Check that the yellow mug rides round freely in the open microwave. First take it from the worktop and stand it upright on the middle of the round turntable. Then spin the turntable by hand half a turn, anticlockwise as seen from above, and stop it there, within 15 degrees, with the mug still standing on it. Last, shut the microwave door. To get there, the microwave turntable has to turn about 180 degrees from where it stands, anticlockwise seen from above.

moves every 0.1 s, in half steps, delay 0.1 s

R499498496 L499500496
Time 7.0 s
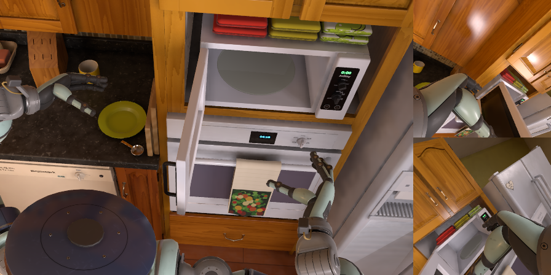C554 R557696370451527583584488554096t515488623i521606624m504606625r487607622e597759302 L444696421595528490494484401096t515512623i521394624m504394625r487393622e354747406

L497502502501500502500
L495508513503498505500
L487522534506496513500
L478536552510494517500
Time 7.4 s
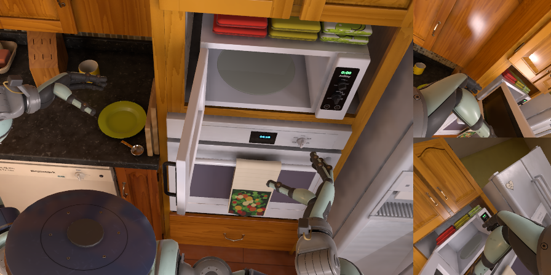C554 R557696370451527583584488554096t515488623i521606624m504606625r487607622e597759302 L444698423595531491496486401096t515512623i521394624m504394625r487393622e353748406

L472546567513492522500
L468552579516492526500
L468556582515490528500
L469556584515490528500
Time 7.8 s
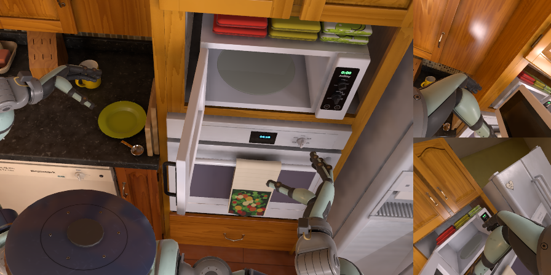C554 R557696370451527583584488554096t515488623i521606624m504606625r487607622e597759302 L438707437589545499502494400096t515512623i521394624m504394625r487393622e350752405

L469556581517490527500
L469556581517490527500
L468558582517490527500
L470556583517490527500
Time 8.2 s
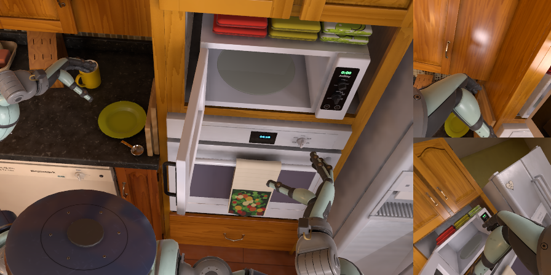C554 R557696370451527583584488554096t515488623i521606624m504606625r487607622e597759302 L430722458576564512509508401096t515512623i521394624m504394625r487393622e348757403

L469558584515490528500
L470556583515490528500
L469558581517490527500
L471558580517490527500
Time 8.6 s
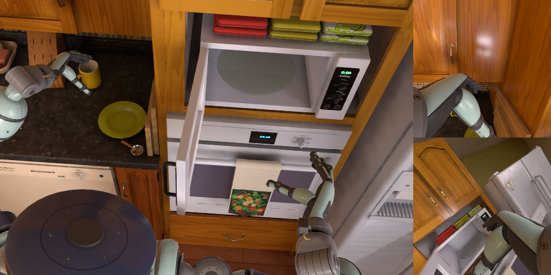C554 R557696370451527583584488554096t515488623i521606624m504606625r487607622e597759302 L422736478560576525512522403096t515512623i521394624m504394625r487393622e348761403

L469558581517490527500
L470558583517490527500e523516515
L470558583517490527500e527516517
L472558581517490527500e532516521
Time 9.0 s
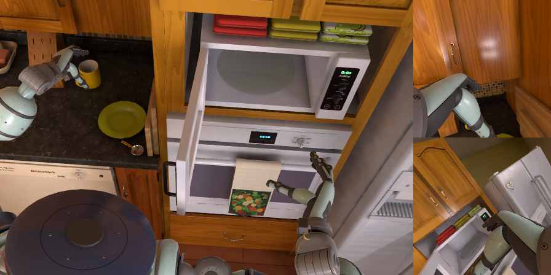C554 R557696370451527583584488554096t515488623i521606624m504606625r487607622e597759302 L415749496541583538513536408096t515512623i521394624m504394625r487393622e349765404

L472560581516490526500
L470560583516490526500
L470560583517490527500
L470560583517490527500
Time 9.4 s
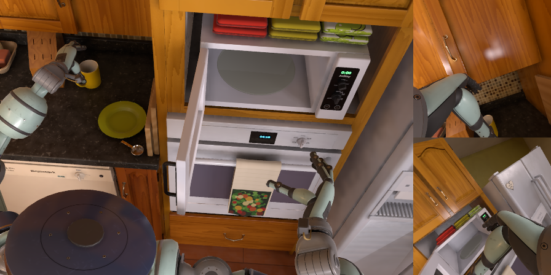C554 R557696370451527583584488554096t515488623i521606624m504606625r487607622e597759302 L408762515521584549510548413096t515512623i521394624m504394625r487393622e354768407

L472558579516492526500
L475554572515492524500
L479542554514492520500
L487526534509496513500
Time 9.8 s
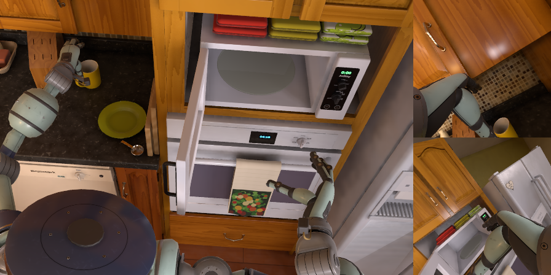C554 R557696370451527583584488554096t515488623i521606624m504606625r487607622e597759302 L401775533502581559504558419096t515512623i521394624m504394625r487393622e362772411

R499498496 L493512515506498505500
hold
hold
hold
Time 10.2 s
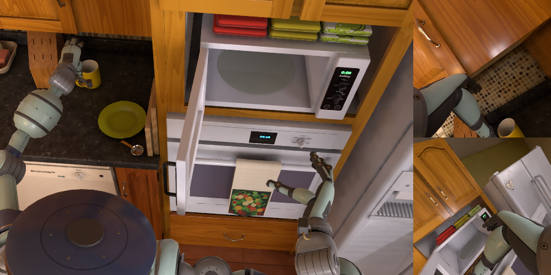C554 R557696370451527583584488554096t515488623i521606624m504606625r487607622e597759302 L400778537498579562503562421096t515512623i521394624m504394625r487393622e366773412

L502498496
hold
L501500494
R499506496e504502509 L500506493e522496514
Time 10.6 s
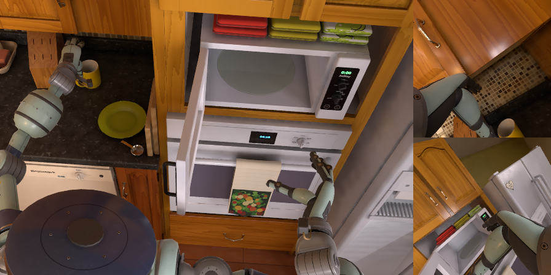C554 R557696370451527583584488554096t515488623i521606624m504606625r487607622e597759302 L400778537498579562503562421096t515512623i521394624m504394625r487393622e366773412

R499520496e504516509 L498518494e524510513
R499534496e502530506 L499532496e526528513
R500542497e501540504 L502546496e528540512
R502544496e501540502 L501546494e525540511
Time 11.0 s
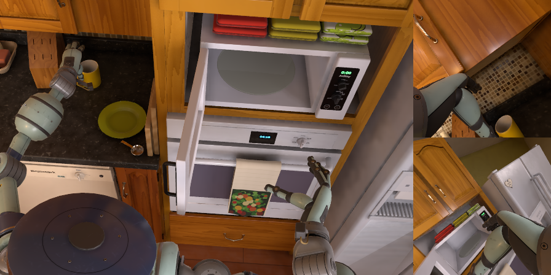C554 R557702370451527583584488554096t515488623i521606624m504606625r487607622e597763301 L400783537498579562503562421096t515512623i521394624m504394625r487393622e365776412

R500538497e501534504 L499538496e525534511
R499534496e503530508 L499534496e526532513
R499534496e504530512 L501534494e526534513
R499538496e504532512 L501536494e526536513
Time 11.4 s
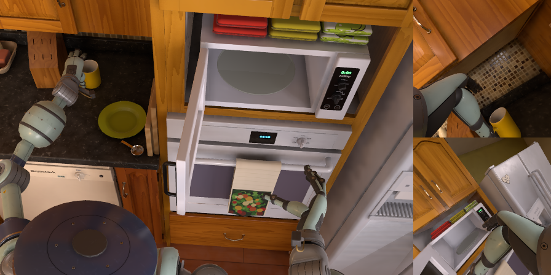C554 R557710370451527583584488554096t515488623i521606624m504606625r487607622e596773299 L400792537498579562503562421096t515512623i521394624m504394625r487393622e365785412

R500538497e504534509 L501538494e525538511
R500538497e504532509 L501538494e525536511
R500532497e505528514 L499532496e525532511
R499532496e504528512 L499532496e525532511
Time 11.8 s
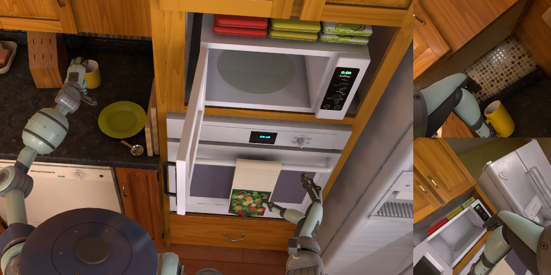C554 R557719370451527583584488554096t515488623i521606624m504606625r487607622e596781299 L400801537498579562503562421096t515512623i521394624m504394625r487393622e366794412

R499534496e504528509 L501534494e525532511
R499528496e504524509 L501530494e524528513
R500532497e505528511 L501530494e524532513
R500534497e507530520 L498534494e524536513
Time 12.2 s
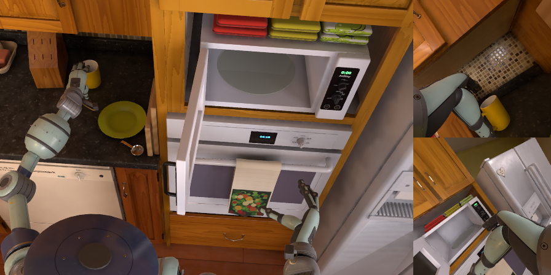C554 R557725370451527583584488554096t515488623i521606624m504606625r487607622e596788300 L400807537498579562503562421096t515512623i521394624m504394625r487393622e366801412

R500524497e511520529 L499526496e525530514
R500510497e510506520 L500510497
hold
hold
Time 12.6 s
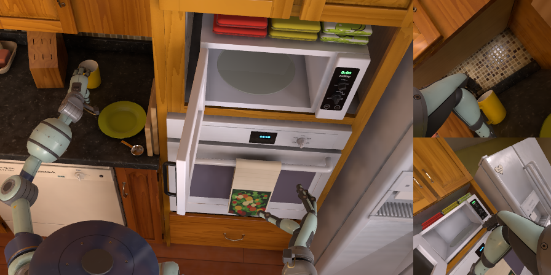C554 R557731370451527583584488554096t515488623i521606624m504606625r487607622e597794302 L400813537498579561503561421096t515512623i521394624m504394625r487393622e366808413

hold
hold
L500506503
L499514513
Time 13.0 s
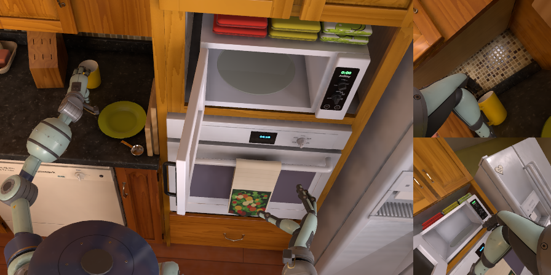C554 R557731370451527583584488554096t515488623i521606624m504606625r487607622e597794302 L400813537498579562503562421096t515512623i521394624m504394625r487393622e366807413

L499524526
L497530534
L497534537
L498534531501500502500
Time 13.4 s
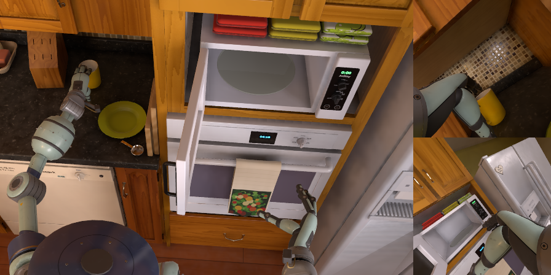C554 R557731370451527583584488554096t515488623i521606624m504606625r487607622e597794302 L399818544498579562503562421096t515512623i521394624m504394625r487393622e372807415

L498536518
L499532506
L499524496
L502516489
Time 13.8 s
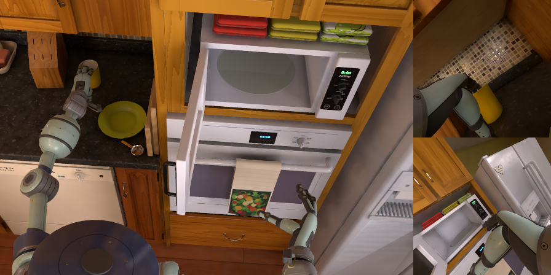C554 R557731370451527583584488554096t515488623i521606624m504606625r487607622e597794302 L399825550498579562502562421096t515512623i521393624m504394625r487393622e382806418

L502512486
Li500503501
Li500505502
Lt500499501i500504502m500502500r500502500
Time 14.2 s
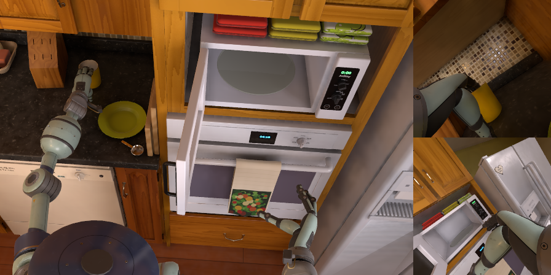C554 R557731370451527583584488554096t515488623i521606624m504606625r487607622e597794302 L398826551497578563502563422096t515512623i521391623m504394625r488393622e383806418

Lt500495501m500505500r500505500
Lt500492501i500504501m500508500r500509500
Lt500489501m500510500r500499500
Lt500488501m500511500
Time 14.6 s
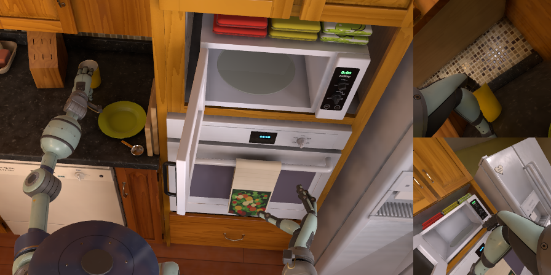C554 R557731370451527583584488554096t515488623i521606624m504606625r487607622e597794302 L399826551498578563502563422096t515507624i521393624m504400625r488398621e383806419

Lm500511500
Lt500495500m500511500r500499500
Lm500499500
Lt500500498
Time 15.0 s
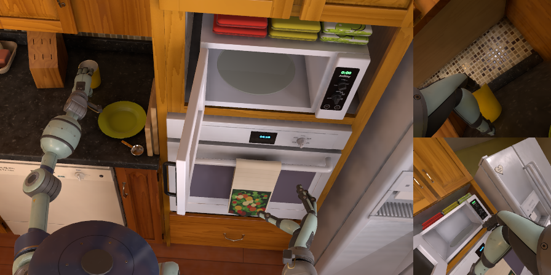C554 R557731370451527583584488554096t515488623i521606624m504606625r487607622e597794302 L399826551498578563502563422078t515495626i521394624m504411625r488394621e383806419

L500510483t500496499
hold
Lt500496500
Lt500495500
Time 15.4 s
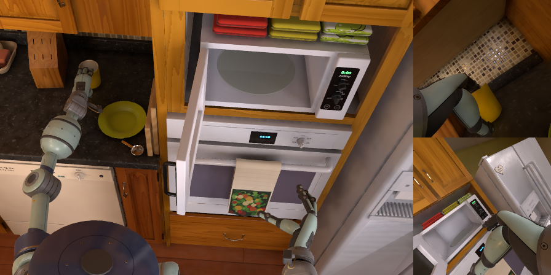C554 R557731370451527583584488554096t515488623i521606624m504606625r487607622e597794302 L399826551498578563502563422077t515492624i521394624m504407625r488394621e383806418

Lt500499500i500502501m500501500r500501500
Lt500493500i500506502m500502500
Lr500502500
Lt500494500m500502500
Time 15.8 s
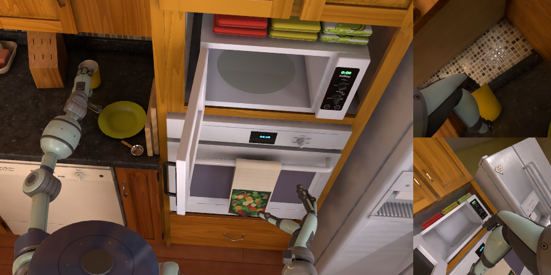C554 R557731370451527583584488554096t515488623i521606624m504606625r487607622e597794302 L399826551498578563502563422072t515488624i521394624m504408625r488395621e383806418

Lt500496500i500507502m500502500r500502500
Lt500497500
Lr500502500
Lt500493499i500511502m500506500
Lt500492499r500502501
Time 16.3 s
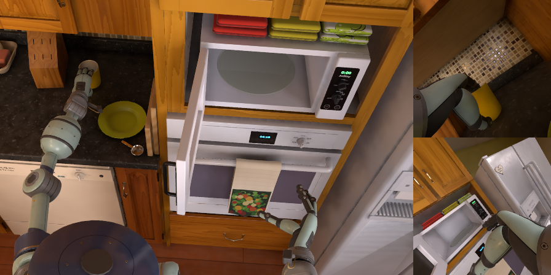C554 R557731370451527583584488554096t515488623i521606624m504606625r487607622e597794302 L399826551498578563502563422064t516482624i521396625m504409625r488397621e383806418

Lt500492498i500511502m500506499r500502501
Lt500492498i500510501m500506499
Lt500492498i500511501m500506499
Lt501492499i500509500m500505500
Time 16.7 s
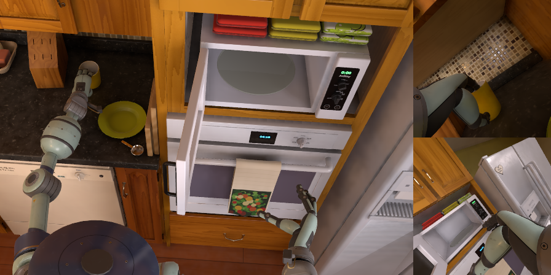C554 R557731370451527583584488554096t515488623i521606624m504606625r487607622e597794302 L398827551497578562502562422047t516473623i521406626m504416625r488399622e383806418

Lt501493499i500508500m500505500
Lt499519503i500510499m500500501r500517500
Lt499510503i501496499m500500501r500499499
Lt499505502i500492499m500503501r500499499
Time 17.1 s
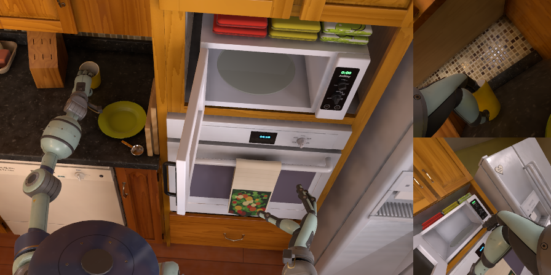C554 R557731370451527583584488554096t515488623i521606624m504606625r487607622e597794302 L398827551497578562502562422039t516474624i521418626m504421625r488408623e383806418

Lt500498500m500505500r500494499
Lt500497500i500496500m500505500r500499500
Lt500498500m500500499
Lm500499500r500499500
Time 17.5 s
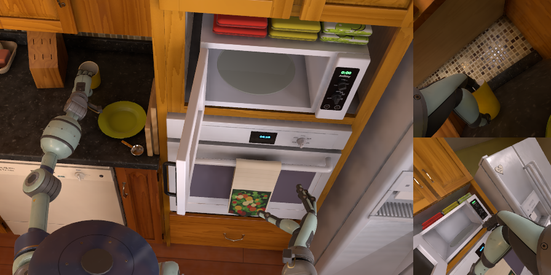C554 R557731370451527583584488554096t515488623i521606624m504606625r487607622e597794302 L398827551497578562502562422043t515475624i521408625m504425626r488402622e383806418

Lt500498500
Lt500498500
Lr500499500
Lt500498500
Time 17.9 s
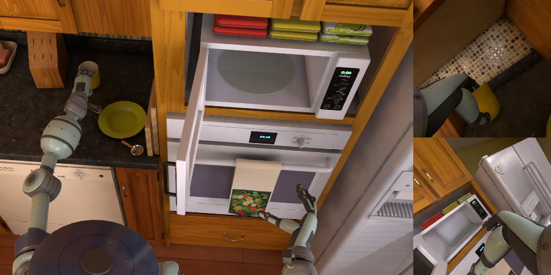C554 R557731370451527583584488554096t515488623i521606624m504606625r487607622e597794302 L398827551497578562503562422042t516472624i521408625m504422626r488401622e383806418

hold
hold
Lt499498500
hold
hold
Lt500498500
hold
hold
Lt500499500
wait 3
Lt500499500
hold
Lt500503500r500499500
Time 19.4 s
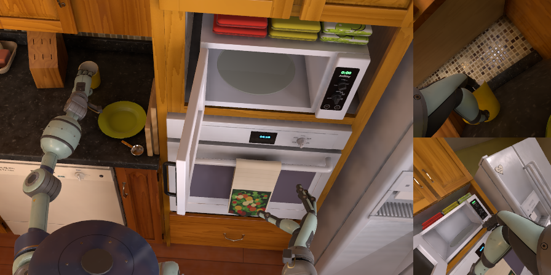C554 R557731370451527583584488554096t515488623i521606624m504606625r487607622e597794302 L398827551497578562503562422037t515467624i521408625m504422626r488401622e383806418

Lt500497498i500505500m500503499r500501500
Lt501487495i500510501m500506499r500502500
Lt503477491i500516500m500509498r500503500
Lt502480492i500513500r500504500
Lt502487494i500510499m500507498
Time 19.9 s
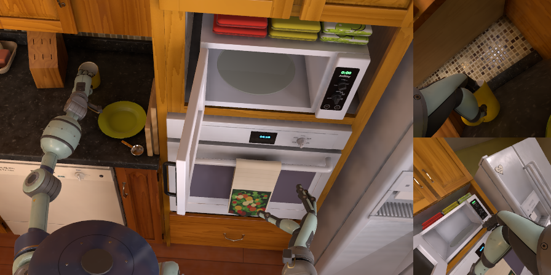C554 R557731370451527583584488554096t515488623i521606624m504606625r487607622e597794302 L398827551497578562502562422012t517452618i521420626m504429624r488403622e383806418

Lt500492498i500508499m500507499r500504500
Lt500495499i500507498m500507499r500504500
Lt500495499m500507499
L502494482t500493497i500506498m500508498r500504500
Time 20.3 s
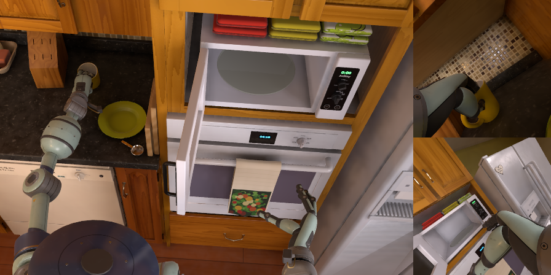C554 R557731370451527583584488554096t515488623i521606624m504606625r487607622e597794302 L398827551497578562502562422000t517444616i521428625m504433624r488408622e383806418

L502488479497500500500t500492497r500504500
L503478473492500499500i500506499
L503466466487500499500t501491496m501508498r500504500
L502458454484500499500t501489495i500506499r500504500
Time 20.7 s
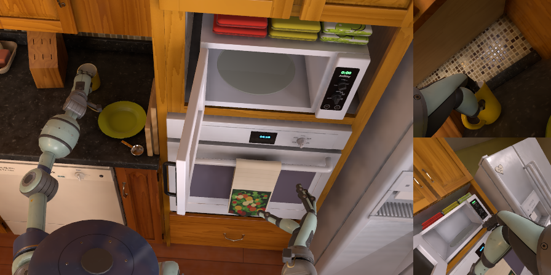C554 R557731370451527583584488554096t515488623i521606624m504606625r487607622e597794302 L398825549498581558503558419000t518444618i521428624m504434625r488412622e381806418

L501458440480500500500i500507499r500504500
L501464436480500500500t500488494m500509497r500504500
L501468443483500500500
L501476457487500499500t500488493i500508498m500510496r500504500
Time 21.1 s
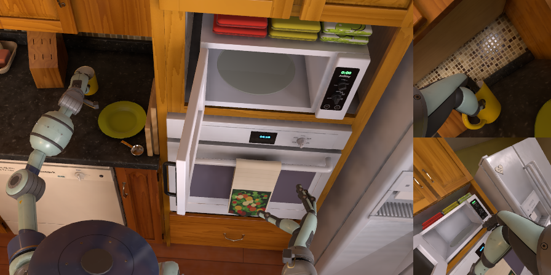C554 R557731370451527583584488554096t515488623i521606624m504606625r487607622e597794302 L398819539498588548504548412000t518444618i520427625m504434626r488416622e372803416

L502482472492502499500i500509498r500504499
hold
L501494492500500500500t500487493i501508499r500504500
L500496493
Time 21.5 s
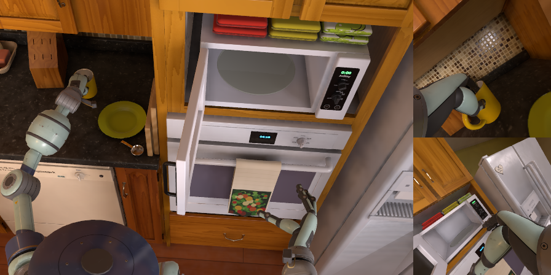C554 R557731370451527583584488554096t515488623i521606624m504606625r487607622e597794302 L399816533498591541503541409000t518444618i520428624m504434626r488421621e369802415

Lr500504500
hold
R499494496 L501496494t500487492r500504500e523492508
R499490496 Le523490508
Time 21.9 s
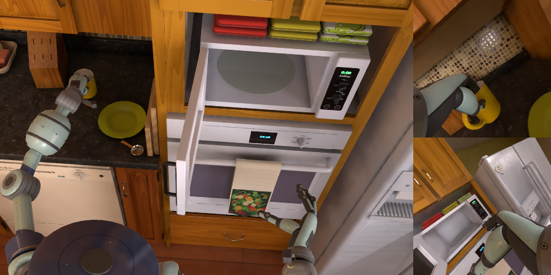C554 R557731370451527583584488554096t515488623i521606624m504606625r487607622e597794302 L399816533498591541504541409000t518444618i521427625m504434626r488425621e368802415

R501486494
R501482494e503480510 L500498493t499486492m500510496r500503499e523490508
R499478496e503474508 Le523486508
R498472497e501468504 L501494494503500500500e523482508
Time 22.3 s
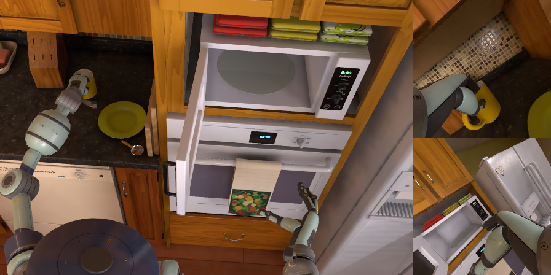C554 R557728370451527583584488554096t515488623i521606624m504606625r487607622e597792303 L399816533498591541504541409000t518443618i520427625m504434626r488427621e368801414

R501470494e502468506 Le523484508
R501466494e503462508 L500498493e523482508
R499462496e503458508 Lt499485491m501510496r500501500e523480508
R499460496e502456506 Le526478509
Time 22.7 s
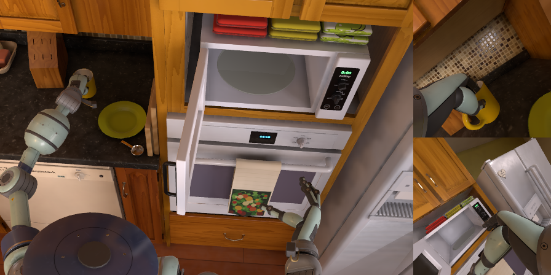C554 R557722370451527583584488554096t515488623i521606624m504606625r487607622e597785302 L399816533498591542504542409000t518443618i520427625m504434626r488428621e367797414

R499456496e503454508 Le527476507
R499454496e503452508 Le527474507
R501454494e503450508 Le529474509
R501454494e503450508 Le530472508
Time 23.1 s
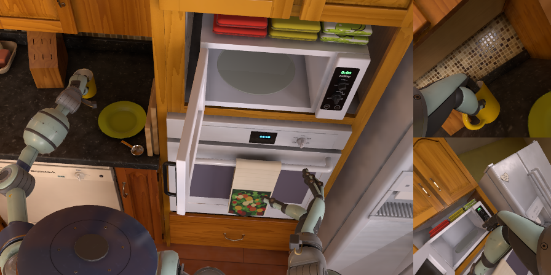C554 R557712370451527583584488554096t515488623i521606624m504606625r487607622e597776302 L399816533498591542504542409000t518443618i520427625m504434626r488428621e367793413

R499452496e503448508 Lt499484490e531472510
R499452496e503448508 Le531472510
R499454496e503450508 Le533472508
R501456494e503454508 Le534474510
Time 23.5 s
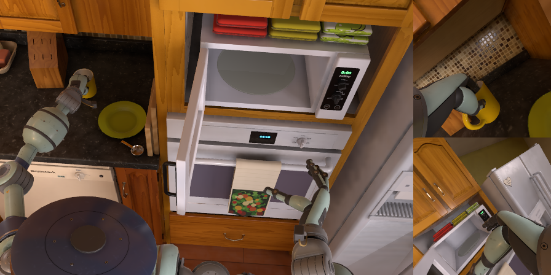C554 R557704370451527583584488554096t515488623i521606624m504606625r487607622e597767302 L399816533498591542503542409000t518443618i520427625m504434626r488428621e368787412

R501458494e503454508 Le534474510
R501460494e503456508 Lt499484489m500511495r500501501e537474511
R499462496e503458510 Le537476511
R499466496e503462510 L501494492e537476511
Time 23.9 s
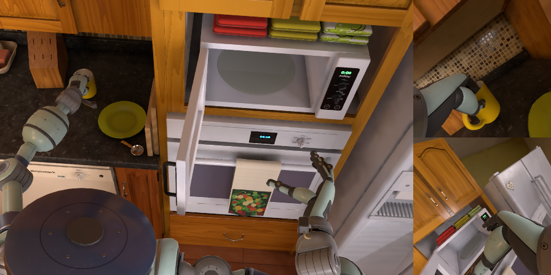C554 R557694370451527583584488554096t515488623i521606624m504606625r487607622e597758302 L399816533498591542503542409000t518443618i520427625m504434626r488428622e369782411

R501472494e503470510 Lr500503500e536482513
R501474494e503470510 Le536482513
R501480494e505476511
R499484496e505480514
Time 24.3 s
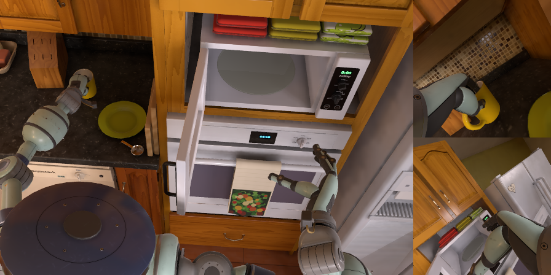C554 R557688370451527583584488554096t515488623i521606624m504606625r487607622e597752302 L399816533498591542503542409000t518443618i520427625m504434625r488429622e370779411

R499490496e504486512 Lt499483489m501511495r500503499
L501492492
L501492492
hold
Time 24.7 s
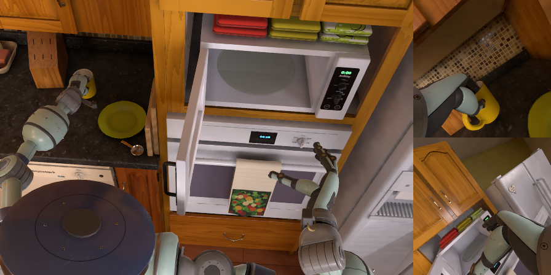C554 R557687370451527583584488554096t515488623i521606624m504606625r487607622e597750302 L399816533498591542503542409000t518443618i520427625m504434625r488429622e370778410

hold
R498506501500498500500 L507488485
R495520511497494500500 L514480478t499483488i501508499r500501500
R493538527493490497500 L524468465
R490554544492486496500 L534460451
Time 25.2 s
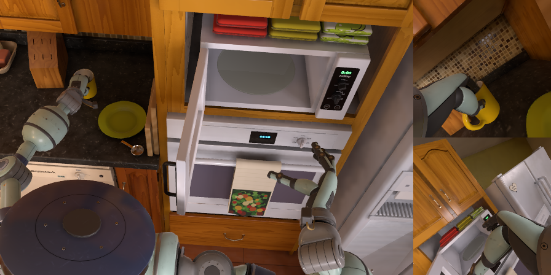C554 R557689371450527582583488555096t515488623i521606624m504606625r487607622e596752300 L400815532498591542504542409000t518443618i520427625m504434625r488430622e369778410

R490566561492484496500 L539462431500504500500
R488568570492484496500 L535470414500510500500
R487568575492484496500 L522482401498516501500e451506469
R487568578489484495500 L513496390498518501500e442504460
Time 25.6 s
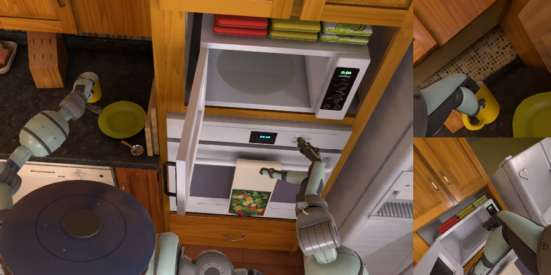C554 R554703385442534574575489565096t515488623i521606624m504606625r487607622e594758294 L407808519500591542501542409000t518443618i520426625m504434625r488429622e360780405

R487568578489484495500 L506504385498520501500e440504454
R487570575491484494500 L506506385498522501500e445504453
R488574573491484494500 L505506386497522500500e448500451
R486576569489484495500 L505506386497522500500e452496450
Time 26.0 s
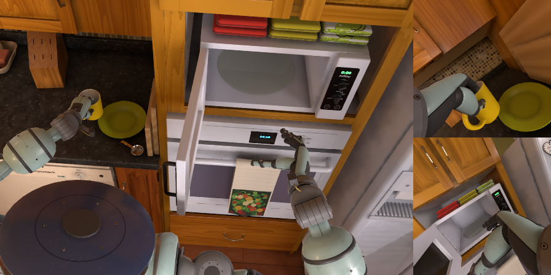C554 R551718403434542563566492574096t515488623i521606624m504606625r487607622e594757295 L410808496505591541487541410000t518443618i520426625m504434625r488429622e345781393

R482580562490482497500 L505504386500522500500e455490451
R481588553490482497500 L508508387500522500500e459488453
R481594538490482497500 L515510386497524500500
R478596528493482497500 L522510389497526500500
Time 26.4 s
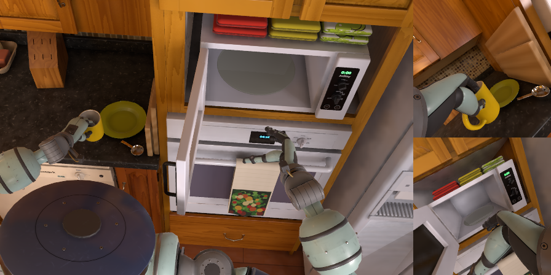C554 R547733415429547552557496582096t515488623i521606624m504606625r487607622e597754300 L411810475511591539475541412000t518443618i520426625m504434625r488429622e332778379

R476600517494482499500 L534514392498530501500
R473600510496482501500 L544516400498534501500
R472600503497484502500 L557520408498536501500
R473602500498486504500 L567522418498538501500
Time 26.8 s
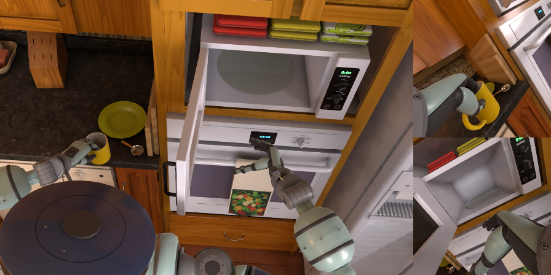C554 R541758422422550538544500590096t515488623i521606624m504606625r487607622e597751302 L419813450519592534455539420000t518443618i520426625m504434625r488429622e326775370

R471602494499486506500 L578524430498538501500
R472600488500488507500 L583522441498538501500
R472600485501490509500e514508554 L589522449500540500500e542522556
R471600484503490510500 L591524459500538500500
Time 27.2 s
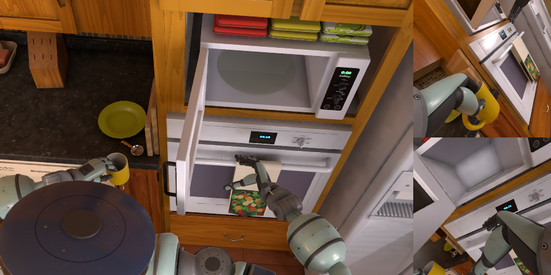C554 R534780422417547529534502594096t515488623i521606624m504606625r487607622e598750305 L435819435526593526434537434000t518443618i521426625m504434625r488429622e329780373

R470600485504490512500 L595524464498538501500
R470602485504490512500 L597524468498538501500
R469602488505492511500 L597524470500538500500
R470600489505492511500 L596524469500538500500
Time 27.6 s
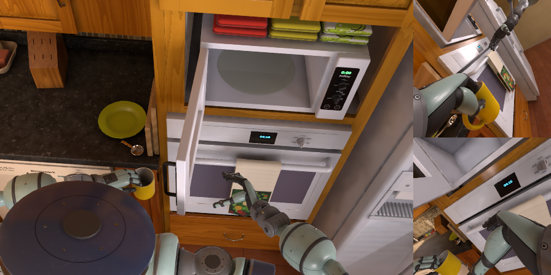C554 R526802419411540524526502596096t515488623i521606624m504606625r487607622e601751316 L455824427532593517418536455000t518443618i521426625m504434625r488429622e340785386

R472594495505492511500 L588522469500536500500
R475582503505492511500 L580518470499530498500
R480558507503496508500 L558512478499522498500i501509499m500512495
R486534505501498504500 L536506484500514500500e539476538
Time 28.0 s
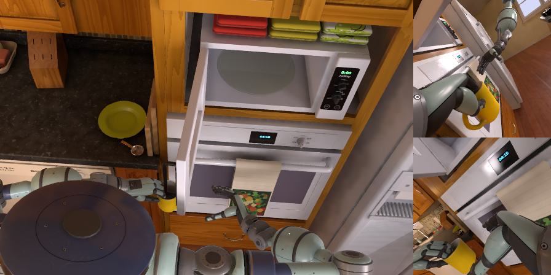C554 R520823419407531519520500598096t515488623i521606624m504606625r487607622e601758335 L474830422535594507409535478000t518443618i521426625m504434625r488429622e355786398

R493514500 L515500490500506500500
R498502497
hold
hold
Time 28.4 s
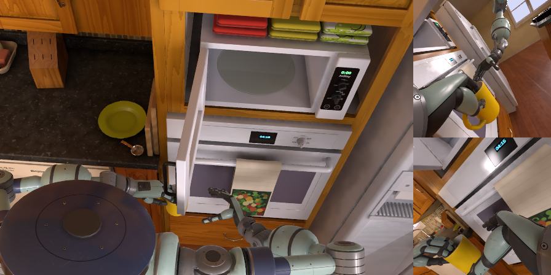C554 R518827420406529519519500598096t515488623i521606624m504606625r487607622e600760341 L479831420535594505408535483000t518443618i521426625m504435625r488429622e359784402

hold
hold
L501496492
R499496496 L502496489
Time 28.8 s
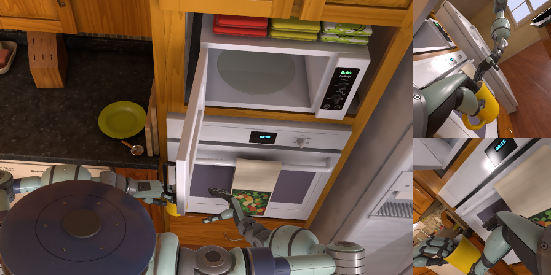C554 R518827420406529519519500598096t515488623i521606624m504606625r487607622e600760341 L479831420535594505408535483000t518443618i521427625m504435625r488429622e359784402

L502496489
hold
R499498496
hold
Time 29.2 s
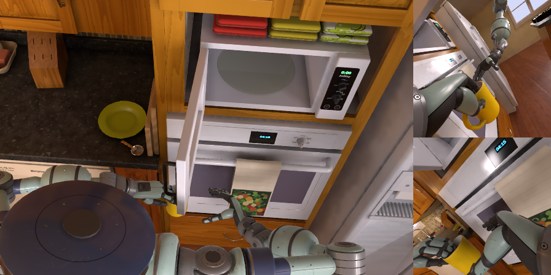C554 R518827420406529519519500598096t515488623i521606624m504606625r487607622e600760341 L479831420535594505408535483000t518443618i521427625m504435625r488429622e359785402

R496500498
R487502502
R469504508502500499500
R448508517
R436510521503500498500
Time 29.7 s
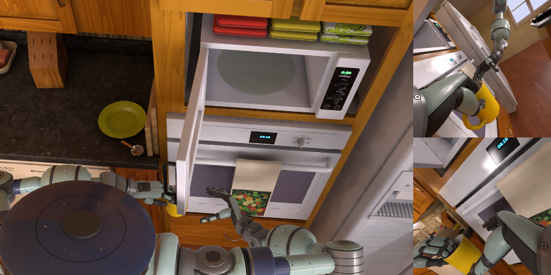C554 R517827420406529519520500598096t515488623i521606624m504606625r487607622e599762343 L479831420535594505408535483000t518443618i521427625m504435625r488429622e359785402

R435514519
R438514517
R445512512
R450512509e470528561
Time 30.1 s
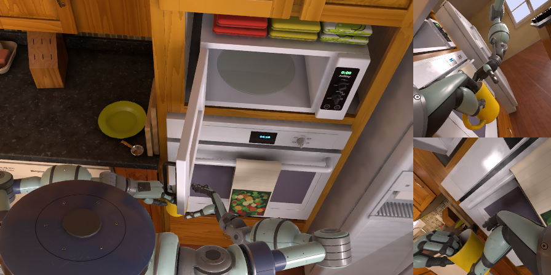C554 R502831426406530519519498598096t515488623i521606624m504606625r487607622e595768355 L479831420535594505408535483000t518443618i521427625m504435625r488429622e359785402

R455514505e470522558
R460512506e470524548
R471506504e477520533 Lt498483489m501512494
R483504500e483514524
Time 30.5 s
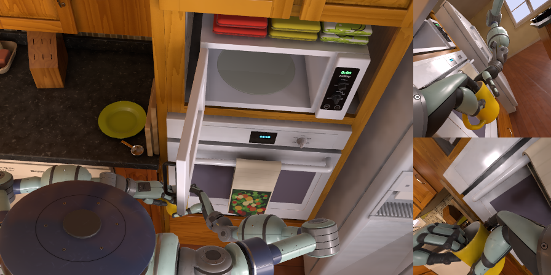C554 R493833428406529519519498598096t515488623i521606624m504606625r487607622e590773364 L479831420535594505408535483000t518443618i521427625m504435625r488429622e359785402

Re488506518
hold
R499498496
Rt500502501i500498501m500497500r500497500
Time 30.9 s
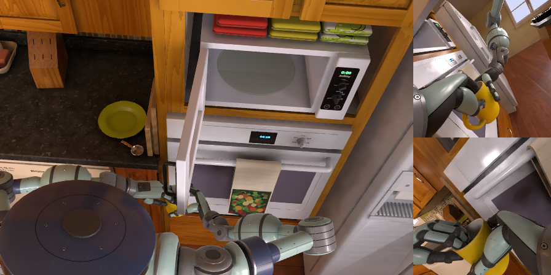C554 R490834428406530519519498598096t515488623i521606624m504606625r487607622e589774365 L479831420535594505408535483000t518443618i521427625m504435625r488429622e359784402

Rt500506501i500494501m500494500r500494500
Rt500509501i500491501m500491500r500491500
Rt500510501i500490500m500490500r500490500
Rt500511500i500490500m500489500r500489500
Rt500511500i500490500m500489500r500489500
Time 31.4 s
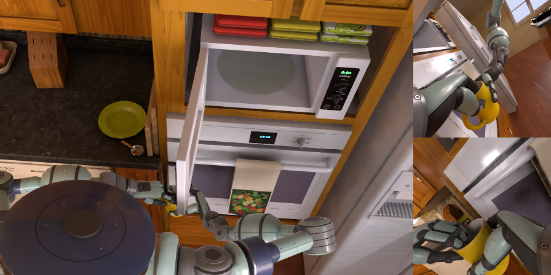C554 R490834428406530519519498598084t515497624i521596625m504597625r488597622e589774365 L479831420535594505408535483000t518443618i521427625m504435625r488429622e359784402

Rt500498500i500489500m500489500r500489500
Ri500489500m500497500r500489500
Rt500512500i500498500r500499500
Rt500528499i500496500m500499499r500499500
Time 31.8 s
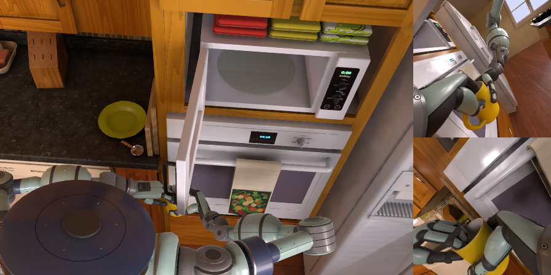C554 R490834428406530519519498598073t516499624i521586625m504587625r487587622e589774365 L479831420535594505408535483000t518443618i521427625m504435625r488430622e359785402

Rt501539496i500491500m500494499r500499500
Rt501533497i500487500m500491499
Rt501532496i500484499m500489499r501496500
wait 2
Ri499485499
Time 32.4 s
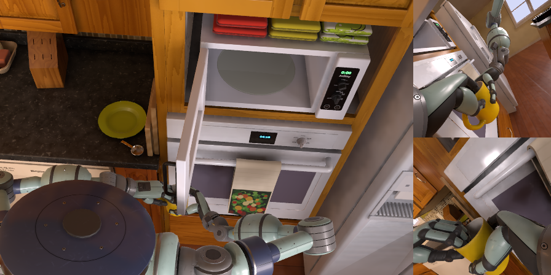C554 R489834428406530519519498598068t515504624i521586625m504588625r488588622e589774365 L479831420535594505408535483000t518443618i520426625m504434625r488429622e359784402

hold
Lt499489494i500505499m500508497r500500501
Lt500498499i500501500m500501500r500500501
Lt500501500i500499500m500499500r500499500
hold
Lt500501500i501499500m500500499r500499499
L500500493t500501500m500499500r500498500
Lt499504500i500497500m500496499r500496500
Lt498519504i500493500m500492500r500493500
L500498493500502500500t497527505i500490499m500491499r500492499
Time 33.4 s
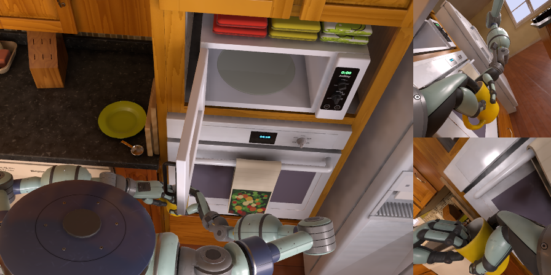C554 R490834428406530519519498598068t515504624i521586625m504588625r488589622e589774365 L479831420535594505408535483006t518447618i520422626m504430625r488426622e359785402

Lt498526505i501491499m500495500r500496499
Rt503532497 Lt499518502i501497499m500499500
Li500502500m500502500r500502500
L501494494t500505501i500505501m500503501r500503500
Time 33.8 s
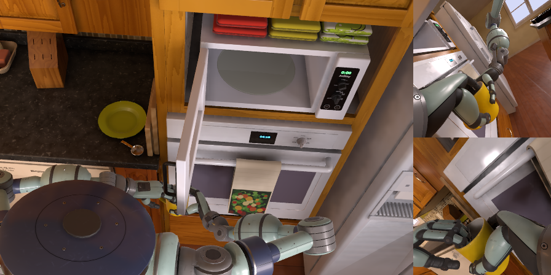C554 R490834428406530519519498598068t515504624i521586625m504588625r487589622e589774365 L479831420535594504408535484041t515474624i521413625m504423625r488420621e359784402

L498482494i500505501
L494462492m500502500r500503500
L487434492i500503500r500503500
L486414500499494498500t500498500i500501500m500503500
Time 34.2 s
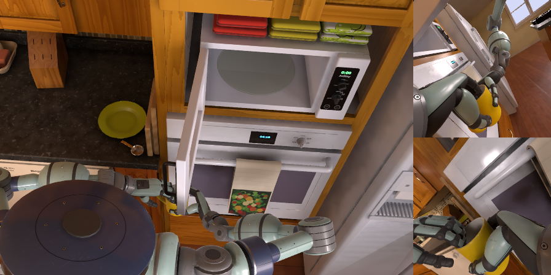C554 R490834428406530519519498598068t515504624i521586625m504588625r487588622e589774365 L478827420535594504408535484042t515479625i521418626m504426626r488423621e358782403

L486404518497482492500t500495500i500500499m500501500r500504500
R503496498 L489404530495474489500i500499500r500505500
R513490501 L496400530493470483500t500495500m500499500
R530480504 L502396523490470480500t500495500r500504500
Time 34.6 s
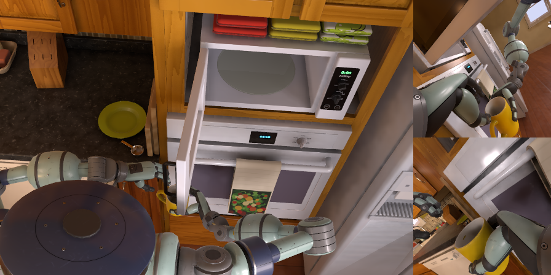C554 R490834428406530519519498598068t515504624i521586625m504588625r487588622e589774365 L475808424539592507412539473037t515475625i521419625m504428625r488428621e354775403

R552466504 L508394514488472477500t500495500r499504500
R571452503503500500500 L512390504490476475500t500495500r499504500e514492512
R580438502506502498500 L515390497489478474500t500496500r500504500e516490516
R580428499508504497500 L515388494489480474500t499495500r500505500
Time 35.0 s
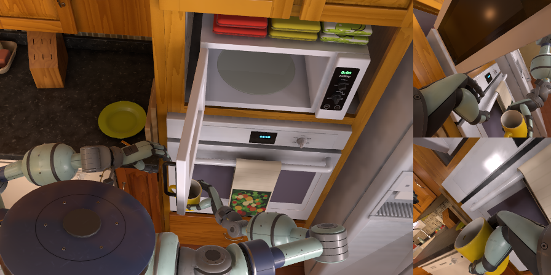C554 R502826430406530519519497598068t515504624i520586625m504588625r487588622e595768357 L478782429554584510430551450031t516469625i521418626m504427625r487433621e354774403

R576422497512506496500 L515388494490480473500t499495500
R571418493517506496500 L515392494490482473500t500495500r500505500
R569416490517508496500 L514400492489482474500t500495500r500505500
R566414490515508494500 L514416492489486478500t500495500r500505500
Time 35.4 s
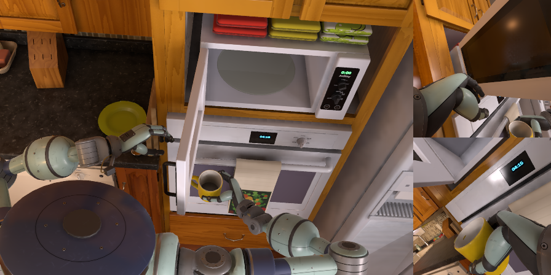C554 R519810430409531526524487596068t515504624i520586625m504588625r487588622e600758339 L481758429568572512449558437026t515464625i521418626m504427625r487439621e360773408

R563412492514508495500 L510440493494490485500t500495500r500505500
R560410494510510497500 L505464494497494492500t500498499i500502500m500502500r500496501
R553406499507512500500 Lt501491496i500507499m500505499r500487500
R548402502503512500500t501532496r500496500e494492465 Lt500498500i500502500m500503500r500503500
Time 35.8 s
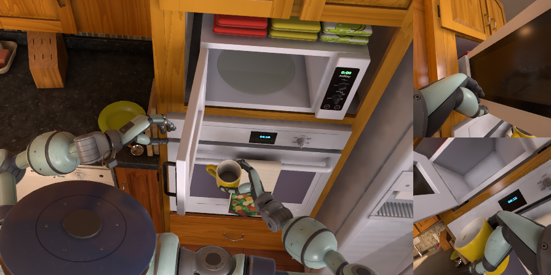C554 R532794429412531535529479593068t515504624i520586625m504588625r487588622e601751321 L483747428574566513459560431021t515459625i521419626m504428625r487443622e367771411

R543400506500512503500e497496475 Li500504500m500504500r500506500e495502496
R539402509496514505500 Li500504500m500504500r500506500
R530408511495512506500 Li500505500m500505500r500503499
R525418511492512506500 Li500505500m500505500r500505500
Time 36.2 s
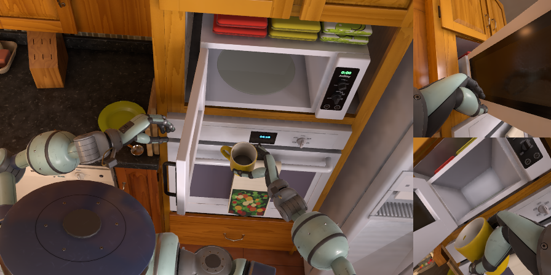C554 R542770432415530544540480590068t515504624i520586625m504588625r487588622e599748310 L483746428574566513459560431012t515457625i521425625m504434625r487443622e367770411

R525412514487514506500e503474525 Li500504500m500505500e496506498
R524400520487516509500e506482533 Li500505500m500505500r500505500
R524400530487516509500e510498552 Li500505500m500505500
R524400544489518508500 Li500505500m500505500
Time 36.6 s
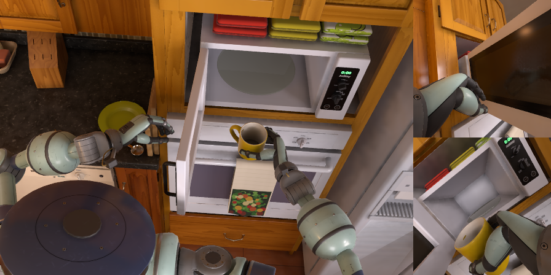C554 R546754435418530549548490587068t515504624i520586625m504588625r487588622e599742308 L483747428574566513459560431007t515457625i521430625m504439625r487448622e367770411

R520420562490518507500 Li500505500m500505500
R518436580493518505500 Li500505500m500505500
R512462597497516502500 Li500505500m500505500
R507482603500514500500 L500498497i500505500m500505500
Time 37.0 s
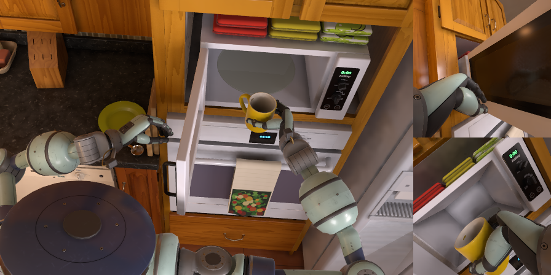C554 R551736451424529558560500580068t515504624i520586625m504589625r487589622e601745323 L483747428574566513459560431000t515457625i521437625m504446625r487449622e367770411

R505494604502512499500 Li500505500m500503500
R504498603502512499500 Li500505500
R503500604502512499500e466526632 Li500505500
R503502604502514499500e459518625 Li500505500
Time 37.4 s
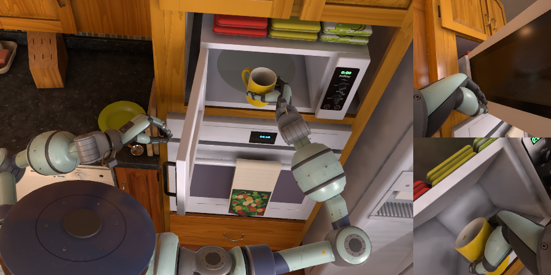C554 R553735475429530564567501574068t515504624i520586625m504589625r487589622e599751347 L483747428574566513459560431000t515457625i521443626m504449626r487449622e367770411

R502500602502514499500 Li500505500
R501502598502512499500 Lt500492497i500504498m500503499
R501502588502510499500 Lt501484493i499508496m500505497
R503504576502510499500 Lt501486495i499506497m500504498
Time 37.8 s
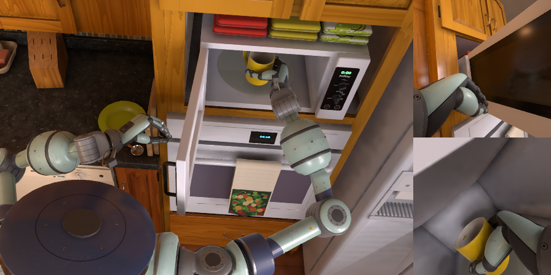C554 R553735497435529570573501568068t515504624i520586625m504589625r487589622e592754368 L483747428574566513459560431000t515456625i521447625m504450625r487449622e367770411

R501504563502508499500 Lt501493498i499504499m501502499
R501504553502506496500 Lt501498500i500502500m501500500
R499502537502504496500t500532497 Lt501498499
R501500522502504499500 Li500502499
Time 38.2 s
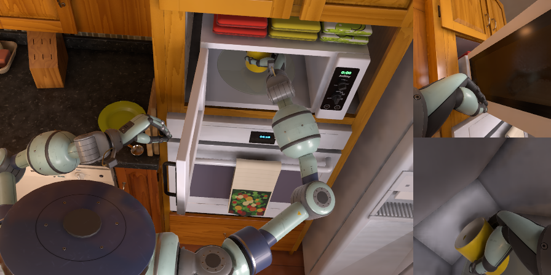C554 R554736510438529573576501565068t515504624i520586625m504589625r487589622e584754381 L483747428574566513459560431000t515455624i521446626m504450625r487449622e367770411

R500498507
R499496498
R498496494
hold
hold
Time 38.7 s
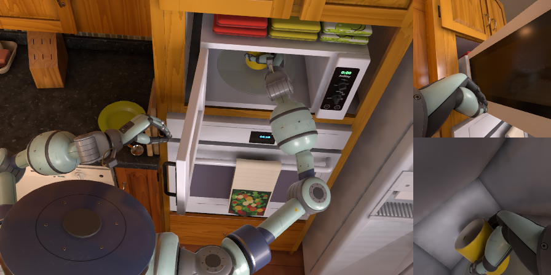C554 R554736514440529574578500563068t514504624i520586625m504589625r487589622e581754384 L483747428574566513459560431000t515456624i521446625m504449625r487449622e367770411

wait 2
Lt500496499
R497496492t503532496
hold
Li500503499
hold
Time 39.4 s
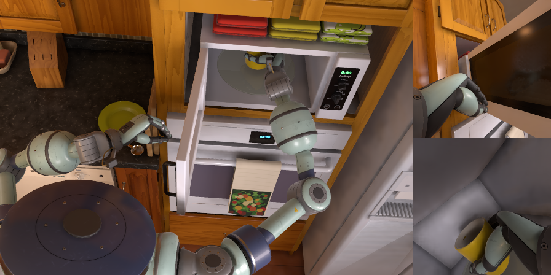C554 R554737514440529574578500563068t514504624i520586625m504589625r487589622e581754384 L483747428574566513459560431000t515456624i521445625m504449625r487449622e367770411

R500498493
R501502494
R501506494497500500500
R501508494
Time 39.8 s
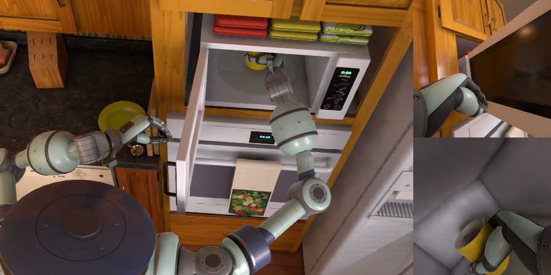C554 R554737514440529574578500563068t515504624i520586625m504589625r487589622e582754384 L483747428574566513459560431000t515456624i521446625m504449625r487449622e367770411

R499508496
R499508496
R498508494
R500508493
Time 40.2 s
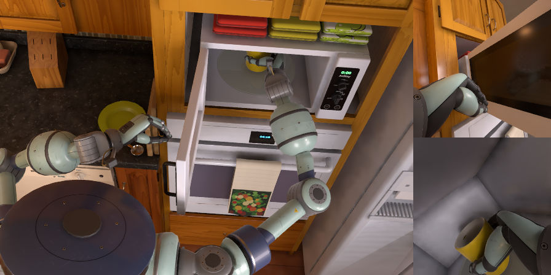C554 R555740514440531574578501563068t515504624i520586625m504589625r487589622e582755384 L483747428574566513459560431000t515456624i521446625m504449625r487449622e367770411

R500508493
R498508494
R498496494 L499498496
Rt499532496i500485499
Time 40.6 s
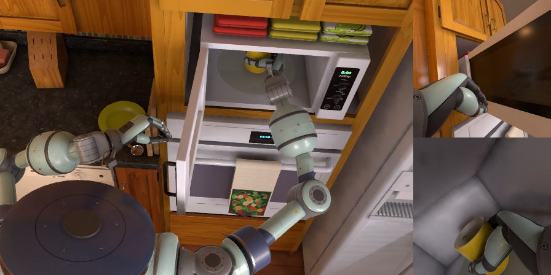C554 R555741514440530574577500563068t516504624i521587625m504589625r487589622e582756383 L483747428574566513459560431000t515456624i521446625m504449625r487449622e367770411

hold
hold
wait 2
R498498494t500527498i500487500m500491499
Rt500511500i500495500m500496500r500498500
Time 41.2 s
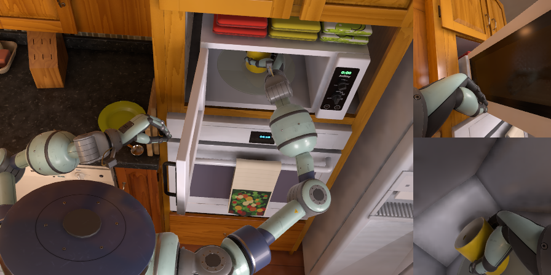C554 R555741514440531574578501563068t515504624i521587625m504589625r487589622e582755383 L483747428574566513459560431000t515456624i521446625m504449625r487449622e366770411

Rt501500500i500501500m500501500r500501500
Rt500499500
Ri500501500m500501500r500501500
Rt499500500m500501500r500501500
Rt500499500i500502500m500502500r500503500
Rt500495500i500506500m500505500r500506500
Rt500493500i500510500m500508500r500509500
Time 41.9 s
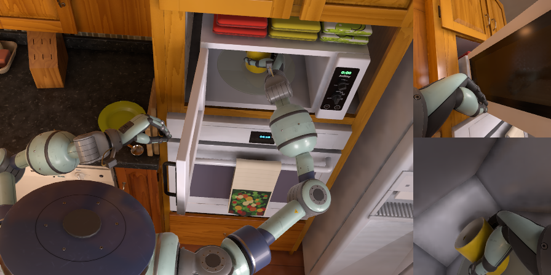C554 R555741514440530574578501563074t515501624i521589625m504591625r487591622e582755383 L483747428574566513459560431000t515456624i521446625m504449625r487449622e366770411

Rt500492500m500510500r501510500
Rt500492499i500510499m500511500r501508500
Rt500493499i500508499r500507500
Rr500505500
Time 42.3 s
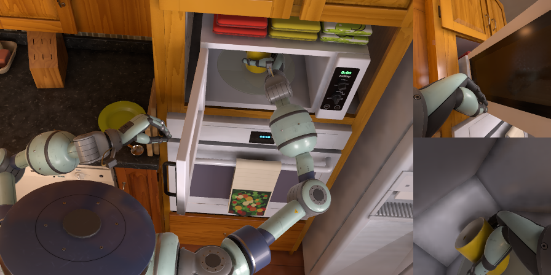C554 R555741514440530574578501563094t515492624i521601625m503602625r488602622e582755383 L483747428574566513459560431000t515456624i521446625m504449625r487449622e366770411

hold
hold
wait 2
R509496481500500497500
R521490463501498494500
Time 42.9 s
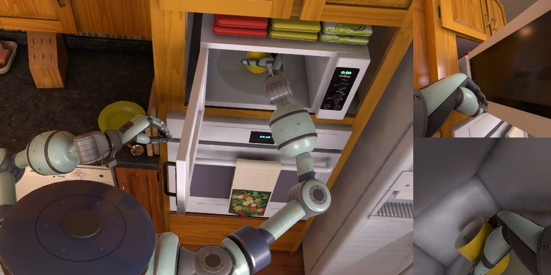C554 R555741514440531574578501563096t515487623i521606624m503606625r487607622e582755383 L483747428574566513459560431000t515456624i521446625m504449625r487449622e366770411

R530484439501494487500
R534480420499490478500
R521480416500486473500
R503482424500484468500
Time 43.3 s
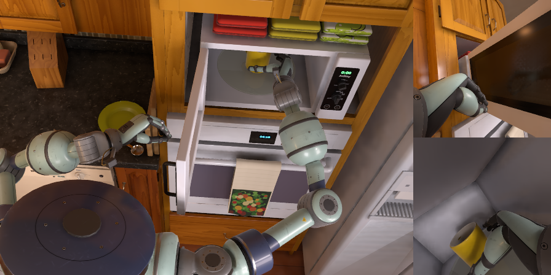C554 R560738503440536572575493566096t515487623i521606624m503606625r487607622e589754373 L483747428574566513459560431000t515456624i521446625m504449625r487449622e366770411

R486486436498484467500
R481488442498484467500 L499500498
R481488442500482468500
R483488441500484468500
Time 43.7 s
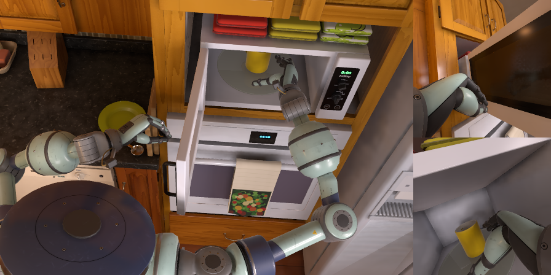C554 R559736489443551565563477574096t515487623i521606624m503606625r487607622e595751363 L483747428574566513459560431000t515456624i521446625m504449625r487449622e366770411

R486490449500486473500
R489492461500490480500
R492494479499494488500
hold
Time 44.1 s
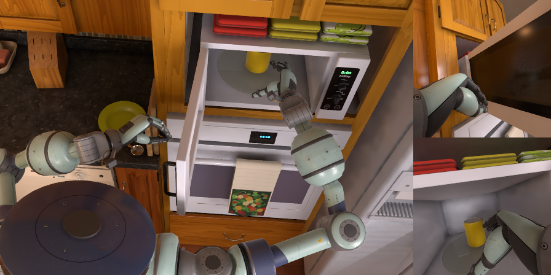C554 R557735478448561560550465579096t515487623i521606624m503606625r487607622e597749356 L483747428574566513459560431000t515456624i521446625m504449625r487449622e366770411

R499500498
hold
hold
hold
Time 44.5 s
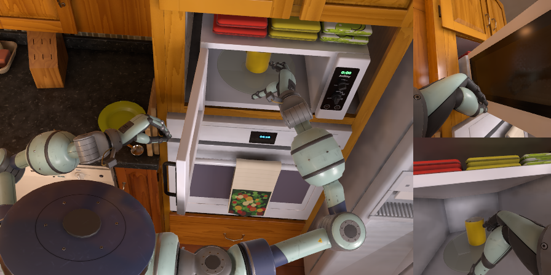C554 R556735478449563559548465580096t515487623i521606624m503606625r487607622e597748356 L483747428574566513459560431000t515456624i521446625m504449625r487449622e366770411

hold
R500496497
hold
hold
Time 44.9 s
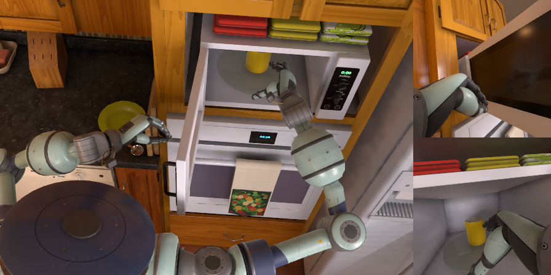C554 R556734478449563559548465580096t515487623i521606624m503606625r487607622e597748356 L483747428574566513459560431000t515456624i521446625m504449625r487449622e366770411

hold
hold
Rt511507502i501504498m501502500
Rt541531500i502512495m501511498r499505498
Rt559562485i504526484m501530490r498515493
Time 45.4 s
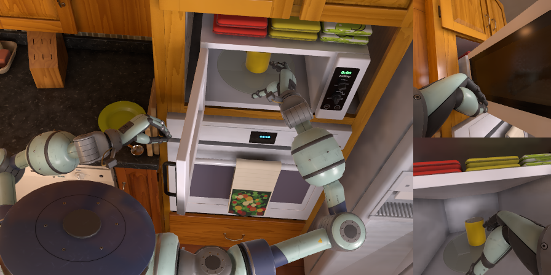C554 R556734478449563559548465580096t521491624i521608623m504607625r487607622e597748356 L483747428574566513459560431000t515456624i521446625m504449625r487449622e366770411

Rt547585464i505531477m500540481r497525488
Rt505588452i504522482m500529485r496532479
Rm500515489
Rt482527484i501504495m500508492r498508493
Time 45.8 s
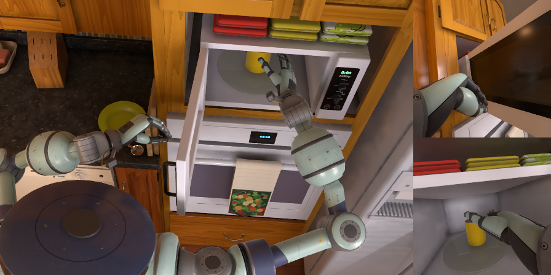C554 R556734478449563559548465580053t580573592i526638603m504646610r484633609e597748356 L483747428574566513459560431000t515456624i521446625m504449625r487449622e366770411

Rt491506498i497495505m500501498r500499500
Rt494491507i491469522m499473516r501481514
Rt489477512i490436529m500419515r503435517
Rt479463510i494422519m502399477r506406487
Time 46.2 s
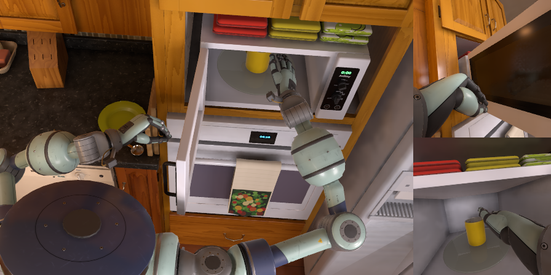C554 R556734478449563559548465580024t559599579i523633608m504645609r483637605e597748356 L483747428574566513459560431000t515456624i521446625m504449625r487449622e366770411

Rt469455498i498440505m502425455r506421454
Rt474467493i500469497m502470459r504462451
Rt483479493i500491498
Rt493494496i500496499
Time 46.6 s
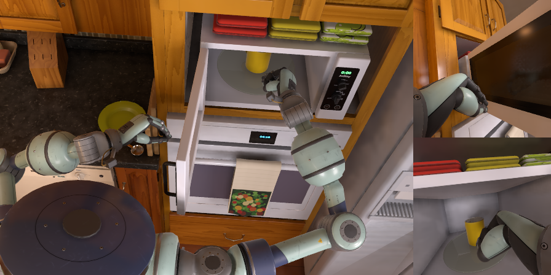C554 R556734478449563559548465580000t528550583i516554626m506544579r490540572e597748356 L483747428574566513459560431000t515456624i521446625m504449625r487449622e366770411

Rt497498499i501496499m500500496r500500495
R496498498500498497500t498498499i501496499
R488500501501496492500
R479504508501492484500
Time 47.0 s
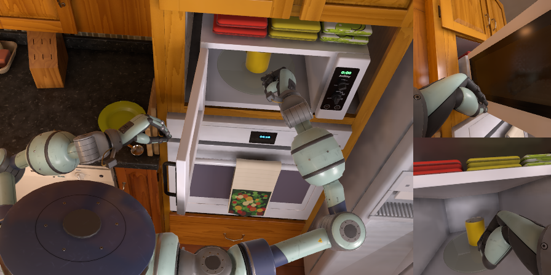C554 R556734478449564558547464581000t522545580i517549625m506544575r490540566e597748356 L483747428574566513459560431000t515456624i521446625m504449625r487449622e366770411

R468506513501490477500
R458506517500488473500
R455506520501486470500
R455508520500484468500
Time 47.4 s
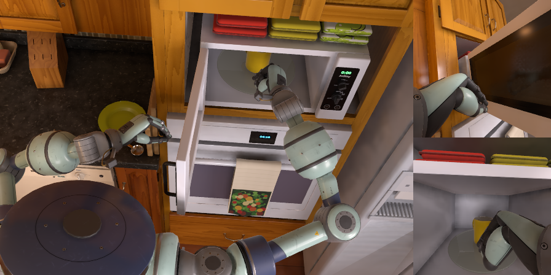C554 R549736482457572555533456584000t521544580i518548625m506543575r490540566e595748362 L483747428574566513459560431000t515456624i521446625m504449625r487449622e366770411

R454508518500484468500
R454508518501486470500
R455510520502486469500
R462516522501484467500
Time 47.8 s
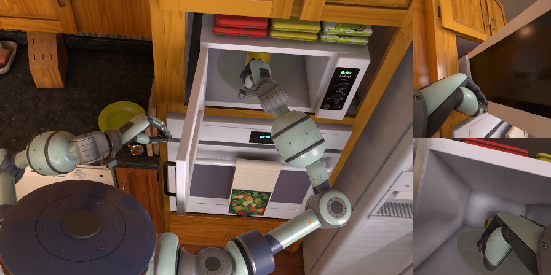C554 R541739486467580551515452586000t521544580i518548625m506543575r490540566e591747371 L483747428574566513459560431000t515456624i521446625m504449625r487449622e366770411

R467526526500484468500
R480532524500488476500
R495532521502492482500
R502526513502496489500
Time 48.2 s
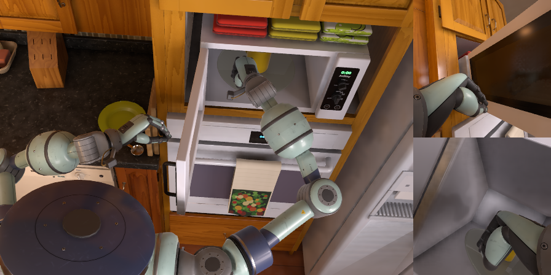C554 R534745492481586548494450587000t521544580i518548625m506543575r490540566e586746378 L483747428574566513459560431000t515456624i521446625m504449625r487449622e366770411

R505516507500498493500
R501506502
R499500498
hold
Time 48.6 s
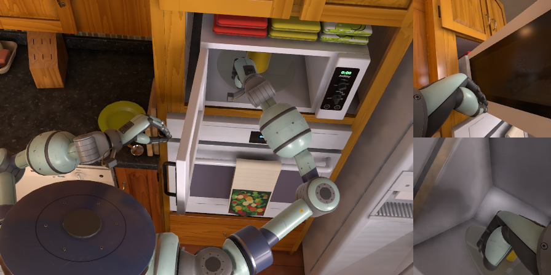C554 R535748495485587547490451587000t521544580i518548625m506543575r490540566e585747380 L483747428574566513459560431000t515456624i521446625m504449625r487449622e366770411

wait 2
R499500496
R499502496
R499502496
R499502496
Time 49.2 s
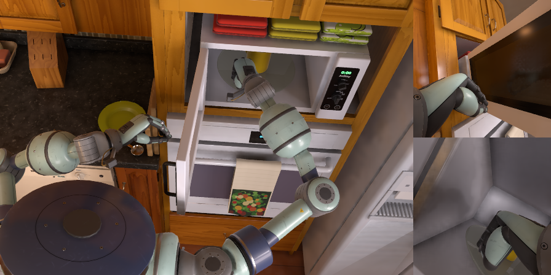C554 R535749495485587547490451586000t521544580i518548625m506543575r490540566e585747380 L483747428574566513459560431000t515456624i521446625m504449625r487449622e366770411

R501504494
R505504489
R513504484500502500500
R521502478500504500500
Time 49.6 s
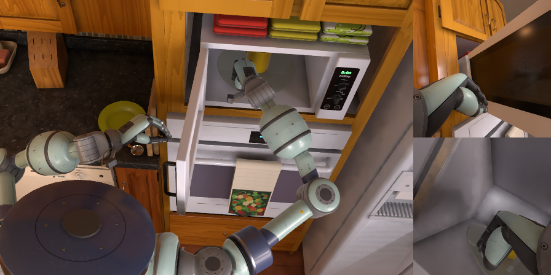C554 R536750494485587548490451586000t521544580i518548625m506543575r490540566e585748379 L483747428574566513459560431000t515456624i521446625m504449625r487449622e366770411

R532504472500508500500
R541504468500508500500
R551506471500510500500
R559506475500510500500i499500500
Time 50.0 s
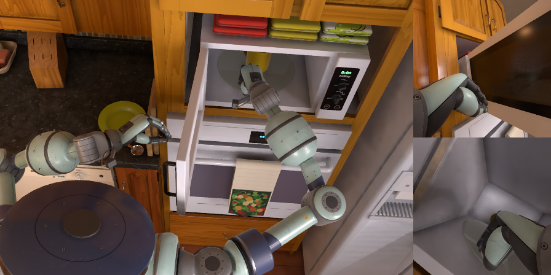C554 R542750489487586549494450587000t521544580i518548625m506543575r490540566e589748373 L483747428574566513459560431000t515456624i521446625m504449625r487449622e366770411

R564506484498512501500
R567508491498512501500
R567508501500512500500i500499500
R567506508499512498500
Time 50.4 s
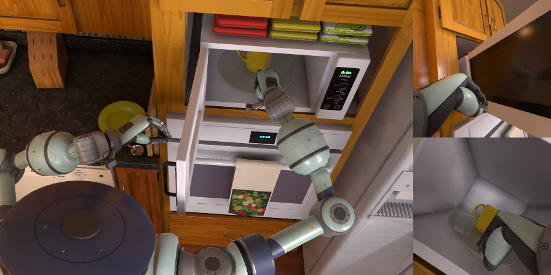C554 R555750486490586550501450587000t521544580i517548625m506543575r490540566e593749366 L483747428574566513459560431000t515456624i521446625m504449625r487449622e366770411

R560506516499510498500
R554504521499510498500
R542504521498510501500i500498499
R534502520498508501500
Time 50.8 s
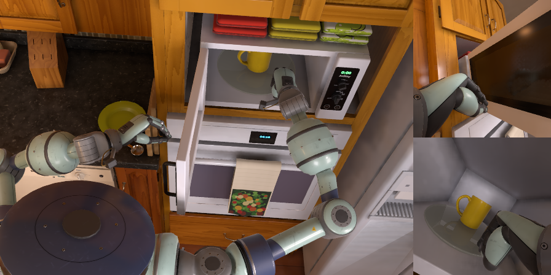C554 R567750488494586550507450586000t521544580i517549625m506543575r490540566e593749365 L483747428574566513459560431000t515456624i521446625m504449625r487449622e366770411

R523502515i500497499
R514502510500504500500i501495499
R507502503
Ri500497499
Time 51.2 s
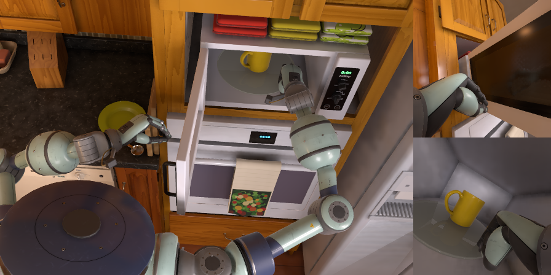C554 R573750492496587550511451586000t521544580i517549625m506543575r490540566e592748368 L483747428574566513459560431000t515456624i521446625m504449625r487449622e366770411

hold
hold
R501496487500498500500i500499500
R498488477
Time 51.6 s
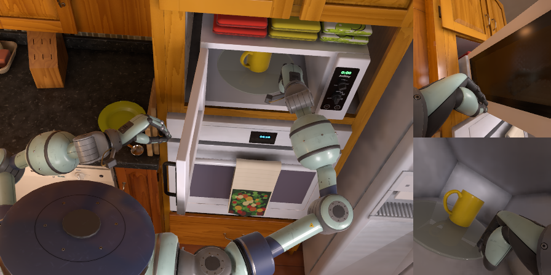C554 R574750493496586550512451586000t521544580i517547624m506543575r490540566e592748368 L483747428574566513459560431000t515456624i521446625m504449625r487449622e366770411

R477482465500494500500i500499500
R449478456500490500500i500501500
R424484456500486500500i500502501
R410490463500484500500
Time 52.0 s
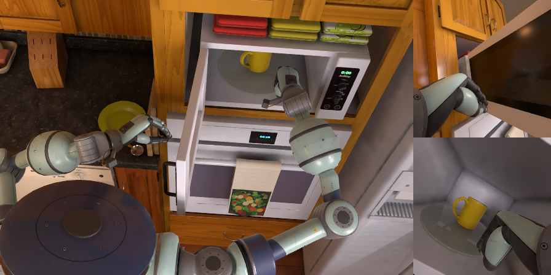C554 R567747485494587550507451587000t521544580i518546624m506543575r490540566e594748364 L483747428574566513459560431000t515456624i521446625m504449625r487449622e366770411

R404496485500484500500
R403500508500484500500
R408502529500484500500
R416504540500486500500
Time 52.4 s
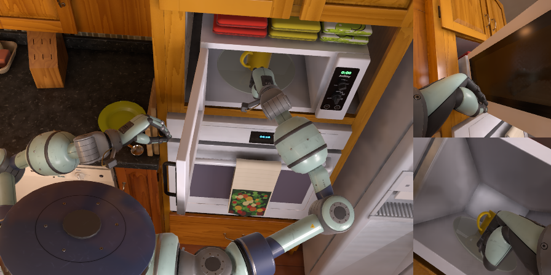C554 R547747484489587549497451587000t521544580i518548625m506543575r490540566e592748368 L483747428574566513459560431000t515456624i521446625m504449625r487449622e366770411

R436508538500488500500
R461514528500492500500
R484514516501496502500
R495510506
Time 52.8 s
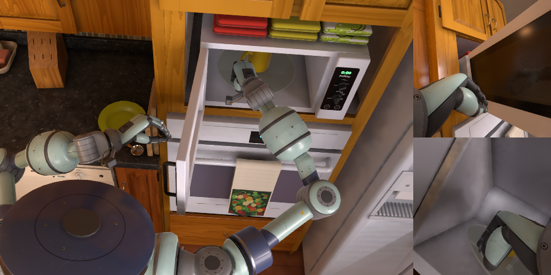C554 R534749492485587547490451587000t521544580i518548625m506543575r490540566e586749378 L483747428574566513459560431000t515456624i521446625m504449625r487449622e366770411

R500504500
hold
hold
hold
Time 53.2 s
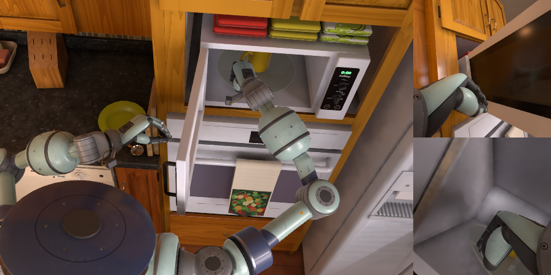C554 R534750493484586548490450586000t521544580i518548625m506543575r490540566e585749379 L483747428574566513459560431000t515456624i521446625m504449625r487449622e366770411

Ri499500500
R500502497
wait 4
R500504497
R502504496
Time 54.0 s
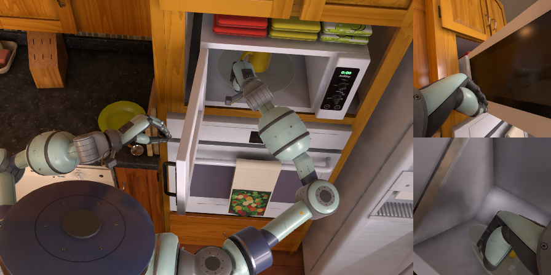C554 R534750493484586548490450586000t521544580i517548625m506543575r490540566e585749379 L483747428574566513459560431000t515456624i521446625m504449625r487449622e366770411

R505504494
R512504486500502500500
R522504479500504500500
R533506474499506498500i500499500
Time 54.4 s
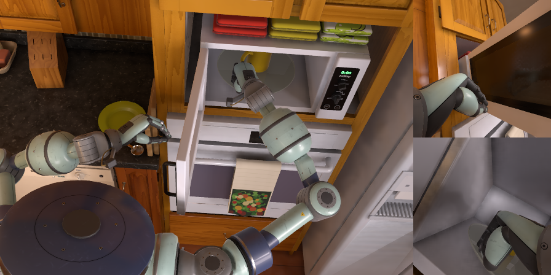C554 R535750492485586548491450586000t521544580i517548625m506543575r490540566e586750378 L483747428574566513459560431000t515456624i521446625m504449625r487449622e366770411

R542506470499508498500
R552508470498510501500
R560508474498512501500
R568508481497512500500
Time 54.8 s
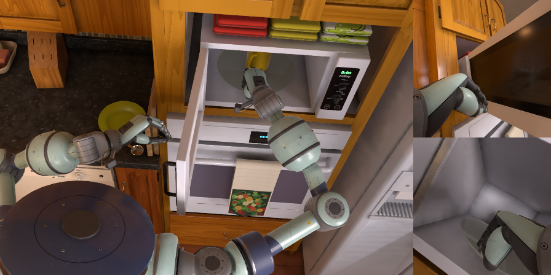C554 R543750487487586549495450586000t521544580i517548625m506543575r490540566e590750371 L483746428574566513459560431000t515456624i521446625m504449625r487449622e366770411

R573508489497512500500
R575508498500512500500i500499499
R572508505500512500500i500498499
R565506512497510500500i500499500
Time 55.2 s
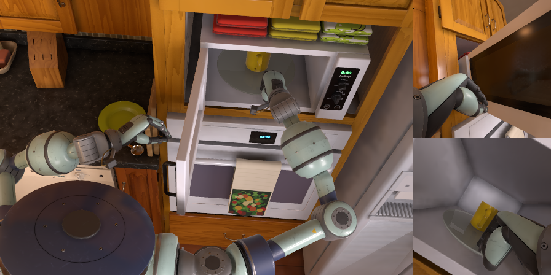C554 R560750485492586550503450586000t521544580i517549625m506543575r490540566e594750364 L483747428574566513459560431000t515456624i521446625m504449625r487449622e366770411

R560506519497510500500i499501501
R549504521500510500500i500499500
R538502519500508500500i500496498
R529502516499506498500i501495498
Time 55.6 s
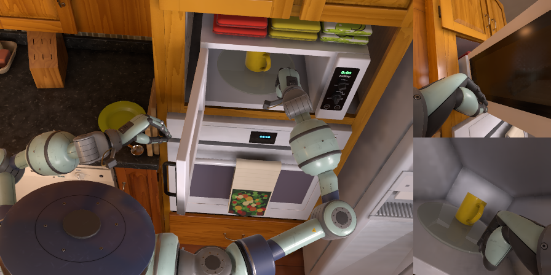C554 R571751488495586550509450586000t521544580i517550625m506543575r490540566e594750365 L483747428574566513459560431000t515456624i521446625m504449625r487449622e366770411

R518502512
R511502505500502500500i500499500
R506502498500502500500
Ri500498499
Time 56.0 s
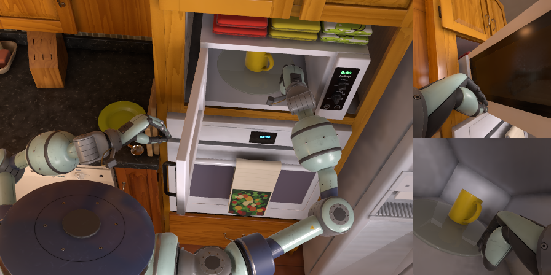C554 R575750491496586550511450586000t521544580i517549625m506543575r490540566e593749367 L483747428574566513459560431000t515456624i521446625m504449625r487449622e366770411

Ri501495498
R500502497i501494498
R501496494
R502486489i501494498
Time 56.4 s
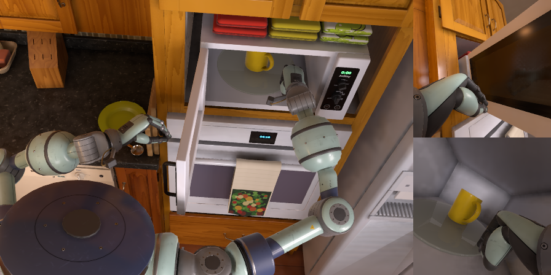C554 R575750491497586550511450586000t521544580i517548625m506543575r490540566e593749367 L483747428574566513459560431000t515456624i521446625m504449625r487449622e366770411

R502474472i500496498
R499464447i500501500
R496466422i500501500
R496478402i499504502
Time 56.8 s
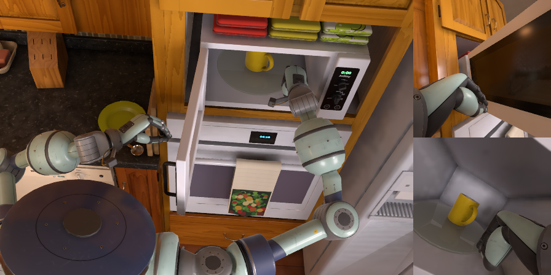C554 R575745484497587550511451586000t521544580i518544623m506543575r490540566e594748363 L483747429574566513459560431000t515456624i521446625m504449625r487449622e366770411

R497488392 L505498494
R497492389 L515498494
R501488391500500503500i500502501 L531498492
R507482392501500504500 L545500490
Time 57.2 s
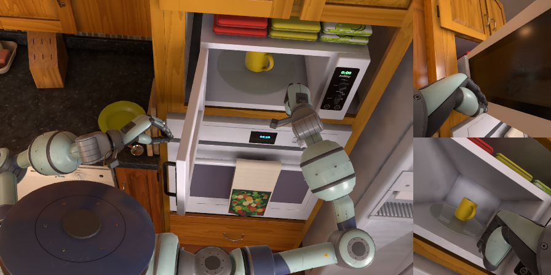C554 R574743462497586551511450586000t521544580i517547624m506543575r490540566e600747345 L485746428574566513459560431000t515456624i521446625m504449625r487449622e368770412

R519470396503498508500 L556500489
R532458404504498512500 L562498488
R543446413506498513500 L565498488503500500500
R553440423508500514500 L568498488507500503500
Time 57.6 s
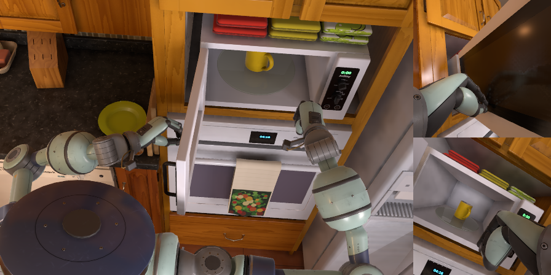C554 R579736441492585553514449585000t521544580i518548625m506543575r490540566e601745323 L497747427574566514459560431000t515456624i521447625m504449625r487449622e380771416

R560434433508500519500e497506475 L571500493508500504500e563492512
R564432438508500519500e499508491 L572500498507498503500e560490509
R562432439510498517500e499506496 L571500503507496503500
R562432439510498517500e501500504 L569498510505496504500
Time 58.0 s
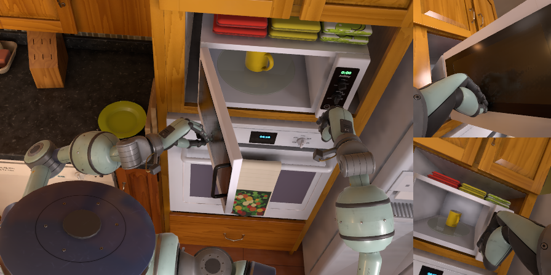C554 R590722427481579558520445581000t521544580i518548625m506543575r490540566e599746310 L512747426572567517458562434000t515456624i521446625m504449625r487449622e395769419

R557436439509500516500e503502510 L566498514505496504500
R554442444508500514500e505502521 L566498520507494503500
R542454455506500513500 L563498526508492504500
R528468470504500509500 L559498531508492504500e545482497
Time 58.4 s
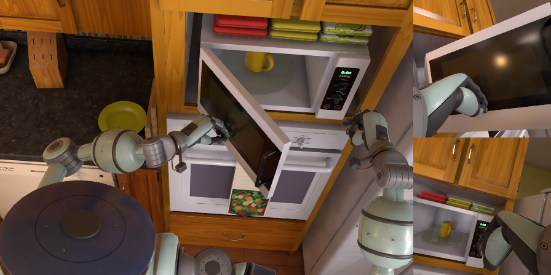C554 R601710417473573563525442578000t521544580i518548625m506543575r490540566e599747306 L525747430570568522458564435000t515456624i521446625m504449625r487449622e409766419

R516482484 L557498535505492504500e534464500
L552500539505490504500e528442502
R499498496 L545498539506488505500e527434500
L538498539506488505500e525444497
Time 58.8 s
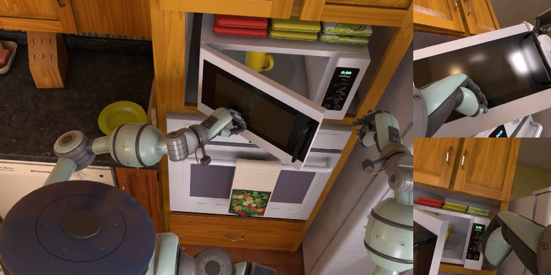C554 R605706413470571564527442577000t521544580i518548625m506543575r490540566e599747307 L538747440565570531461565435000t515456624i521446625m504449625r487449622e419757419

L533496536505490504500e523456494
L526496533505490504500e524458493
L521500529504492502500e521462492
L516496526504492502500e519464492
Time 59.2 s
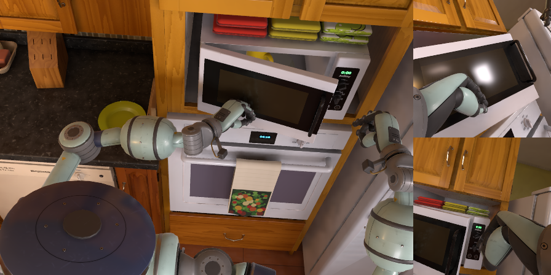C554 R605706413470571564527442577000t521544580i518548625m506543575r490540566e599748307 L545747448560570538463566435000t515456624i521446625m504449625r487449622e425745418

L513500522502494503500e519474492
L511496519502494503500e519480492
L506498515e511488495
L505500507500498500500e509492496
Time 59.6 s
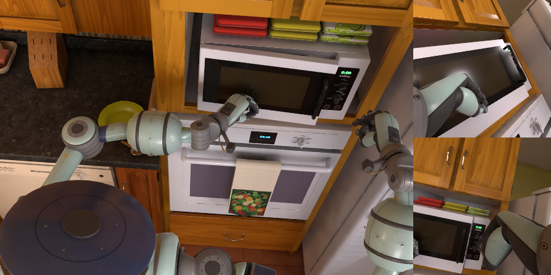C554 R604706413470571564527442577000t521544580i518548625m506543575r490540566e599747307 L547747454557571542465567434000t515456624i521446625m504449625r487449622e428737416

L501498502500498500500e508494497
hold
L499498498
hold
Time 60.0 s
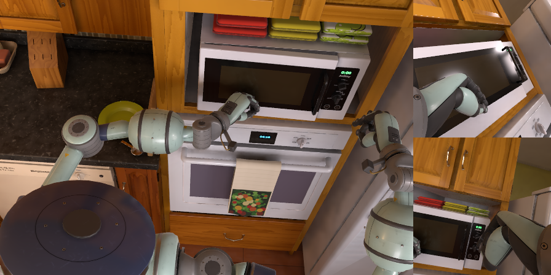C554 R604706413470571564527442577000t521544580i518548625m506543575r490540566e599747307 L548747455556571543466567434000t515456624i521446625m504449625r487449622e429734415

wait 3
R500498497
hold
R500498497
L498498497
hold
hold
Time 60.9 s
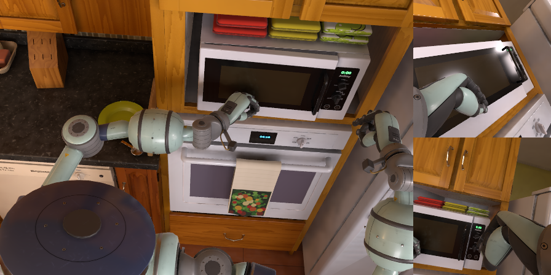C554 R605706413470571564527442577000t521544580i518548625m506543575r490540566e599747307 L548747456557571543466567434000t515456624i521446625m504449625r487449622e429734415

L500500500
L501500504
L500500507
L499498508
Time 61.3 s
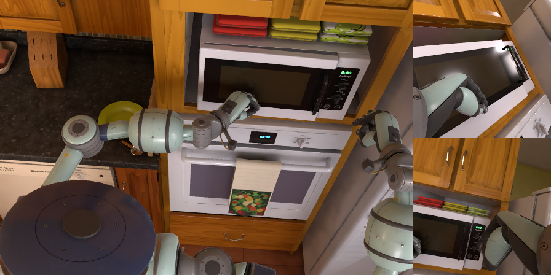C554 R605706413470571564527442577000t521544580i518548625m506543575r490540566e599747307 L548747457556571543466567434000t515456624i521446625m504449625r487449622e429734415

L499498508
L499500513
L499500516r500497501
L497500517
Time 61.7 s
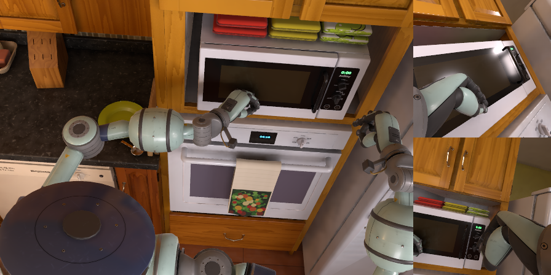C554 R605706413470571564527442577000t521544580i518548625m506543575r490540566e599747307 L548747458557570543466567434000t515456624i521446625m504449625r488453620e429735415

L498500518
L499502523
L499502526
L498504528
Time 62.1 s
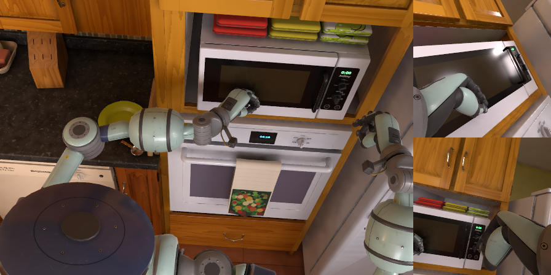C554 R604705412470571564527442577000t521544580i518548625m506543575r490540566e599747307 L548746459557570544467568435000t515456624i521446625m504449625r489458618e430735415

L499504533
L498506536
R501504509 L498506504497502502500
L498506504497502502500
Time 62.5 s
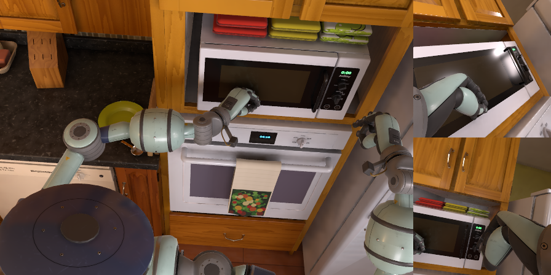C554 R604705411470571564527442577000t521544580i518548625m506543575r490540566e599747307 L548746460557569545468569435000t515456624i521446625m504450625r490461617e430736415

hold
hold
hold
hold
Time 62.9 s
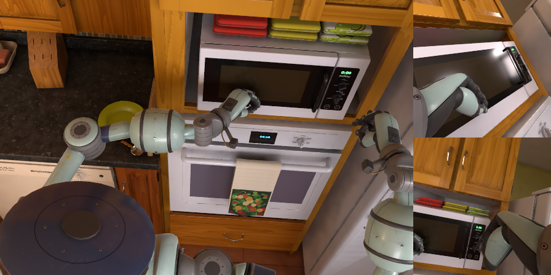C554 R604706412470571564527442577000t521544580i518548625m506543575r490540566e599747307 L548746459557569545467569435000t515456624i521446625m504449625r489455620e430736415

L490506500494504502500t500501500i500497501m499496501r498490503
L484508484t500523504i501478504m499479504r497473506
L473510458494508499500t500548501i501463502m499459503r497454504e465508513
L463510431495510496500t500552498i499459499m500451499r498454501e450512516
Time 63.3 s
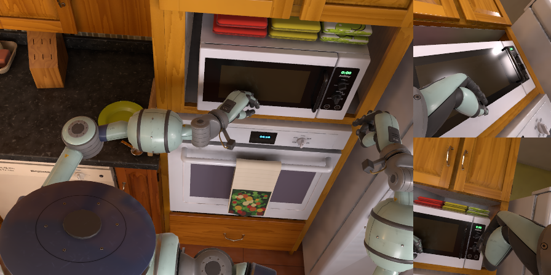C554 R605706413470571564527442577000t521544580i518548625m506543575r490540566e599747307 L547748456557570542466567435017t515467627i522434628m503437628r487441624e428736416

L457510415495512496500i499468495r501465497e446518517
L461510415495512496500m501482496r502480496e453520514
L474508435496508498500e466500507
L485506459497506500500r501496499e475488503
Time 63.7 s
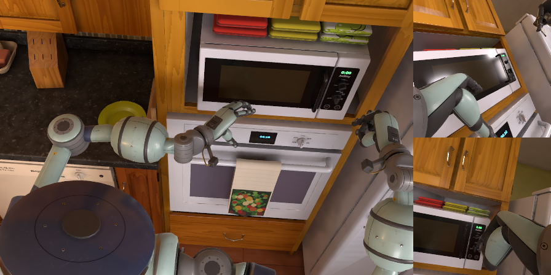C554 R604706413470571564527442577000t521544580i518548625m506543575r490540566e599747307 L538750440563569535463566435096t515511623i521398625m504395626r487395622e418738419

L495502479e484490502
L497502492e491498501
hold
hold
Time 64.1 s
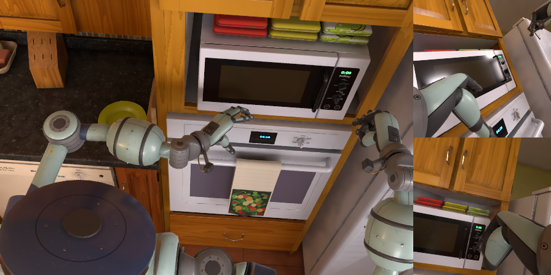C554 R604706413470571564527442577000t521544580i518548625m506543575r490540566e599747307 L537751437563570533462566435096t515512623i521398625m504394625r488393622e416735419

hold
hold
hold
hold
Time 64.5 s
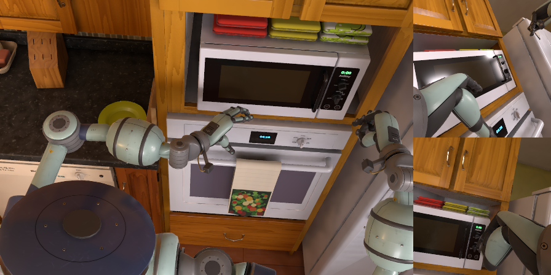C554 R604706413470571564527442577000t521544580i518548625m506543575r490540566e599747307 L537751437563570533461566435096t515512623i521398625m504394625r488393622e416734419

L499498496
hold
hold
hold
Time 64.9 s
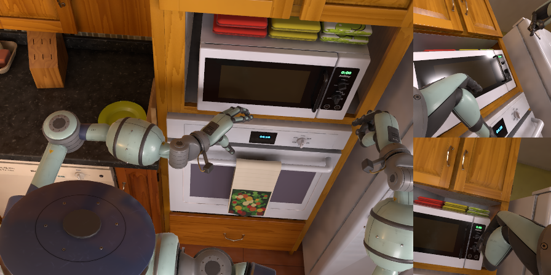C554 R604706413470571564527442577000t521544580i518548625m506543575r490540566e599747307 L537751437563570533461566435096t515512623i521398625m504394625r488393622e416734419

hold
hold
hold
hold
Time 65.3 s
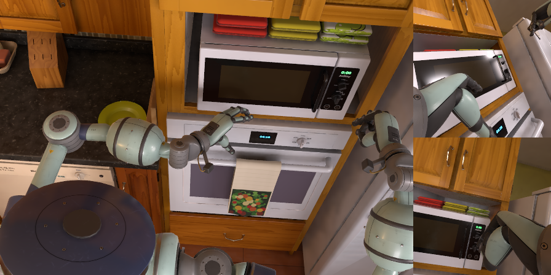C554 R604706413470571564527442577000t521544580i518548625m506543575r490540566e599747307 L537751437563570533461566435096t515512623i521398625m504394625r488393622e416734419

hold
hold
hold
hold
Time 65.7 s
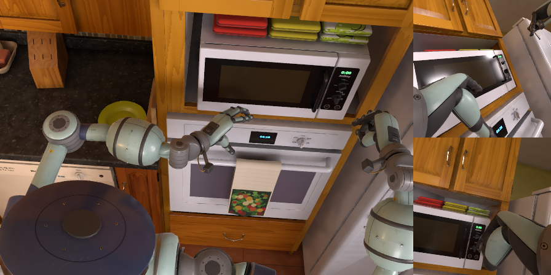C554 R604706413470571564527442577000t521544580i518548625m506543575r490540566e599747307 L537751437563570533461566435096t515512623i521398625m504394625r488393622e416734419

hold
hold
hold
hold
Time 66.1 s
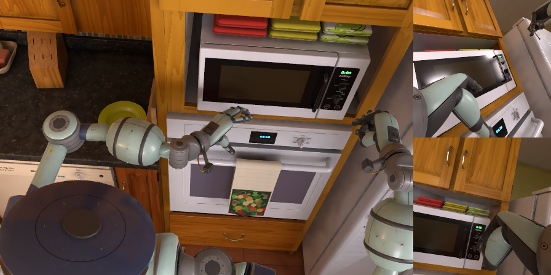C554 R604706413470571564527442577000t521544580i518548625m506543575r490540566e599747307 L537751437563570533461566435096t515512623i521398625m504394625r488393622e416734419

hold
hold
hold
hold
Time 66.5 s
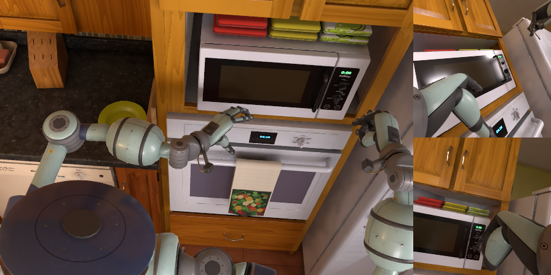C554 R604706413470571564527442577000t521544580i518548625m506543575r490540566e599747307 L537751437563570533461566435096t515512623i521398625m504394625r488393622e416734419

done
